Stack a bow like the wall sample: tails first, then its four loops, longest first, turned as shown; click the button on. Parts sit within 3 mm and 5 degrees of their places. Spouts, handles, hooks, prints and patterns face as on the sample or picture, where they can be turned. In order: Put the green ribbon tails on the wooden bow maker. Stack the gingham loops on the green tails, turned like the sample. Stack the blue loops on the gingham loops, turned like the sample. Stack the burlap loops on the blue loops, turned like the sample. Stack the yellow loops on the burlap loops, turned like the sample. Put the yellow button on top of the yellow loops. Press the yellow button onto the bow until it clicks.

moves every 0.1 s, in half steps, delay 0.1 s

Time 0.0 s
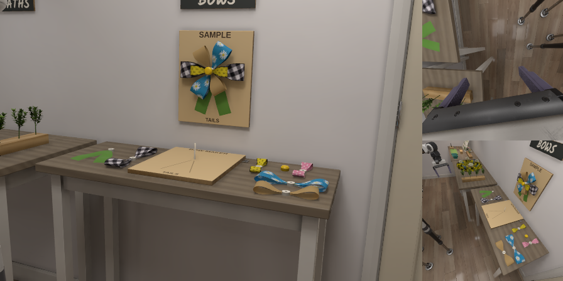C512 R331541536514598510485512402110e259514471

hold
B502498500
B507492500
B514485500
B521477500
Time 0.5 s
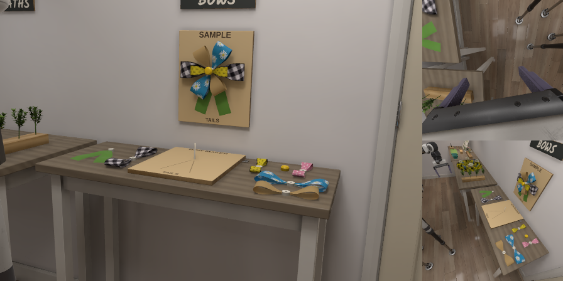C512 R333541538514598510485513402110e262514474

B527471500
B531466500
B534462500
B536460499
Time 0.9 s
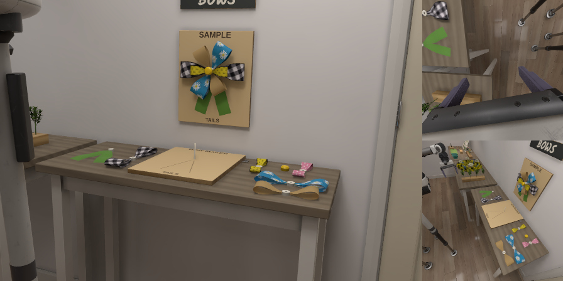C512 R347541551514598510485512402110e276514487

B537460499
B536461500
B533464500
B529468500
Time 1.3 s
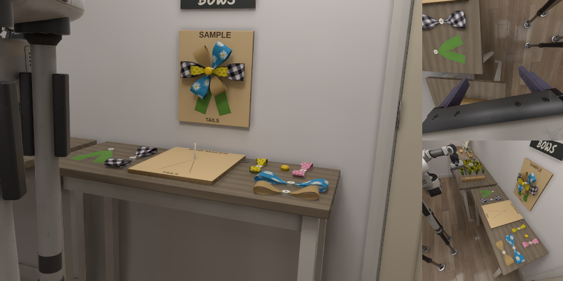C512 R363541567514598510485512402110e292514503

B524473500
B518480500
B511487500
B505495500
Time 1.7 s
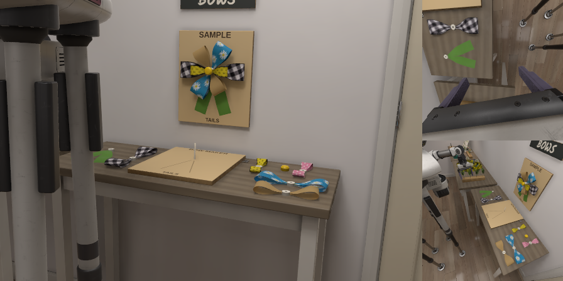C512 R372541576514598510485512402110e301514511

hold
hold
hold
hold
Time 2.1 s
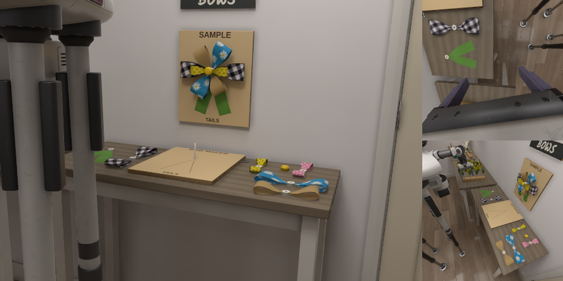C512 R372541576514598510485512402110e301514511

R510508518499496498460
R517516536499490496460
R522522552498480491460
R524522556497470487460
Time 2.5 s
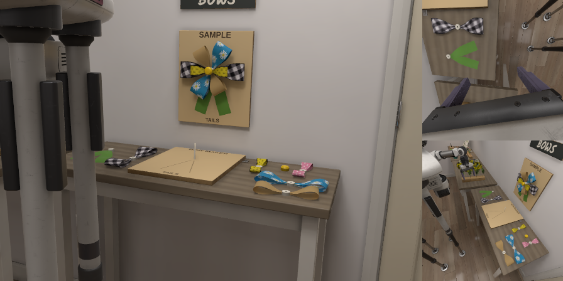C512 R375544582517598510493512401090e302513517

R526524556498466486460
R525524558498464486464
R525526555498464486500
R524526556500464484500
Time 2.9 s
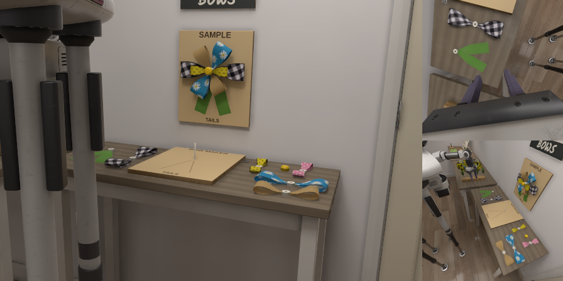C512 R380550594524596513520509402040e304512523

R525526555503464485500
R524526553503464485500
R522528554506464485500
R521530553506464485500
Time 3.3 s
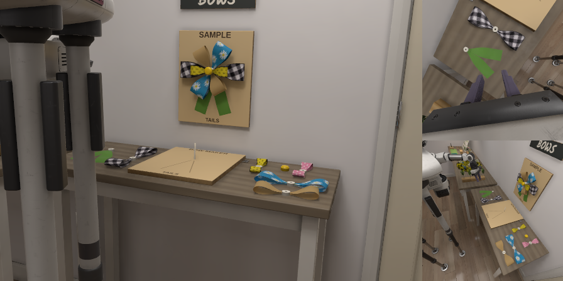C512 R385555604529593520542507410040e305512527

R522530552506464485500
R522532552507464486500
R521534550508466488500
R520534549508466488500
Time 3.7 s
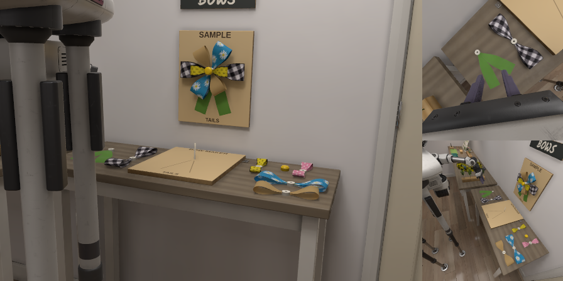C512 R390562617532589534567504426040e306513533

R520534549510464487500
R519538547511464488500e509506526
R517540546511464488500e507524533
R516542544512464490500e510524536
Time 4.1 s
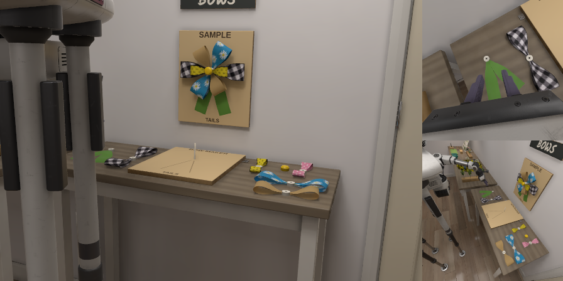C512 R394570627529583548584502446040e309515539

R516544544512462490500e513522541
R516546541514466491500
R513544534509476495500
R511536525506486498500
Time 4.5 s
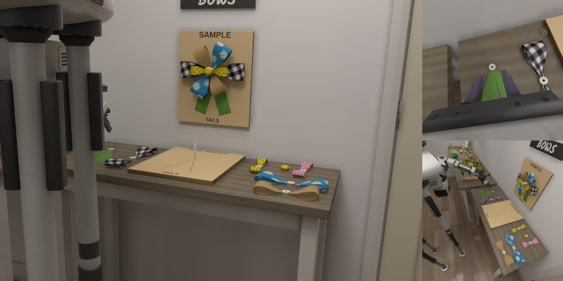C512 R397580635522577560594500466040e312520548

R504520515
R501506504500498500500
hold
hold
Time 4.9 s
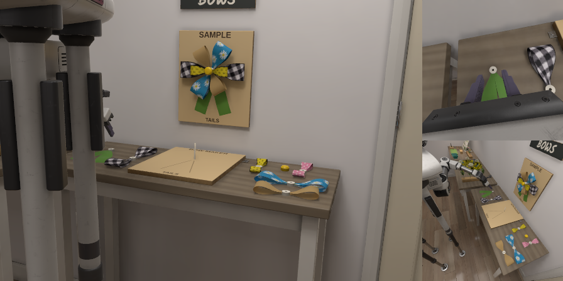C512 R398583637520577561595500469040e312522550

hold
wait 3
R502512509
R505526519
R509544532
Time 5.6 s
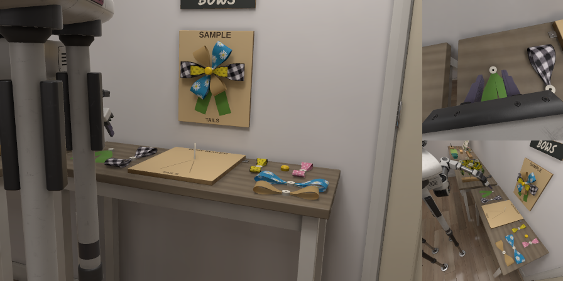C512 R398584638520577561595500469040e313524552

R511552538
R510552534
R508544525
R504532515
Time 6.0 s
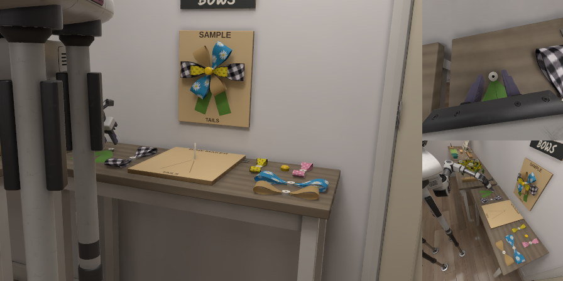C512 R400593644520577561595500469040e316530557

R502522509
R501512504
hold
hold
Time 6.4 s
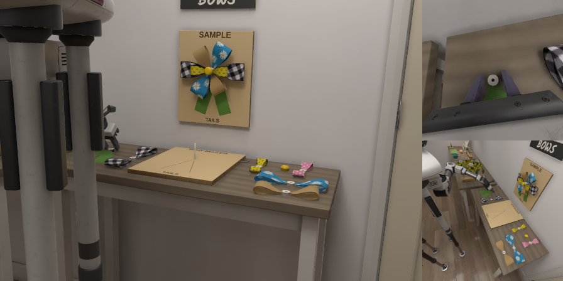C512 R400599647520577561595500469040e317534559

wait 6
R500498500500500500460
hold
hold
hold
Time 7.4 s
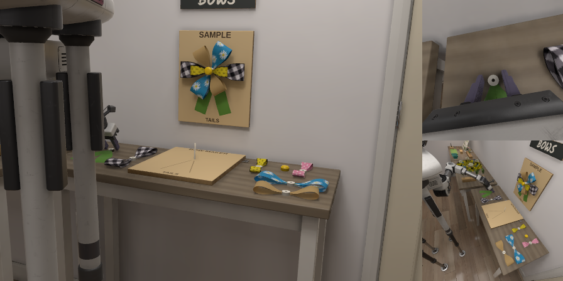C512 R400598647520577561595500469040e317533559

hold
hold
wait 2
R499490498
R499472498e498478494
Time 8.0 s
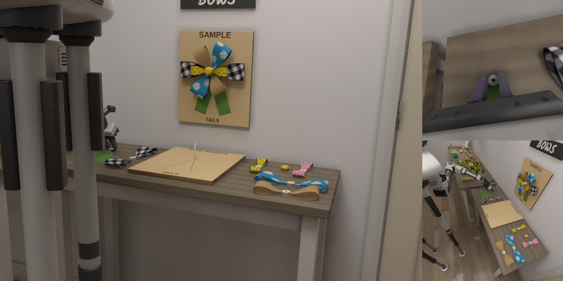C512 R400598647520577561595500469022e317533559

R502444499e502456493
R506418498e501444489
R521408488500502500500e506444492
R545418475e519448505
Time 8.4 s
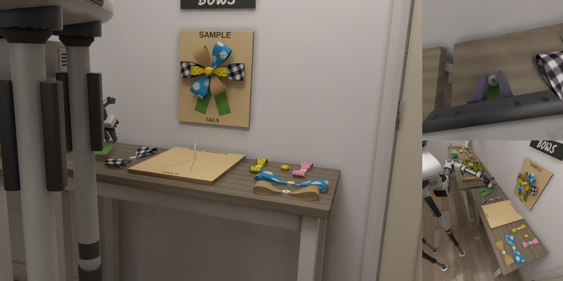C512 R401585646520577561595500469022e317523557

R570442462500502500500e528460518
R588470455500504500500e537474532
R592490451e543484539
R595502449500502500500e551490546
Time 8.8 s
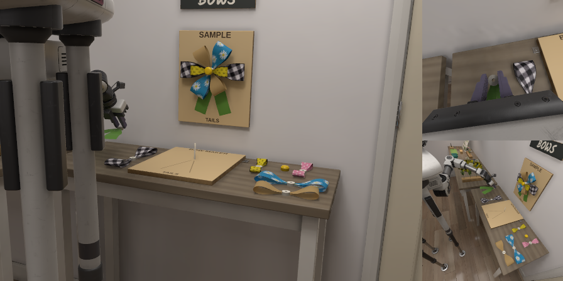C512 R414574639521577561594500467022e322517561

R597504450500502500500
R597504450500504500500
R595506449
R595506449500504500500
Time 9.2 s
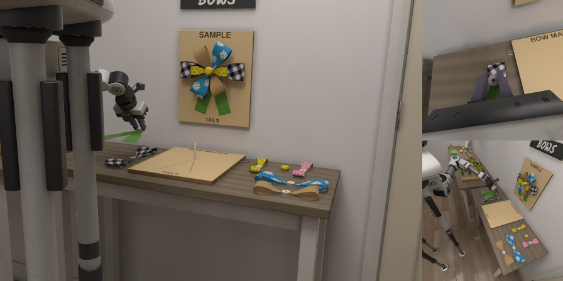C512 R437575627523577560593500465022e338515574

R595504449
R595504449
R595504449499502498500e591492536
R592504451499504498500e595494530
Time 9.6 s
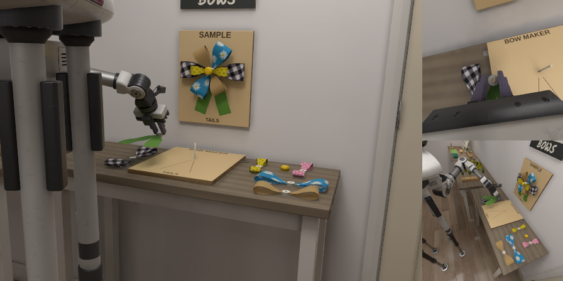C512 R457576616524577560593500463022e357514583

R577504458e580500524
R558504470500502500500
R534502482
hold
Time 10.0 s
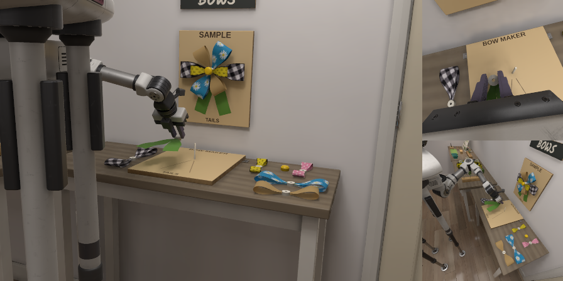C512 R472577608525577559592500462022e370514586

hold
hold
hold
hold
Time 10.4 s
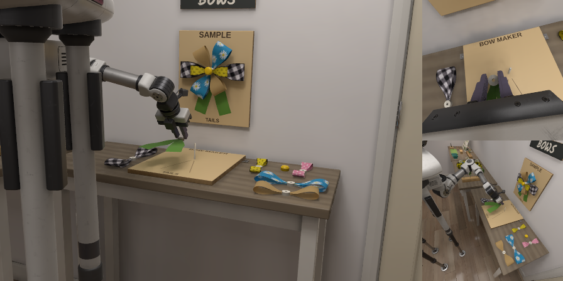C512 R473577608525577559592500461022e370514587

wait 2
R520500502
R539500503
R554502505
R556502505
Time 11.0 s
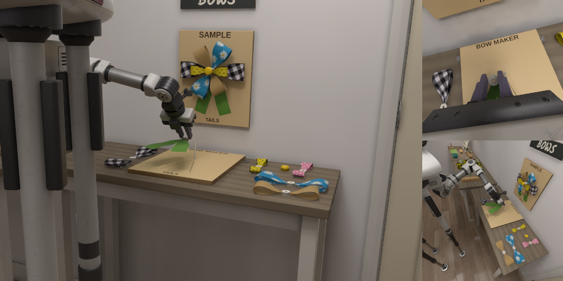C512 R480577609525577559592500462022e377515588

R539506503
R520508502
R507510502
R503510500
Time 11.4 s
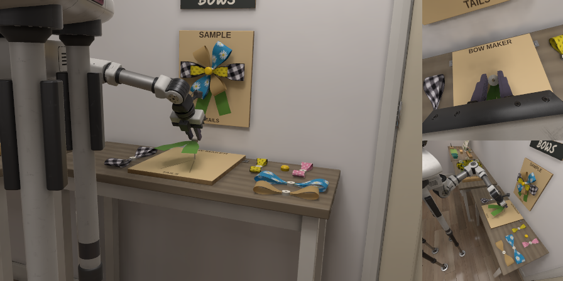C512 R485578609525577559592500462022e383517589

R502514499
R499520498
R499534498
R500548500
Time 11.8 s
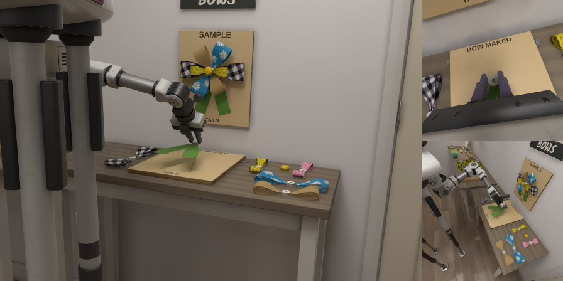C512 R485583609525577559592500462022e383519589

R502552499
R500550500
R500536500
R500524500
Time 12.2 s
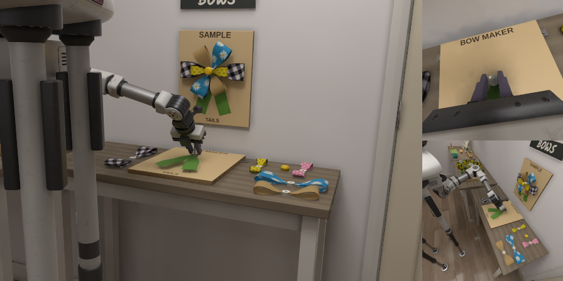C512 R486593609525577559592500461022e385525591

hold
hold
hold
R500502500500500500513
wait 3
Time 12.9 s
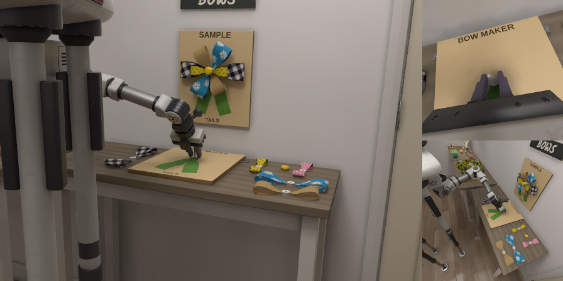C512 R485594609525577559592500461022e385526591

hold
hold
hold
hold
R500480500500500500504
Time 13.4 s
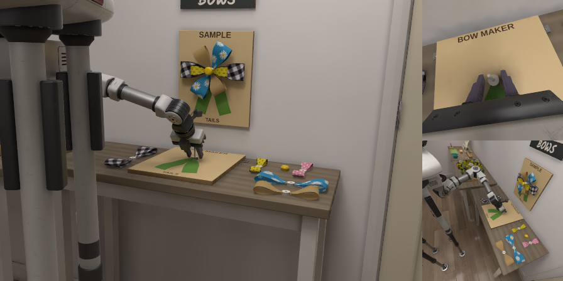C512 R485594609525577559592500461035e385526591

R500458500500498500500
R494430500498494501500e497456490
R484416500498490501500e488446486
R455426499498486501500
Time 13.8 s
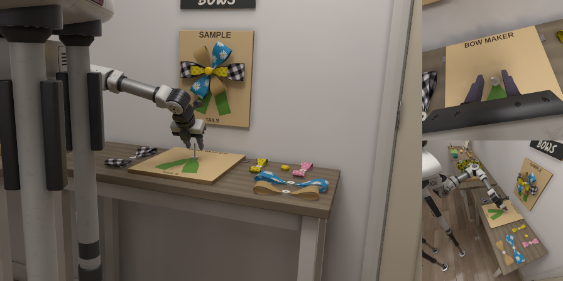C512 R484581609523577560594500465039e384518589

R423450499497482503500
R405478499496480501500
R398500497497480500500
R395512497498482501500
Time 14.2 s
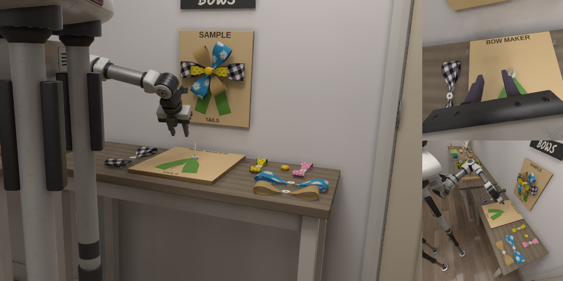C512 R469575608515579560597499476039e374513587

R397518498497482503500
R397524498496482501500
R398530497496482501500e424502472
R404534497497482500500e430502470
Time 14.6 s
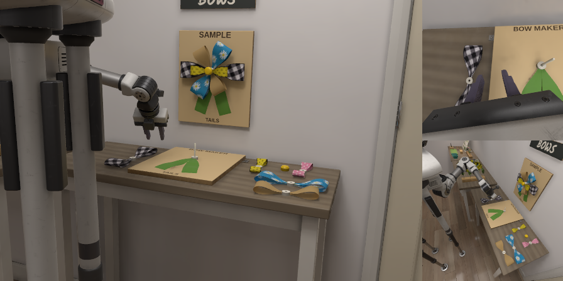C512 R444580608506580559600500491039e352514581

R414534497498484501500
R432530497498488501500
R455520499
R477510498
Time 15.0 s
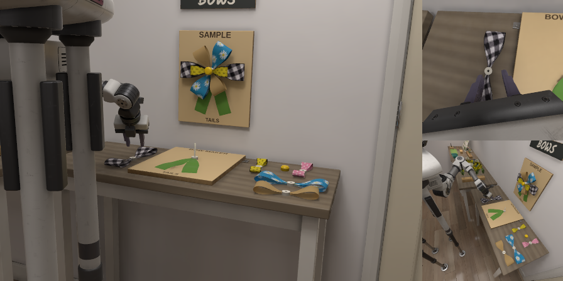C512 R430586607501581559600500499039e343515576

R493504498
hold
hold
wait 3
R499514514
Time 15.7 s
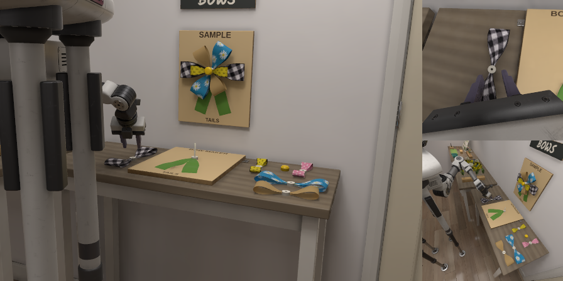C512 R428587607500581559600500499039e341515575

R496530529
R497546537
R497550537
R499544524
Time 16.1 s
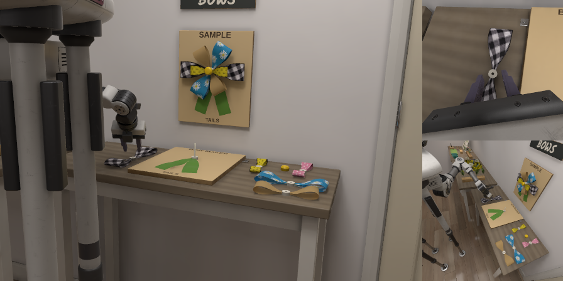C512 R427594613500581559600500499039e341521577

R500530513
R501514504
R500504503
hold
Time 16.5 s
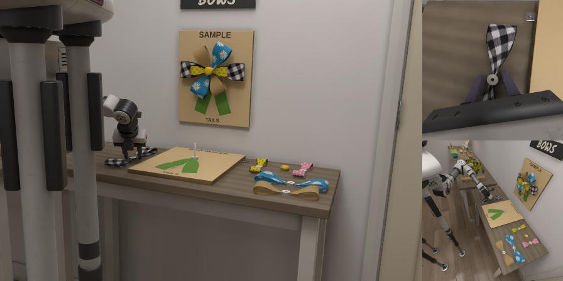C512 R427599616500581559600500499039e341523578

hold
hold
R500500500500498500460
hold
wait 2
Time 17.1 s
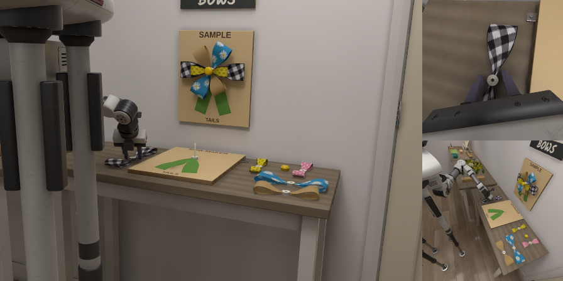C512 R427599616500581559600500500039e341524578

hold
hold
hold
hold
R500488500
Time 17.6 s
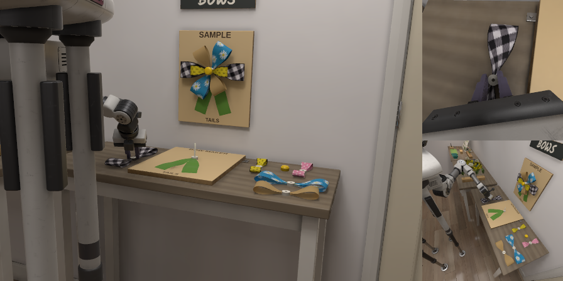C512 R427599616500581559600500500021e341524578

R500468500
R500448500500506500500
R502434499500516500500e477456472
R506434498500526500500
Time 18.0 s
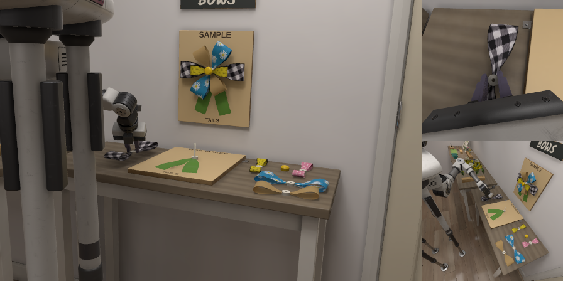C512 R427590616503581559600500495021e339518575

R512444498500532500500
R517456496500536500500
R526462494499538498500
R535470492499540498500
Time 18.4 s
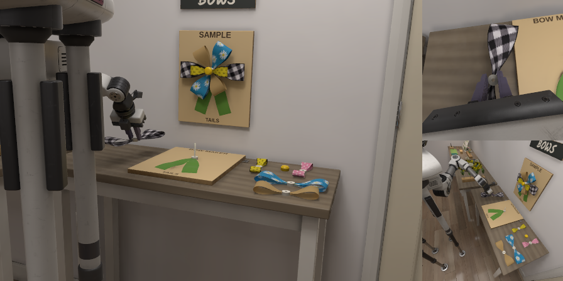C512 R431579615518581556595500470021e333513569

R539478491500540500500
R542484488500540500500
R545490488500538500500
R547496487500538500500
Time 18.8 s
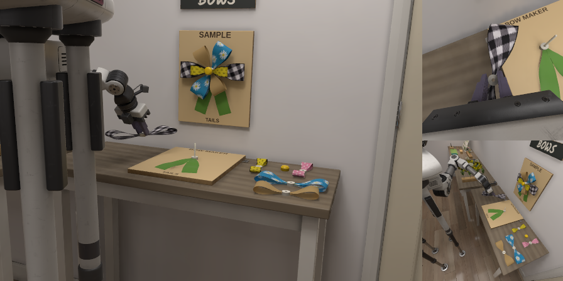C512 R440575612533581549583500444021e332514569

R547500487500538500500
R547502487499540498500e510512512
R547504484499540498500
R547504484500540500500
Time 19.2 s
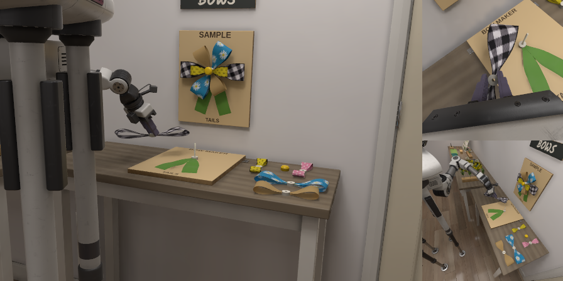C512 R450576609546581537563500423021e335517572

R545502485500538500500
R545502485500538500500
R545504485500540500500
R545504485499540498500
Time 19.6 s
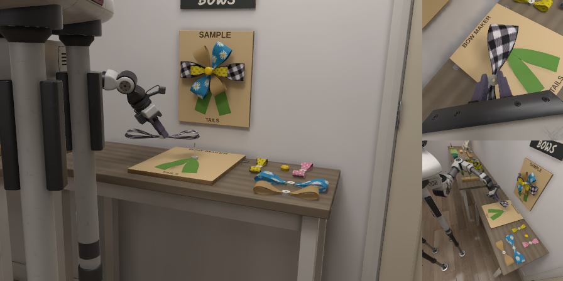C512 R460576606554581523539500408021e339522576

R545504485499540498500
R547502484500538500500
R547502484500538500500
R544504484500534500500
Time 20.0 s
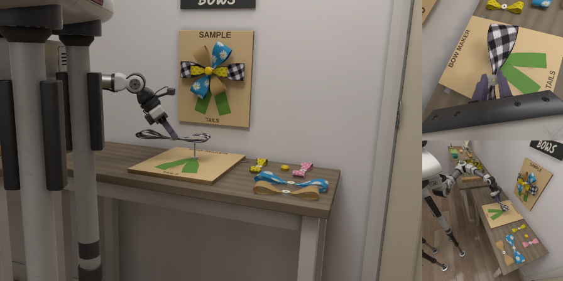C512 R468577604558581509515500401021e344527580

R542504485500524500500
R532502489500514500500
hold
R503500500
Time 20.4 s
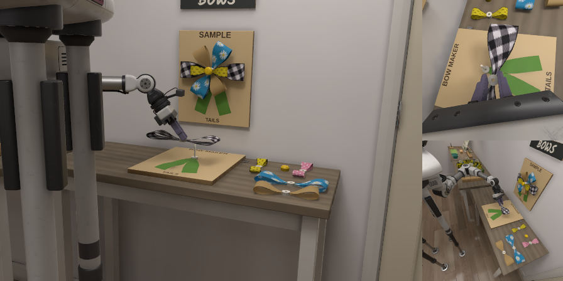C512 R476577601559581500500500400021e352531585

hold
hold
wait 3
R517500511
R536500522500498500500
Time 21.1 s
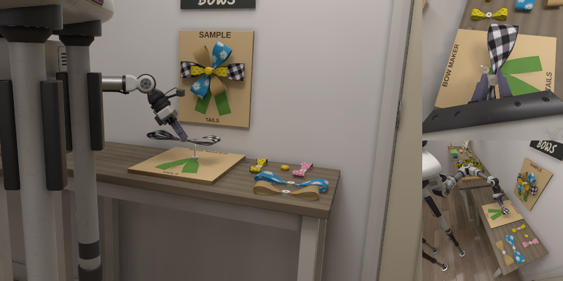C512 R476577601559581500500500400021e354531586

R546502527
R544504528
R531506518
R515508508
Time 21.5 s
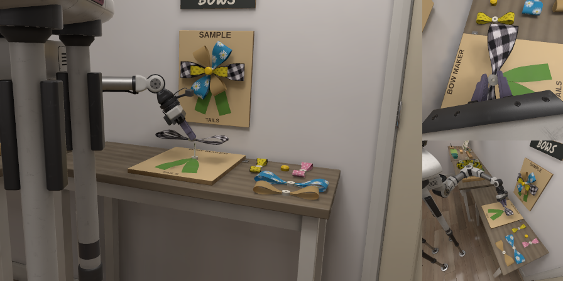C512 R486578607559581500501499400021e363532589

R505508503
R501510502
R500522500
R500536500500498500500
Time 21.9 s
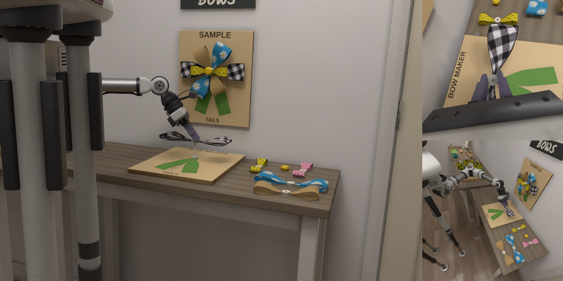C512 R487580608559581500501500400021e364533589

R500546500
R502550499
R500540500
R500526500
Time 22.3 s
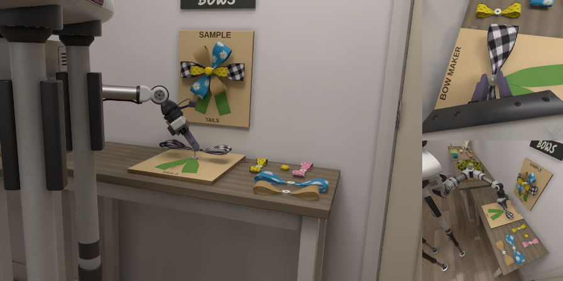C512 R487590608559581501502500400021e364538589

R500512500
hold
hold
R500500500500500500515
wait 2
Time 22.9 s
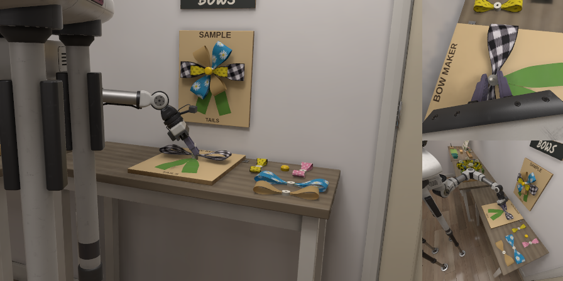C512 R487592608559581501502500400021e364538589

hold
hold
hold
hold
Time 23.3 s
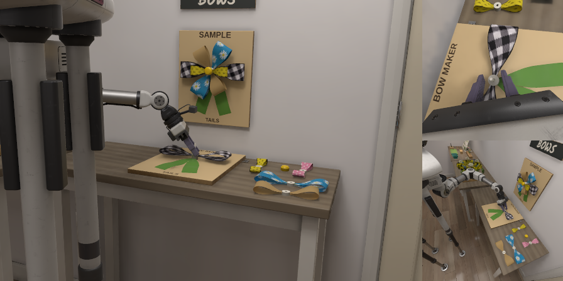C512 R487592608559581501502500400036e364538589

hold
R500480500500500500504
R502456499
R509432489
R523422478500502497500
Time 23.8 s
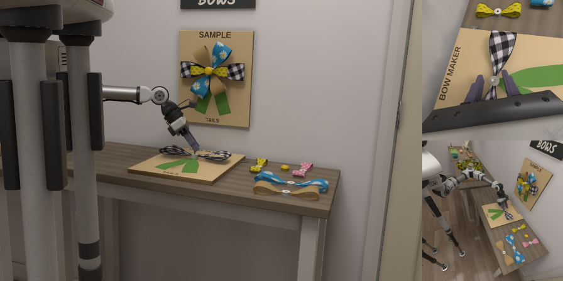C512 R488584607559581501502500400040e364534589

R548436457
R568462441500502497500
R580486430500502497500
R583498431499502496500
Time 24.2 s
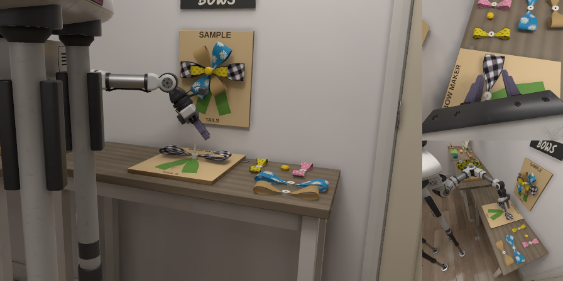C512 R500574596561580500500500400040e374528590

R583506428499502496500
R581510429500502494500
R581514429
R581516429500502497500
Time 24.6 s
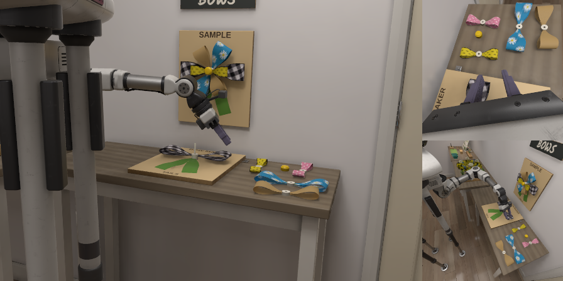C512 R518576580563578499499500400040e391526591

R581518429500502497500
R580520430500502494500
R578524432500502494500
R578528432499502496500
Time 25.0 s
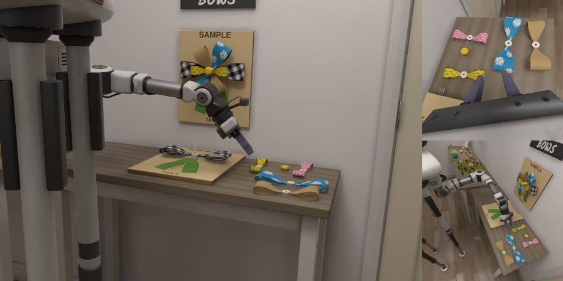C512 R533580567565576498497500400040e405527589

R577530433500502497500
R572528437500502497500
R554524452
R537516469
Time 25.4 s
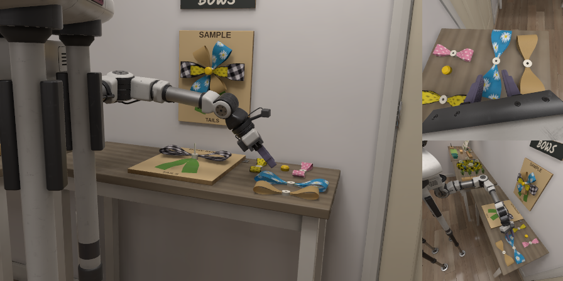C512 R549586553566575497495500400040e423531584

R517508486
hold
R500500500
hold
hold
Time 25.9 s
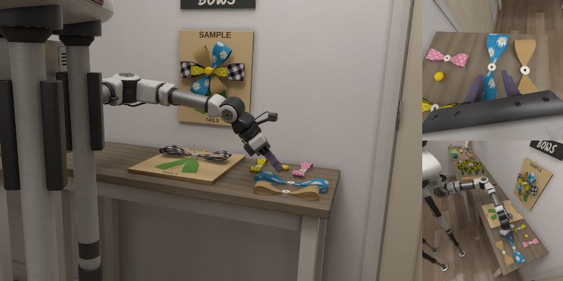C512 R552587550567574497495500400040e428532581

hold
hold
R517512501
R534524500
R546538498
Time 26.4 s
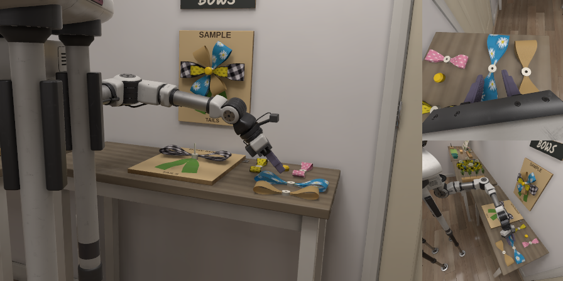C512 R556590550567575497495500400040e431534580

R547542500
R534538500
R518528500
R506516500
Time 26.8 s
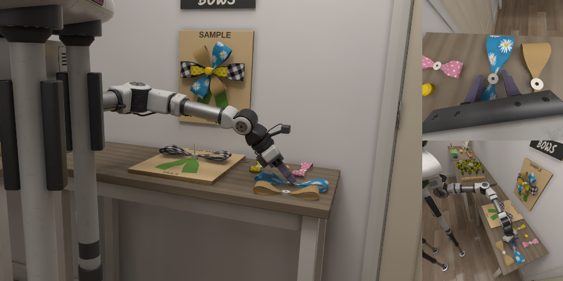C512 R563597550567575497495500400040e438540576

hold
R500500500
hold
hold
R500500500500500500460
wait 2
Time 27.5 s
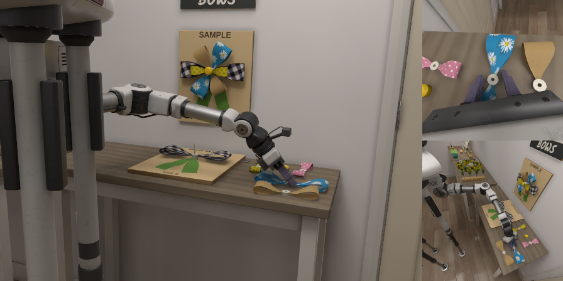C512 R563598550567574497495500400040e438540576

hold
hold
hold
R500488500
R500472500
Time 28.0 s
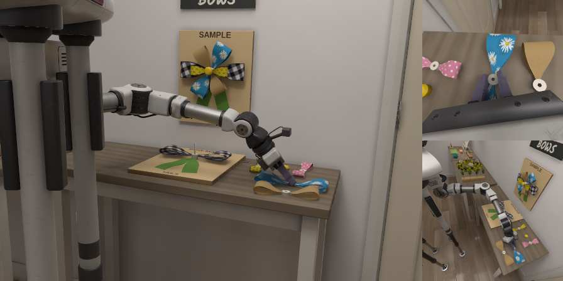C512 R563598550567574497495500400021e438540576

R498446501500498500500
R495422504500494500500
R482410513500484500500
R461418525500474500500
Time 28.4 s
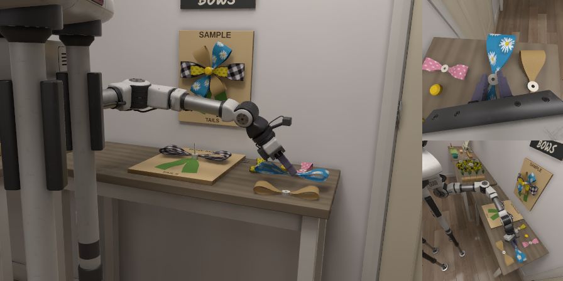C512 R563587551567574498497500400021e437535576

R437438537500466500500
R421466548500464500500
R412488553500462500500
R410500555501462502500
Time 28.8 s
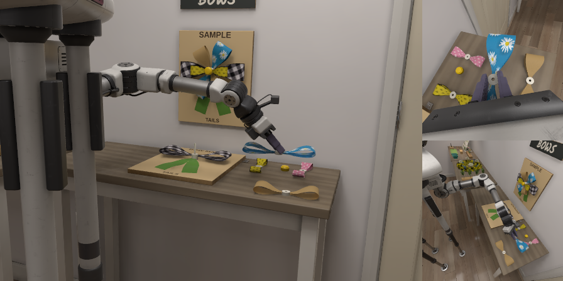C512 R548574559566574515523499403021e423521582

R410504555501464502500
R409504553501464502500
R407504554500462500500e439476512
R407504554500462500500e440476509
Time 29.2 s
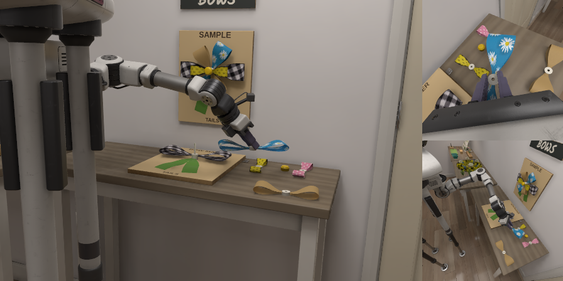C512 R529575571559574532548500412021e410517585

R407506554501464502500e441480508
R409504553501464502500e443484506
R409504553500462500500e444508511
R407504554500462500500e439526515
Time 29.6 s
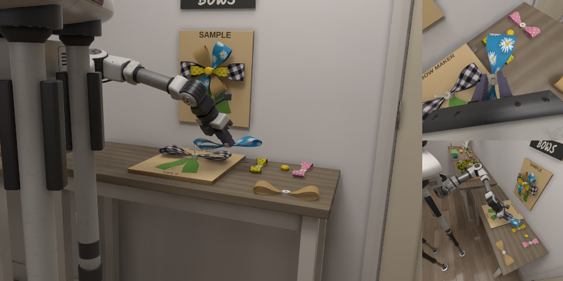C512 R509576582548574547570500428021e397515587

R409504553498466501500
R412504551500470503500
R427504541501476502500
R446504529
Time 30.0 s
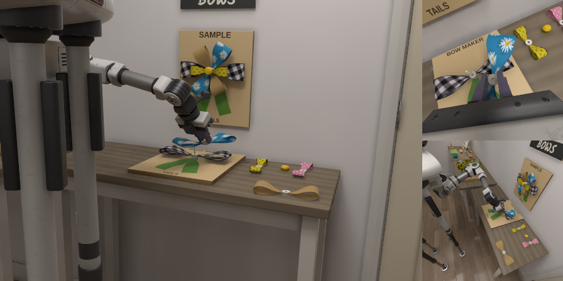C512 R492576592537575555583500445021e386517589

R470502517500496500500
R488500507500498500500
hold
hold
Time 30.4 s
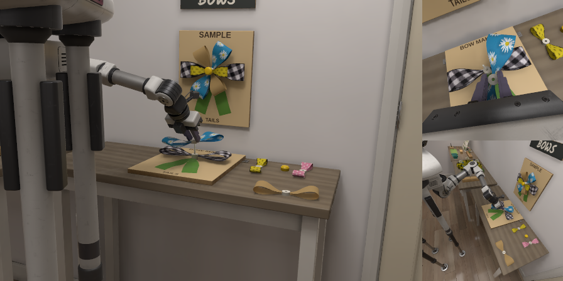C512 R485577596534574558587500450021e380516588

hold
hold
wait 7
R501500520
R504500539
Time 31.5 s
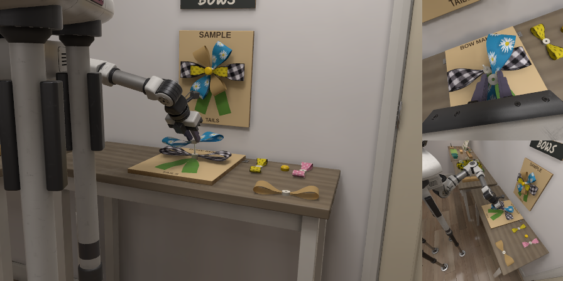C512 R485577596534574558587500450021e380517588

R505502556
R505504559500502500500
R502506543
R501510520
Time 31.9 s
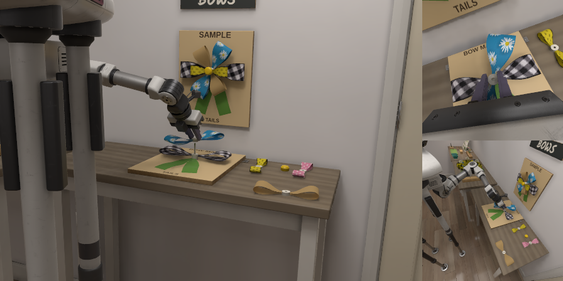C512 R486577608534574558586500450021e378519589

R501510504
R500512500
R500516500
R500524500
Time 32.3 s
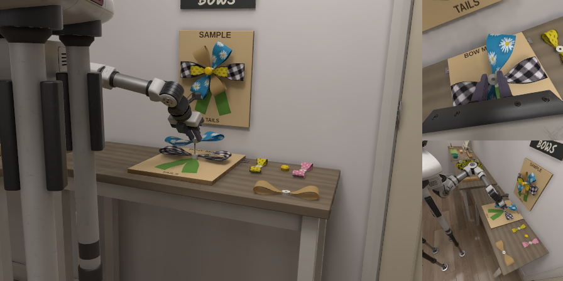C512 R486580609534574558586500449021e378520589

R500538500
R502546499e507520505
R502538499e508514504
R500524500
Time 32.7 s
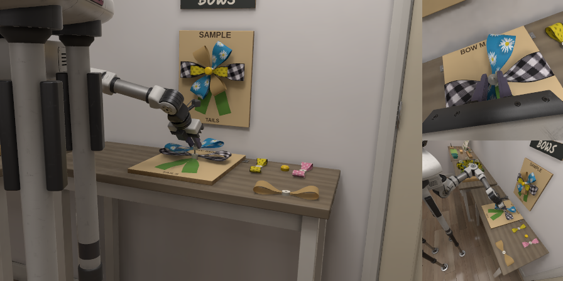C512 R486588609534574558586500449021e379524590

R500510500
hold
hold
hold
R500500500500500500514
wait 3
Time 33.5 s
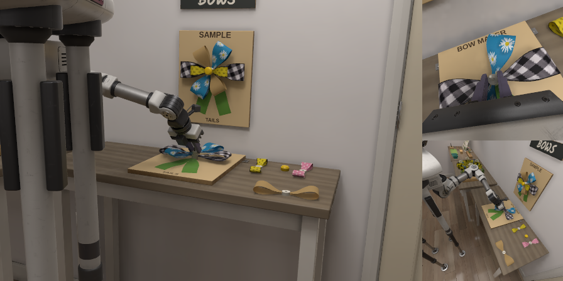C512 R486590609534574558586500449021e379525590

hold
hold
hold
hold
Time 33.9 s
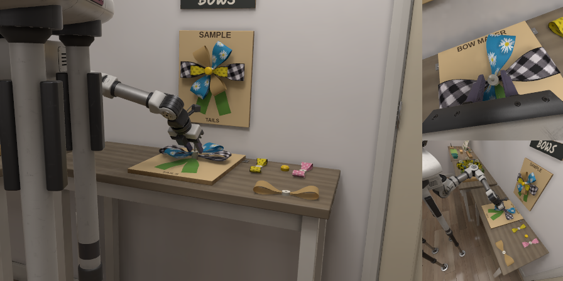C512 R486590609534574558586500449035e379525590

R500482500500500500505
R503460497500502500500
R513440484500510500500
R525432468500520500500
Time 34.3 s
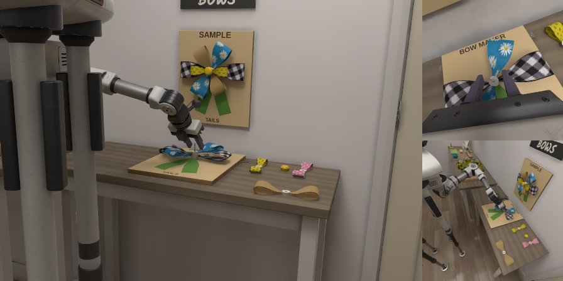C512 R487582607535574557585500447040e378521589

R541446450500528500500
R550470435500534500500
R556488427499538498500e523492499
R558498425500538500500e530498501
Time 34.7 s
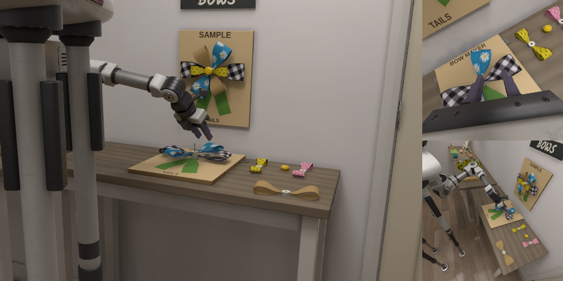C512 R497575595548574547570500429040e382518589

R558502425500538500500e534506503
R558506425500538500500
R556506427499538498500
R558508426499538498500
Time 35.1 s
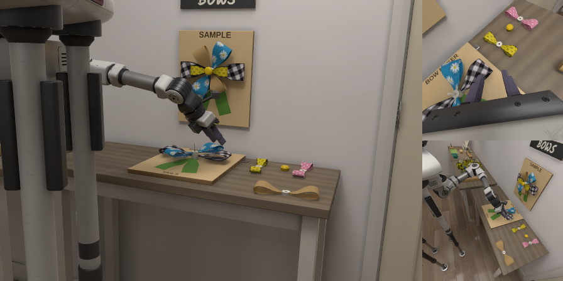C512 R509575579559574532548500412040e389519589

R558510425500538500500
R556512427500538500500
R556514427500538500500
R555516425500538500500e549512496
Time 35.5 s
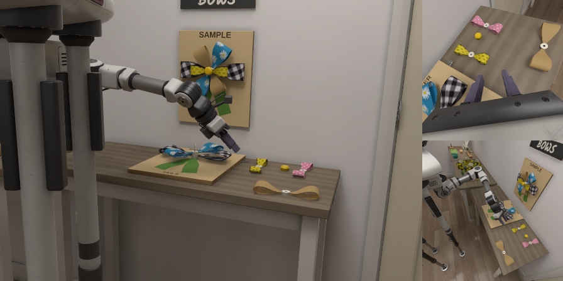C512 R521578563565574515522500402040e400523589

R555518425499538498500e553512492
R553518427497538500500e555518491
R552520428498538501500
R553522427500536500500
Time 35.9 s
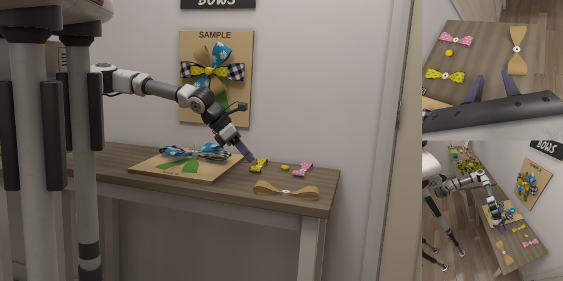C512 R532582547567574496494500400040e412526587

R553524427500534500500
R551524431499530498500
R539520447499520498500
R526514463
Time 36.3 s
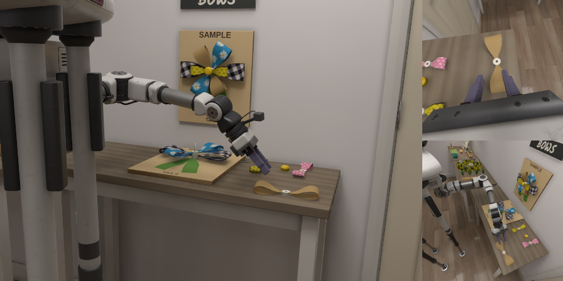C512 R542586534565574483475500403040e422531584

R513506481500502500500
hold
hold
hold
hold
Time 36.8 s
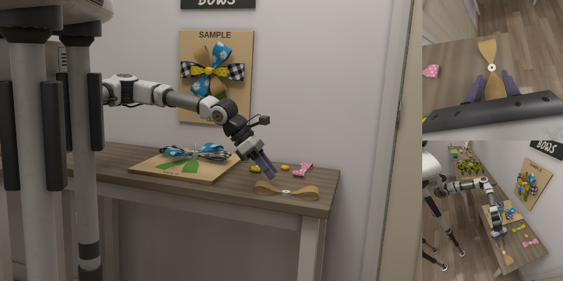C512 R545587531565574481473500404040e426533582

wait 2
R517512496
R535524492
R546538490
R546544490500498500500
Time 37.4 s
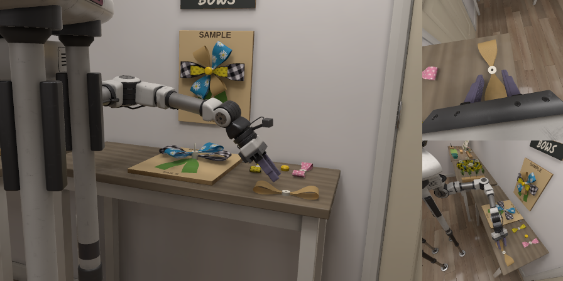C512 R549591530564574481473500404040e432536580

R533540493
R517530496
R506514498
R502504499
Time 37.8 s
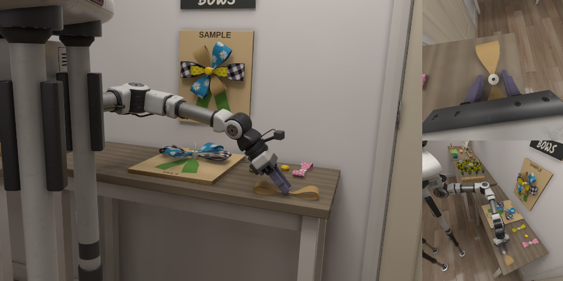C512 R555598529565574482473500404040e436540577

hold
hold
hold
R500500500500500500460
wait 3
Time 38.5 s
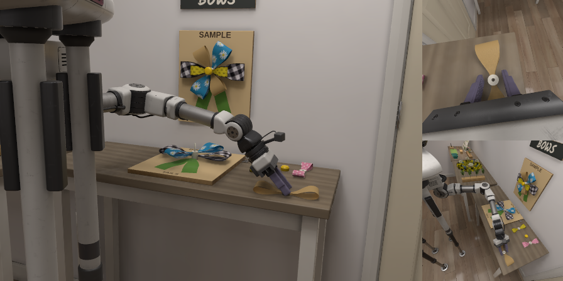C512 R555598529565574482473500404027e436540577

hold
hold
R500488500
R500470500
R498444504500496500500
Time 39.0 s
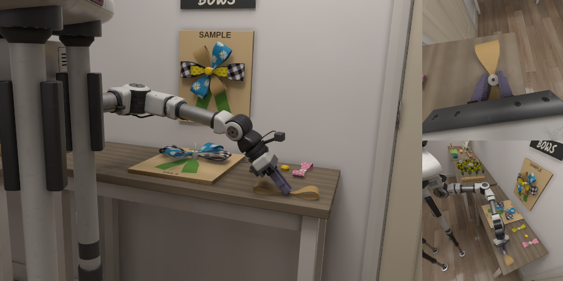C512 R555597529565574482473500404023e436539577

R497420505500488500500
R492416512501478502500
R484430521501468502500
R476452533500462500500e478442502
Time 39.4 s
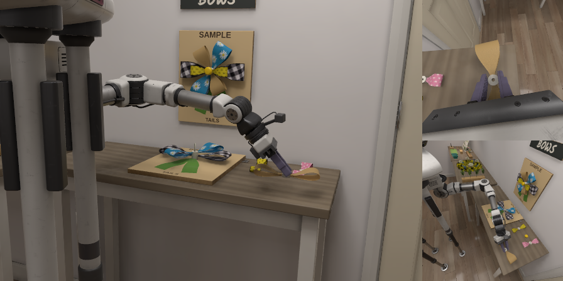C512 R554581530566574490485500401023e434528577

R468468543500460500500e475454505
R465480548500460500500
R463488549500460500500
R460494549500460500500
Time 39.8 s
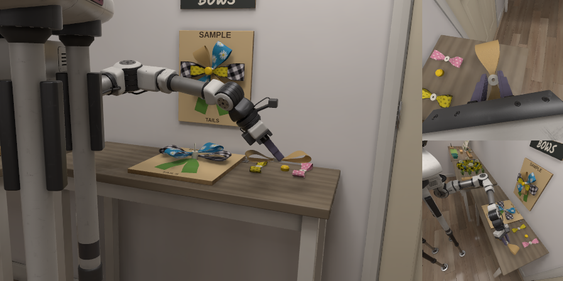C512 R547575539566574508513499401023e429520578

R460500549501460502500
R462504551501460502500
R460504552500460500500
R459504550500460500500
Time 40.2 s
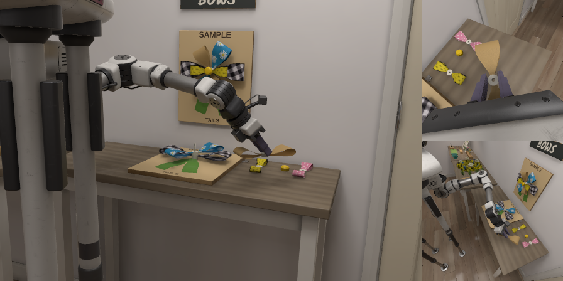C512 R540575549562574525538500407023e426518579

R457502549501462502500
R460502549501462502500
R460504549501460502500
R459504550500460500500
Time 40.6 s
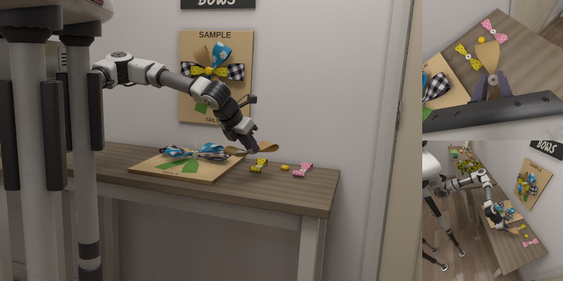C512 R531575559552574541562500422023e423516580

R457502549500460500500
R459502548501460502500
R459502548501462502500
R459504548500462500500
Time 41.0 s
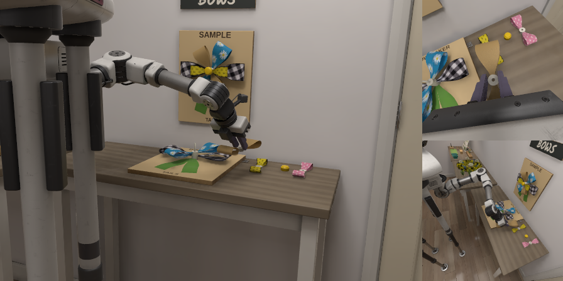C512 R521576571536574556584500446023e422515580

R457504549500460500500e496490498
R457504549501460502500e499492498
R459502548501460502500
R459504548501460502500
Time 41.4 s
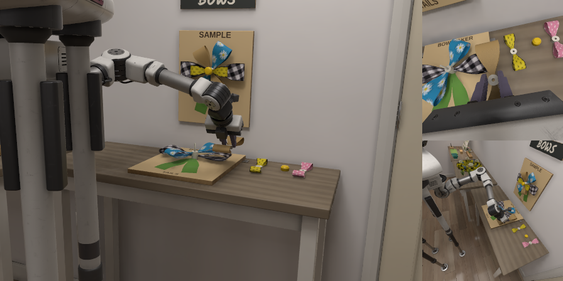C512 R512576581519574564596500473023e421514580

R457502549500462500500
R456502550498462501500
R454502551500462500500
R457504549501470502500
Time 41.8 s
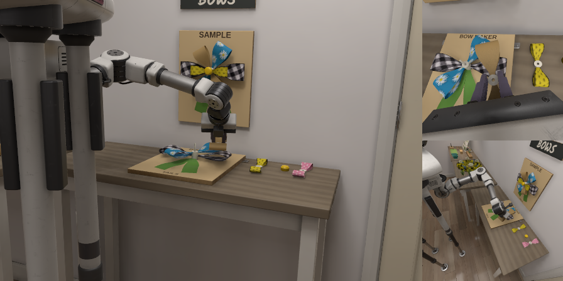C512 R503577592499575566600500501023e419515582

R464502541501482502500
R476500528500492500500
R489500512
hold
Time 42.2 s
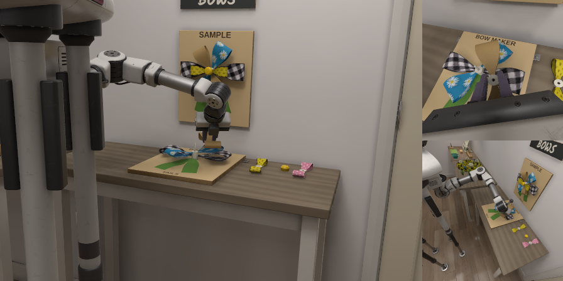C512 R497577599491574566599500513023e416515583

hold
hold
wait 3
R488500510
R472500523
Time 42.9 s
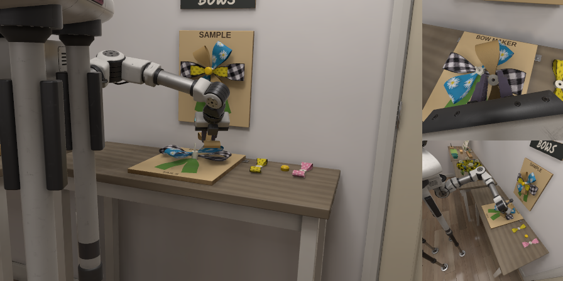C512 R496577600492574566599500513023e415515583

R458500538
R451500544500498500500
R459500535
R474502522
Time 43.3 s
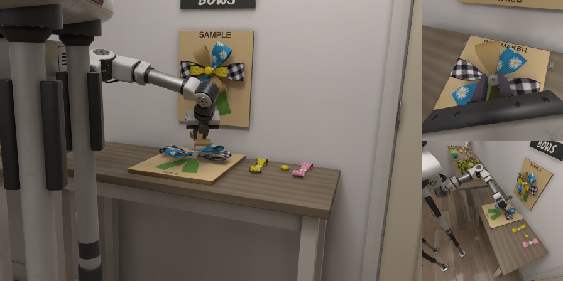C512 R487578608491575566599500514023e405514586

R488506510
R495508504
R498510501
R500514500
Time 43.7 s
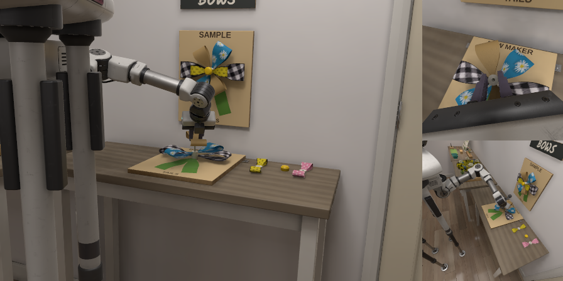C512 R485579610491574566599500514023e404514586

R500526500
R500540500
R501538502
R503522500
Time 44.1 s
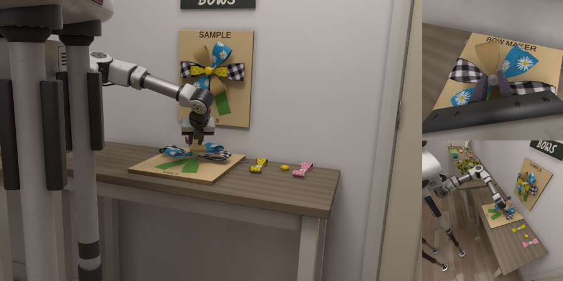C512 R485585610491575566599500514023e404518587

R503510500
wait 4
R503500500500500500510
hold
hold
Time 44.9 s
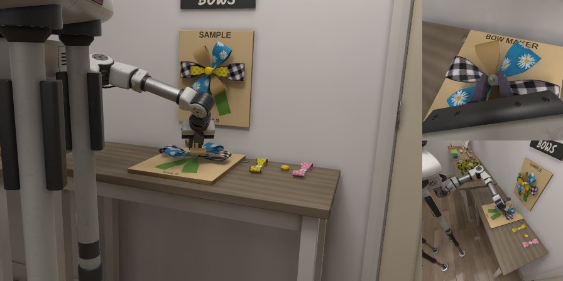C512 R485586610490574566599501514023e405518587

hold
hold
hold
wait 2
R500482500500500500507
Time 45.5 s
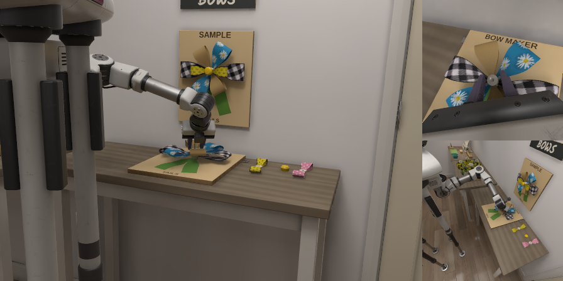C512 R485586610491574566599500514033e405518587

R504462499
R524444491500502500500
R547442481
R572462471500502500500
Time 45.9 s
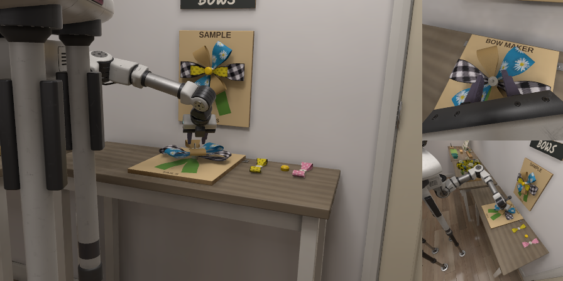C512 R488578608491575566599500513040e408514585

R587486464500504500500
R593506461
R594512463500504500500
R593520461
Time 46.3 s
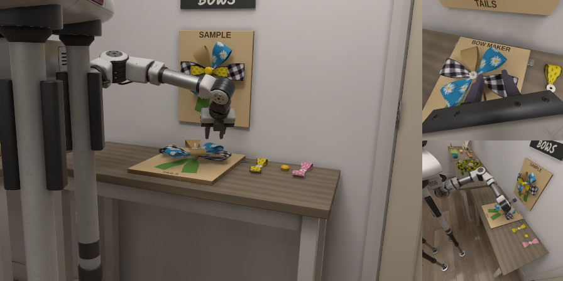C512 R507575601493575566599500511040e426517579

R593524461500504500500
R591530462
R590532464500504500500
R585536465
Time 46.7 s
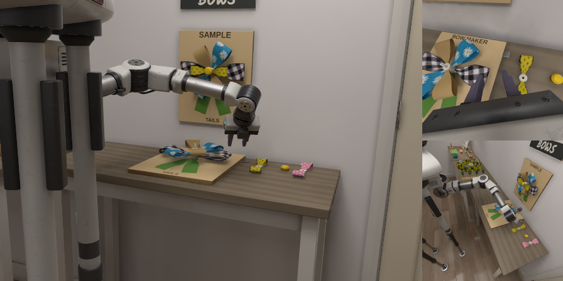C512 R526580593494575566600500509040e444524569

R580536467502504499500
R560532475
R538522483
R518512493
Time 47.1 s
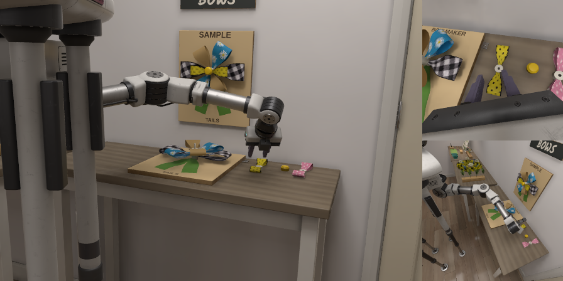C512 R540586587495574567600500507040e454530560

R506504498
hold
hold
hold
hold
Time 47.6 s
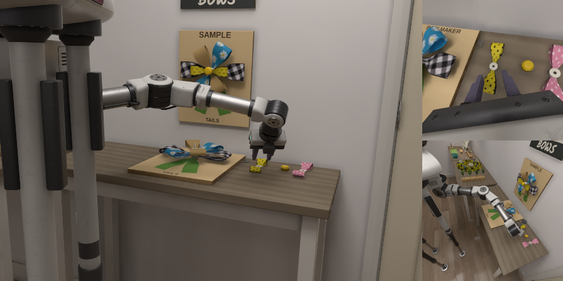C512 R543588586496574567600500507040e456532558

hold
R501508517
R501520536498498501500
R500534547498496501500
R502540546
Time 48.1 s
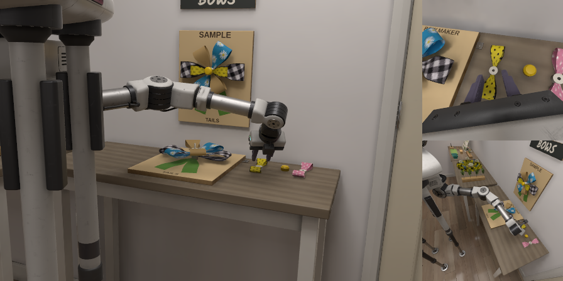C512 R543591592494575566600500508040e457534558

R501536533
R499528517
hold
R500504503
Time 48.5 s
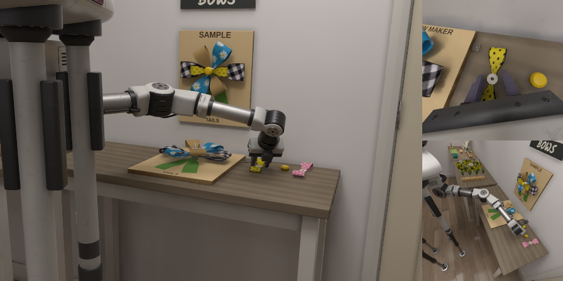C512 R543597597494575566600500508040e457538558

hold
hold
hold
R500500500500500500460
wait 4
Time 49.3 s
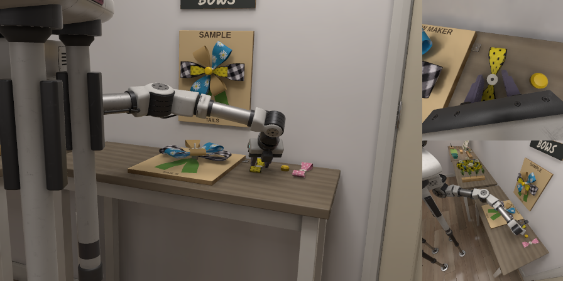C512 R543597597494575566600500508028e457538558

hold
hold
hold
R500490500
R500470500
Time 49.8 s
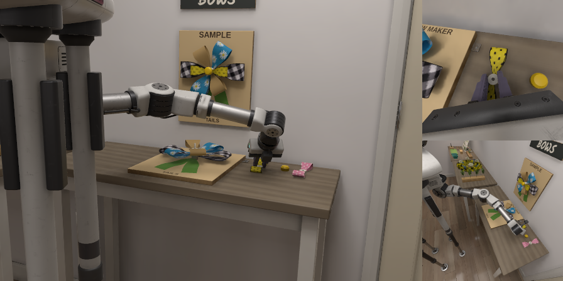C512 R543597597494575566600500508021e457538558

R498446501500504500500
R498428501500512500500
R493426504499522498500
R485438507499532498500
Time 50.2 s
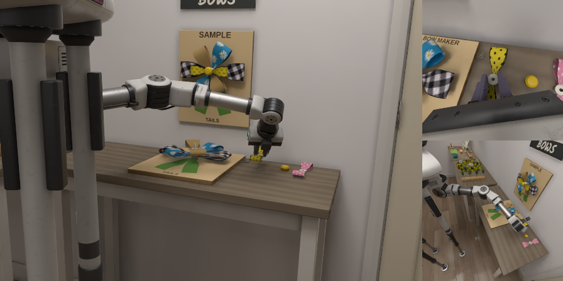C512 R542583597500575567600500500021e452529562

R478454514500536500500
R470466514500538500500
R462474517499538498500
R457482518499538498500
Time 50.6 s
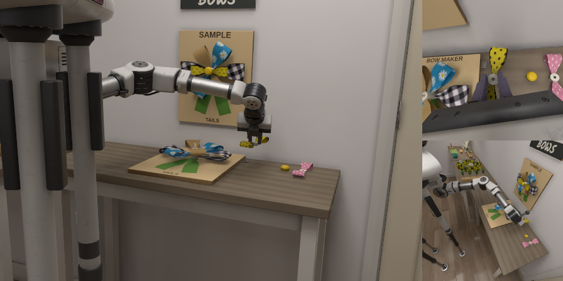C512 R536575600519574564596500472021e436521574

R456490522499538498500
R457496520500538500500
R454500520500538500500
R456502519499538498500e409490529
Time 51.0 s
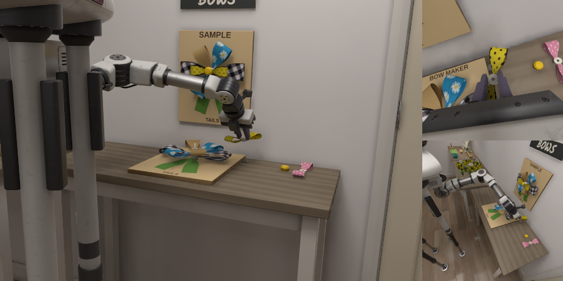C512 R526575604535574557585500447021e417518583

R454502520499538498500
R453502519500538500500
R453502519500538500500
R456502519499538498500
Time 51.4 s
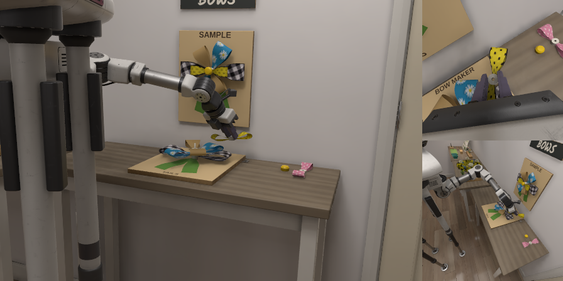C512 R516575608550574545567500425021e398517588

R456502519499538498500
R453504519500538500500
R453502519500538500500
R453502516500540500500
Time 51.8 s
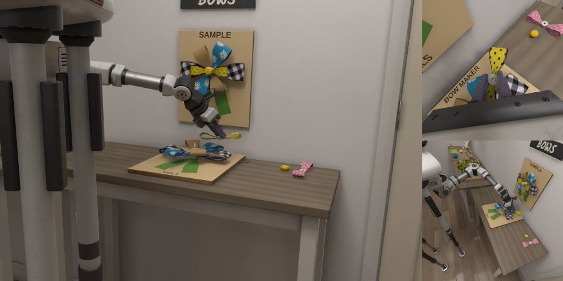C512 R506576612560574529544500410021e381521589

R453504516500540500500
R453504516500540500500
R452504517497540500500
R450502518499540498500
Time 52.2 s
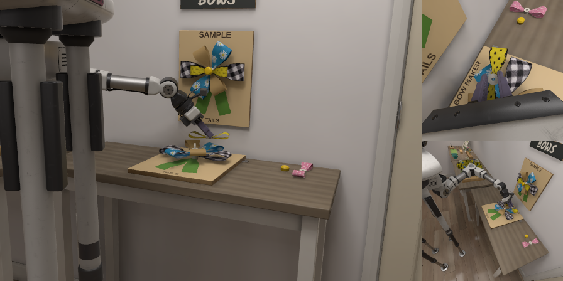C512 R496576616566574511517500401021e369529590

R450502518500534500500
R454504517500522500500
R469502513500510500500
R487500506
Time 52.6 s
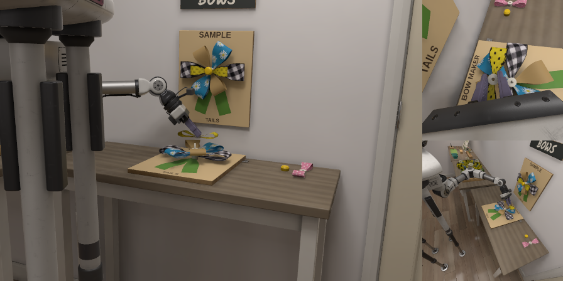C512 R487577619567574500500499400021e362537589

hold
R500502500501500502500
hold
hold
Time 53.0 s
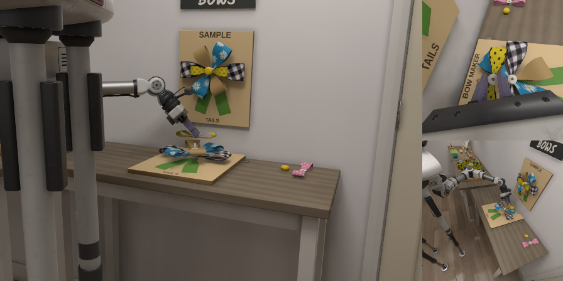C512 R487577619567574500500500400021e362537589

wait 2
R499500480
R498500460
R497502447500502500500
R497504447
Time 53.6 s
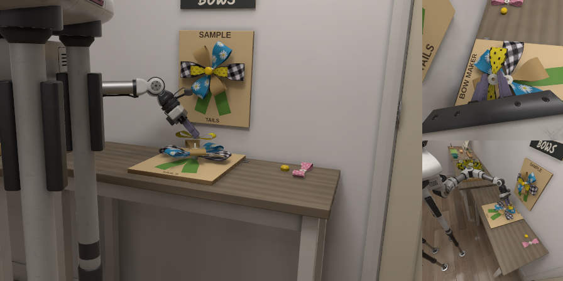C512 R486577614567574500500500400021e360535588

R500510466
R500512487
R499512498
R500512500
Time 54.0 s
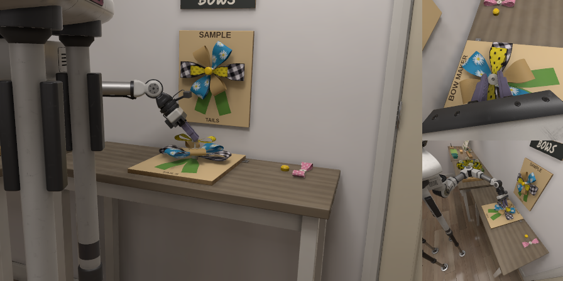C512 R486579608567574499499500400021e359535588

R500518500
R500524500
R500524500
R501520502
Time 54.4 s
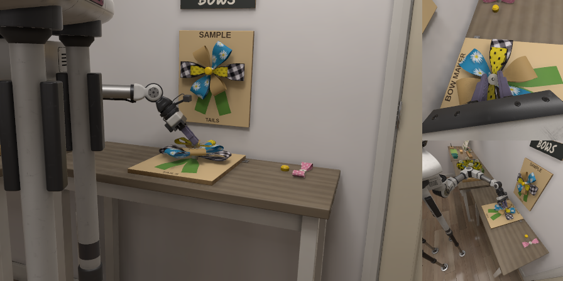C512 R486583608567574499499500400021e359537588

hold
R500504500
hold
hold
hold
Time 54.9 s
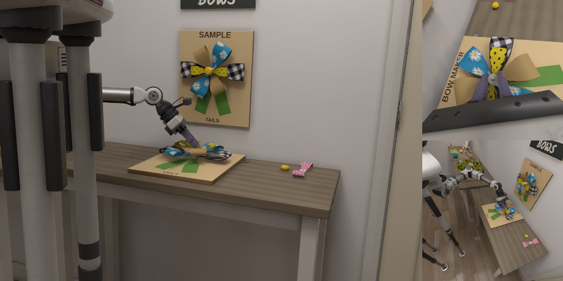C512 R486585608567574499499500400021e359538588

R500502500
R500500500500500500510
hold
hold
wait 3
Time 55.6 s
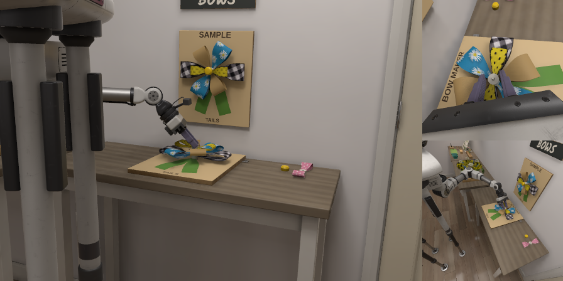C512 R486585608567574499499500400031e358538588

hold
hold
hold
hold
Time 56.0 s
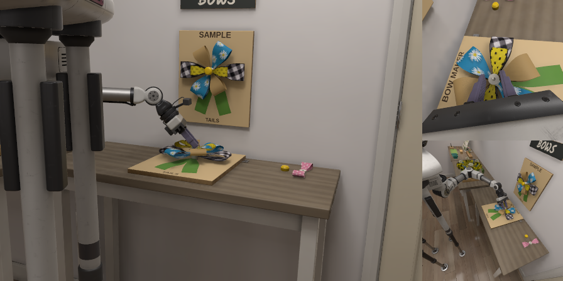C512 R486585608567574499499500400031e358538588

R503480500500500500515
R510460499
R541452489500494500500
R574462479500490500500
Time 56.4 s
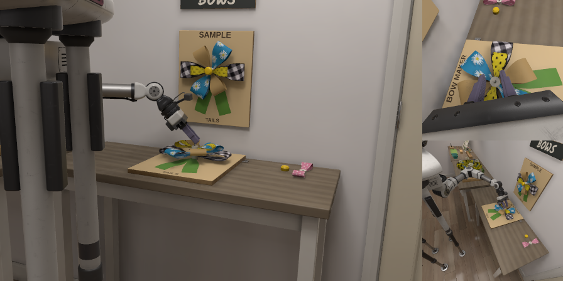C512 R490578607567574500501500400034e361534588

R599480472500488500500
R605496472500486500500
R607508472502484499500
R607514472500484497500
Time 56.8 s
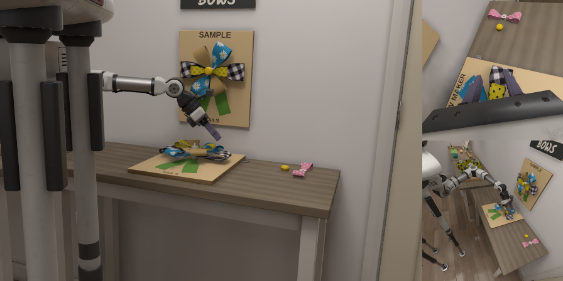C512 R511576601567574507510500401046e382527591

R606518471500484497500
R605522472502484499500
R605526472502484499500
R603530473502484499500
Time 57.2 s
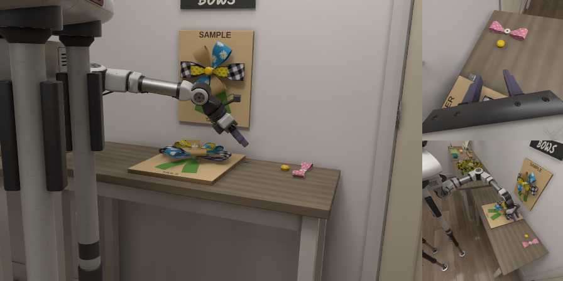C512 R534580595567573514521500402046e405526589

R600534473500486497500
R593536474500486497500
R571532479
R549522487500496500500
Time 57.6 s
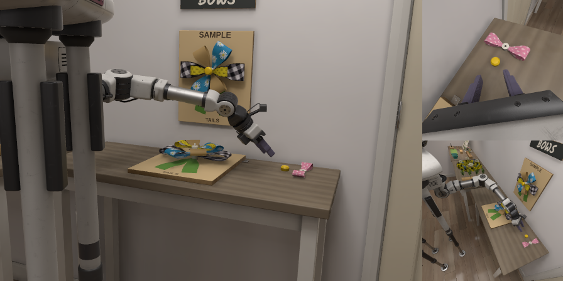C512 R553586590567572520529499404046e425531583

R523514496
hold
hold
hold
R500500500
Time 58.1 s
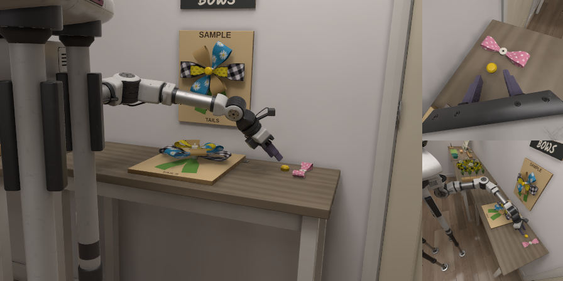C512 R556588589566572520530499405046e428532581

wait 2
R516510507
R532520513
R543534514
R543538516
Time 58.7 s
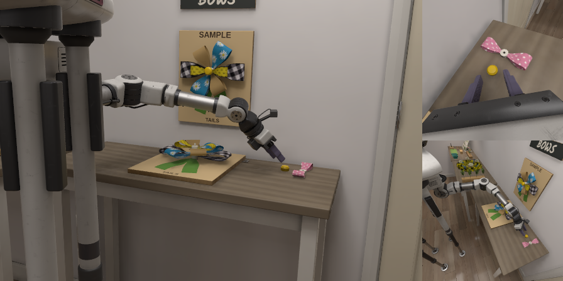C512 R561590591566572520530499405046e433536579

R530536511
R516526507
R507514502
hold
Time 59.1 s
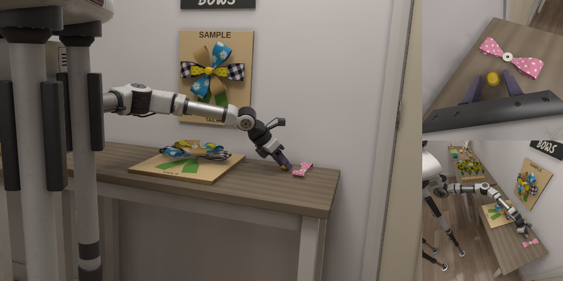C512 R566597593566572520530499404046e438541576

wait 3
R500500500500500500460
R500500500500500500460
R500500500500500500460
hold
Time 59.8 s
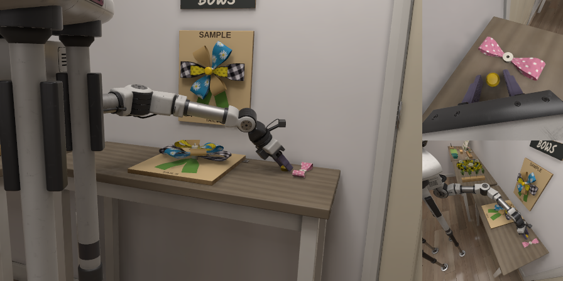C512 R566597593567572520530500405044e438541576

R500500500500500500460
R500500500500500500471
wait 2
R500490500
R500472500
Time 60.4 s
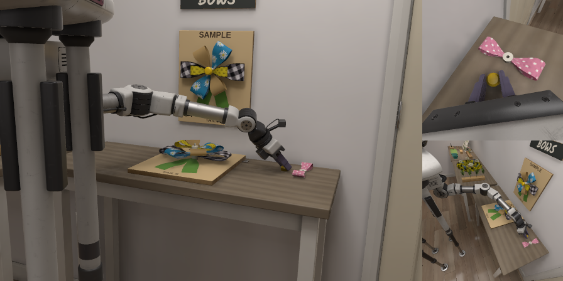C512 R566597593567572520530500405028e438541576

R498446501
R494422502
R477414504
R450422506
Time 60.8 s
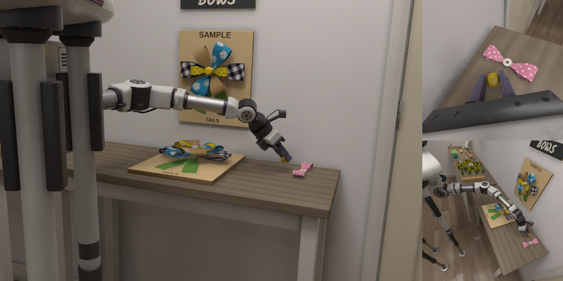C512 R565584593567572521530500405028e435533577

R426444508
R410470511e412458538
R401490513
R397500514500500500500
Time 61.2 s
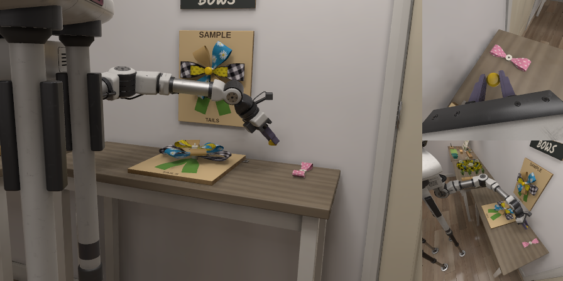C512 R549574595567572521530500405028e417524585

R395504512
R397506511
R397504511
R398504512
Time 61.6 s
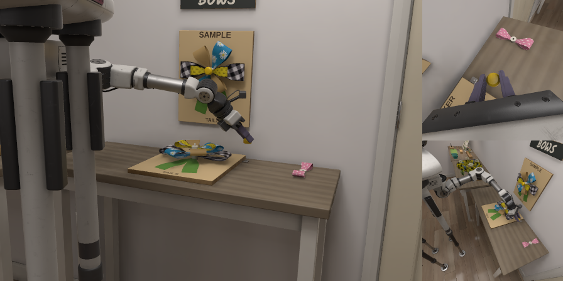C512 R527575597566572521530500405028e396521589

R398504512
R398504512500500500500e398488494
R395504512e400486487
R397506511
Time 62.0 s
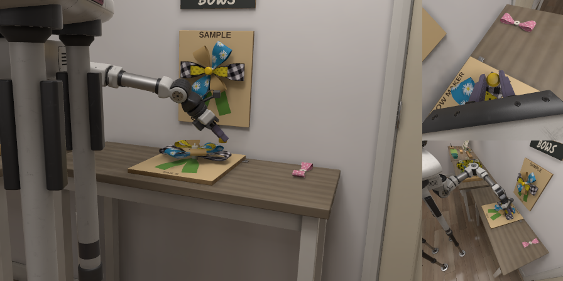C512 R505576600567572521530500405028e374519588

R400504511
R404504510
R420504510
R441504508
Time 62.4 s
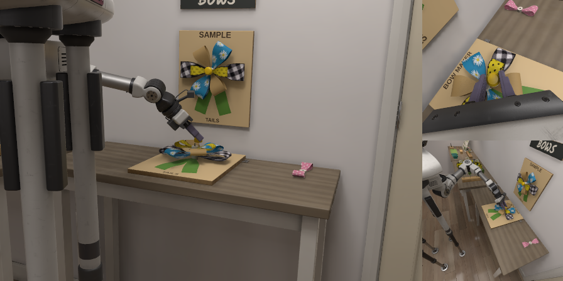C512 R484577602566572521530500405028e355519583

R467502504
hold
R497500500
hold
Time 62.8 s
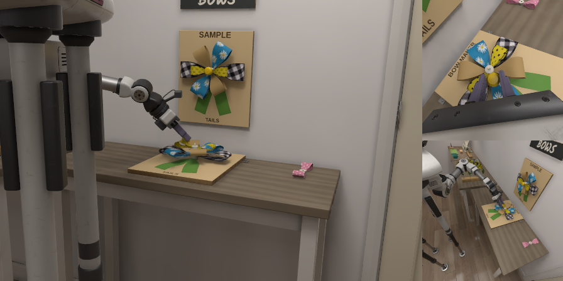C512 R478577603566572521530499405028e351519582

hold
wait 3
R516500510
R532500520e532498513
R539504525
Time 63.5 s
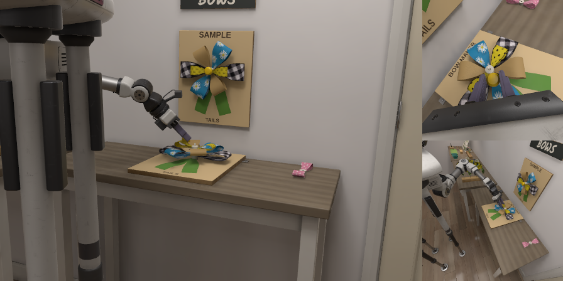C512 R480577604566572521530499405028e354519583

R535506523
R523506515
R509508505
R501510502
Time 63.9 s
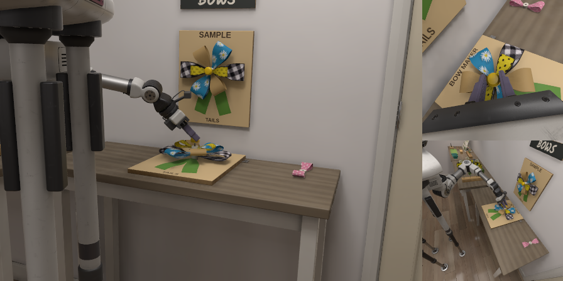C512 R486578608566572521530500405028e359520585

R500512500
R500514500
R500516500
hold
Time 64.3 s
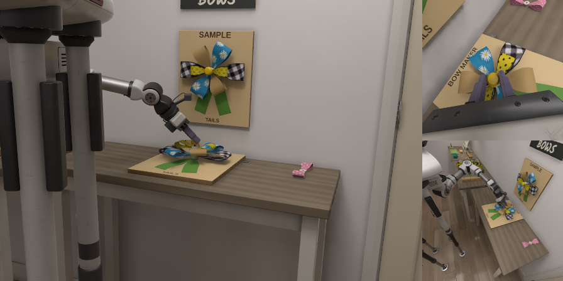C512 R486581608566572521530500405028e359522586

hold
hold
R501502502500500500510
hold
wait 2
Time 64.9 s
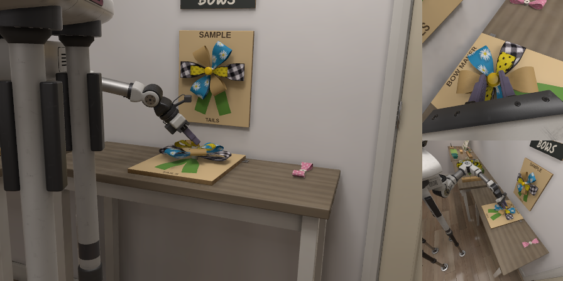C512 R486581608567572521530500405028e359522586

hold
R500500500
R500492500
R500482500
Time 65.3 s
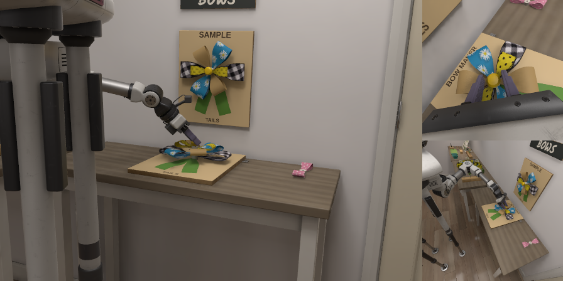C512 R486581608566572521530500405038e359522586

R500472500
R499472498
R499478498
hold
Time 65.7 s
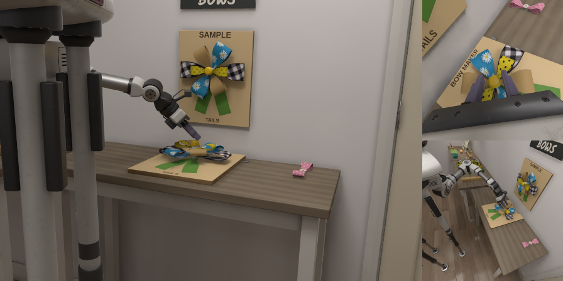C512 R486576608566572521530500405038e359519585

hold
hold
R501500502500500500462
hold
R500500500
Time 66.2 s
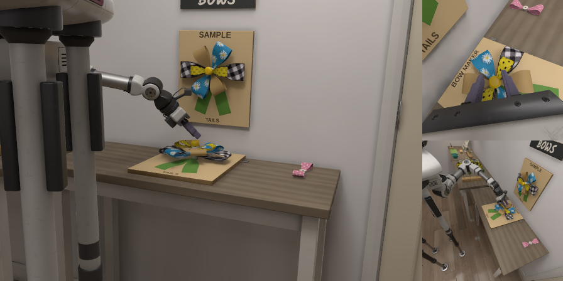C512 R486576608566572521530500405038e359519585

hold
hold
hold
hold
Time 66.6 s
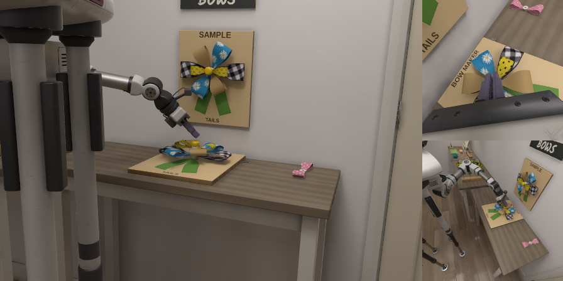C512 R486576608566572521530500405000e359519585

hold
R500506500
R500514500
R500518500
R500518500
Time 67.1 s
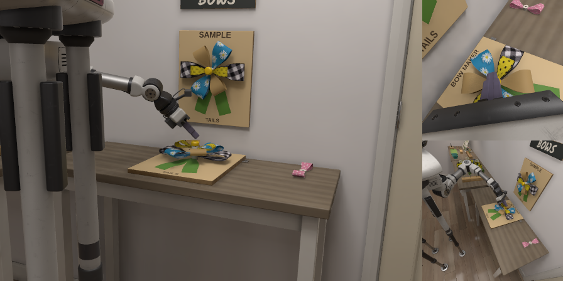C512 R486577608566572521530500405000e359520585

R500520500
R500528500
R500534500
R498540501
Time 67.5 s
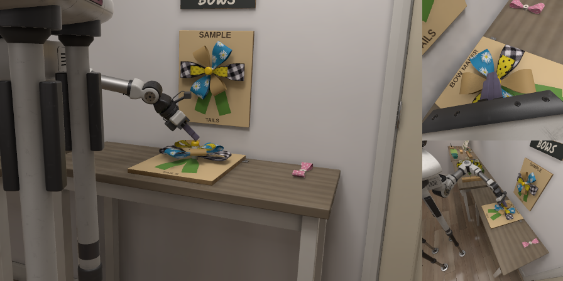C512 R487578608568570521530500405000e358522585

R497544503
hold
hold
hold
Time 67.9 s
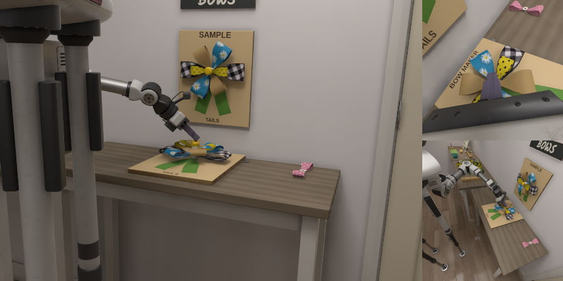C512 R487578608569569522530500405000e358522585

R498528501
R496508501
R496476501496500508500e506472495
R492442499498500504540e497456487
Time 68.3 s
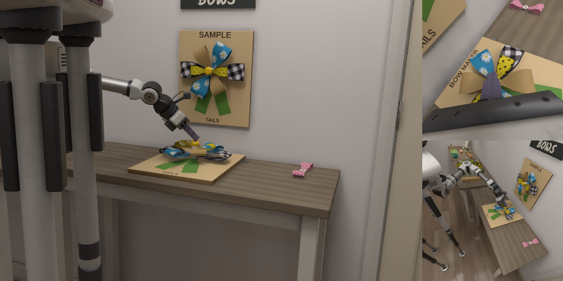C512 R486578608567571521530500405000e358522585

R471420490500500503540e472452476
R449426483500500503540
R438438482500502500540
R438446482500502500540
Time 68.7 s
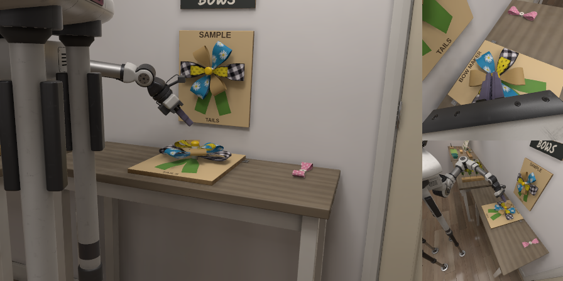C512 R477561605566572521530500405016e349512579

R452460486500500500540
R467474489500500500540
R485488494500500500535
hold
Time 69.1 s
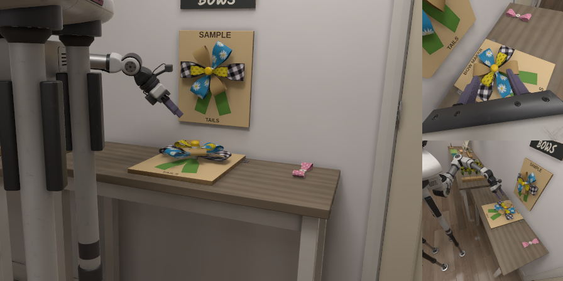C512 R470555603567572521530500405067e342511574

hold
hold
hold
hold
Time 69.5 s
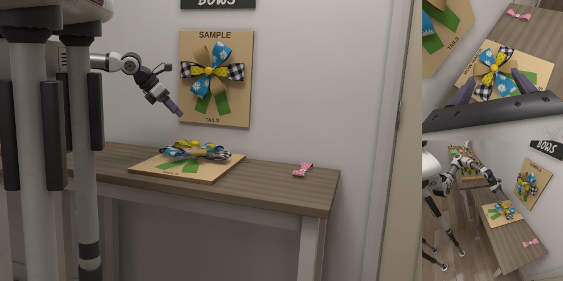C512 R470555603566572521530500405080e342511574

hold
hold
hold
hold
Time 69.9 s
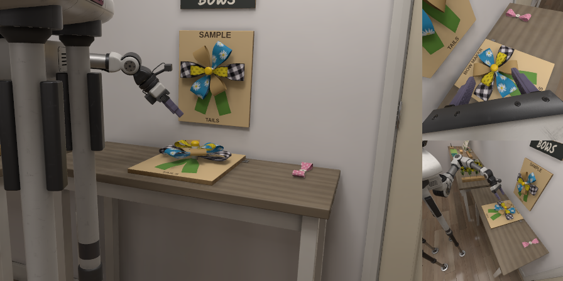C512 R470555603566572521530500405080e342511574

done
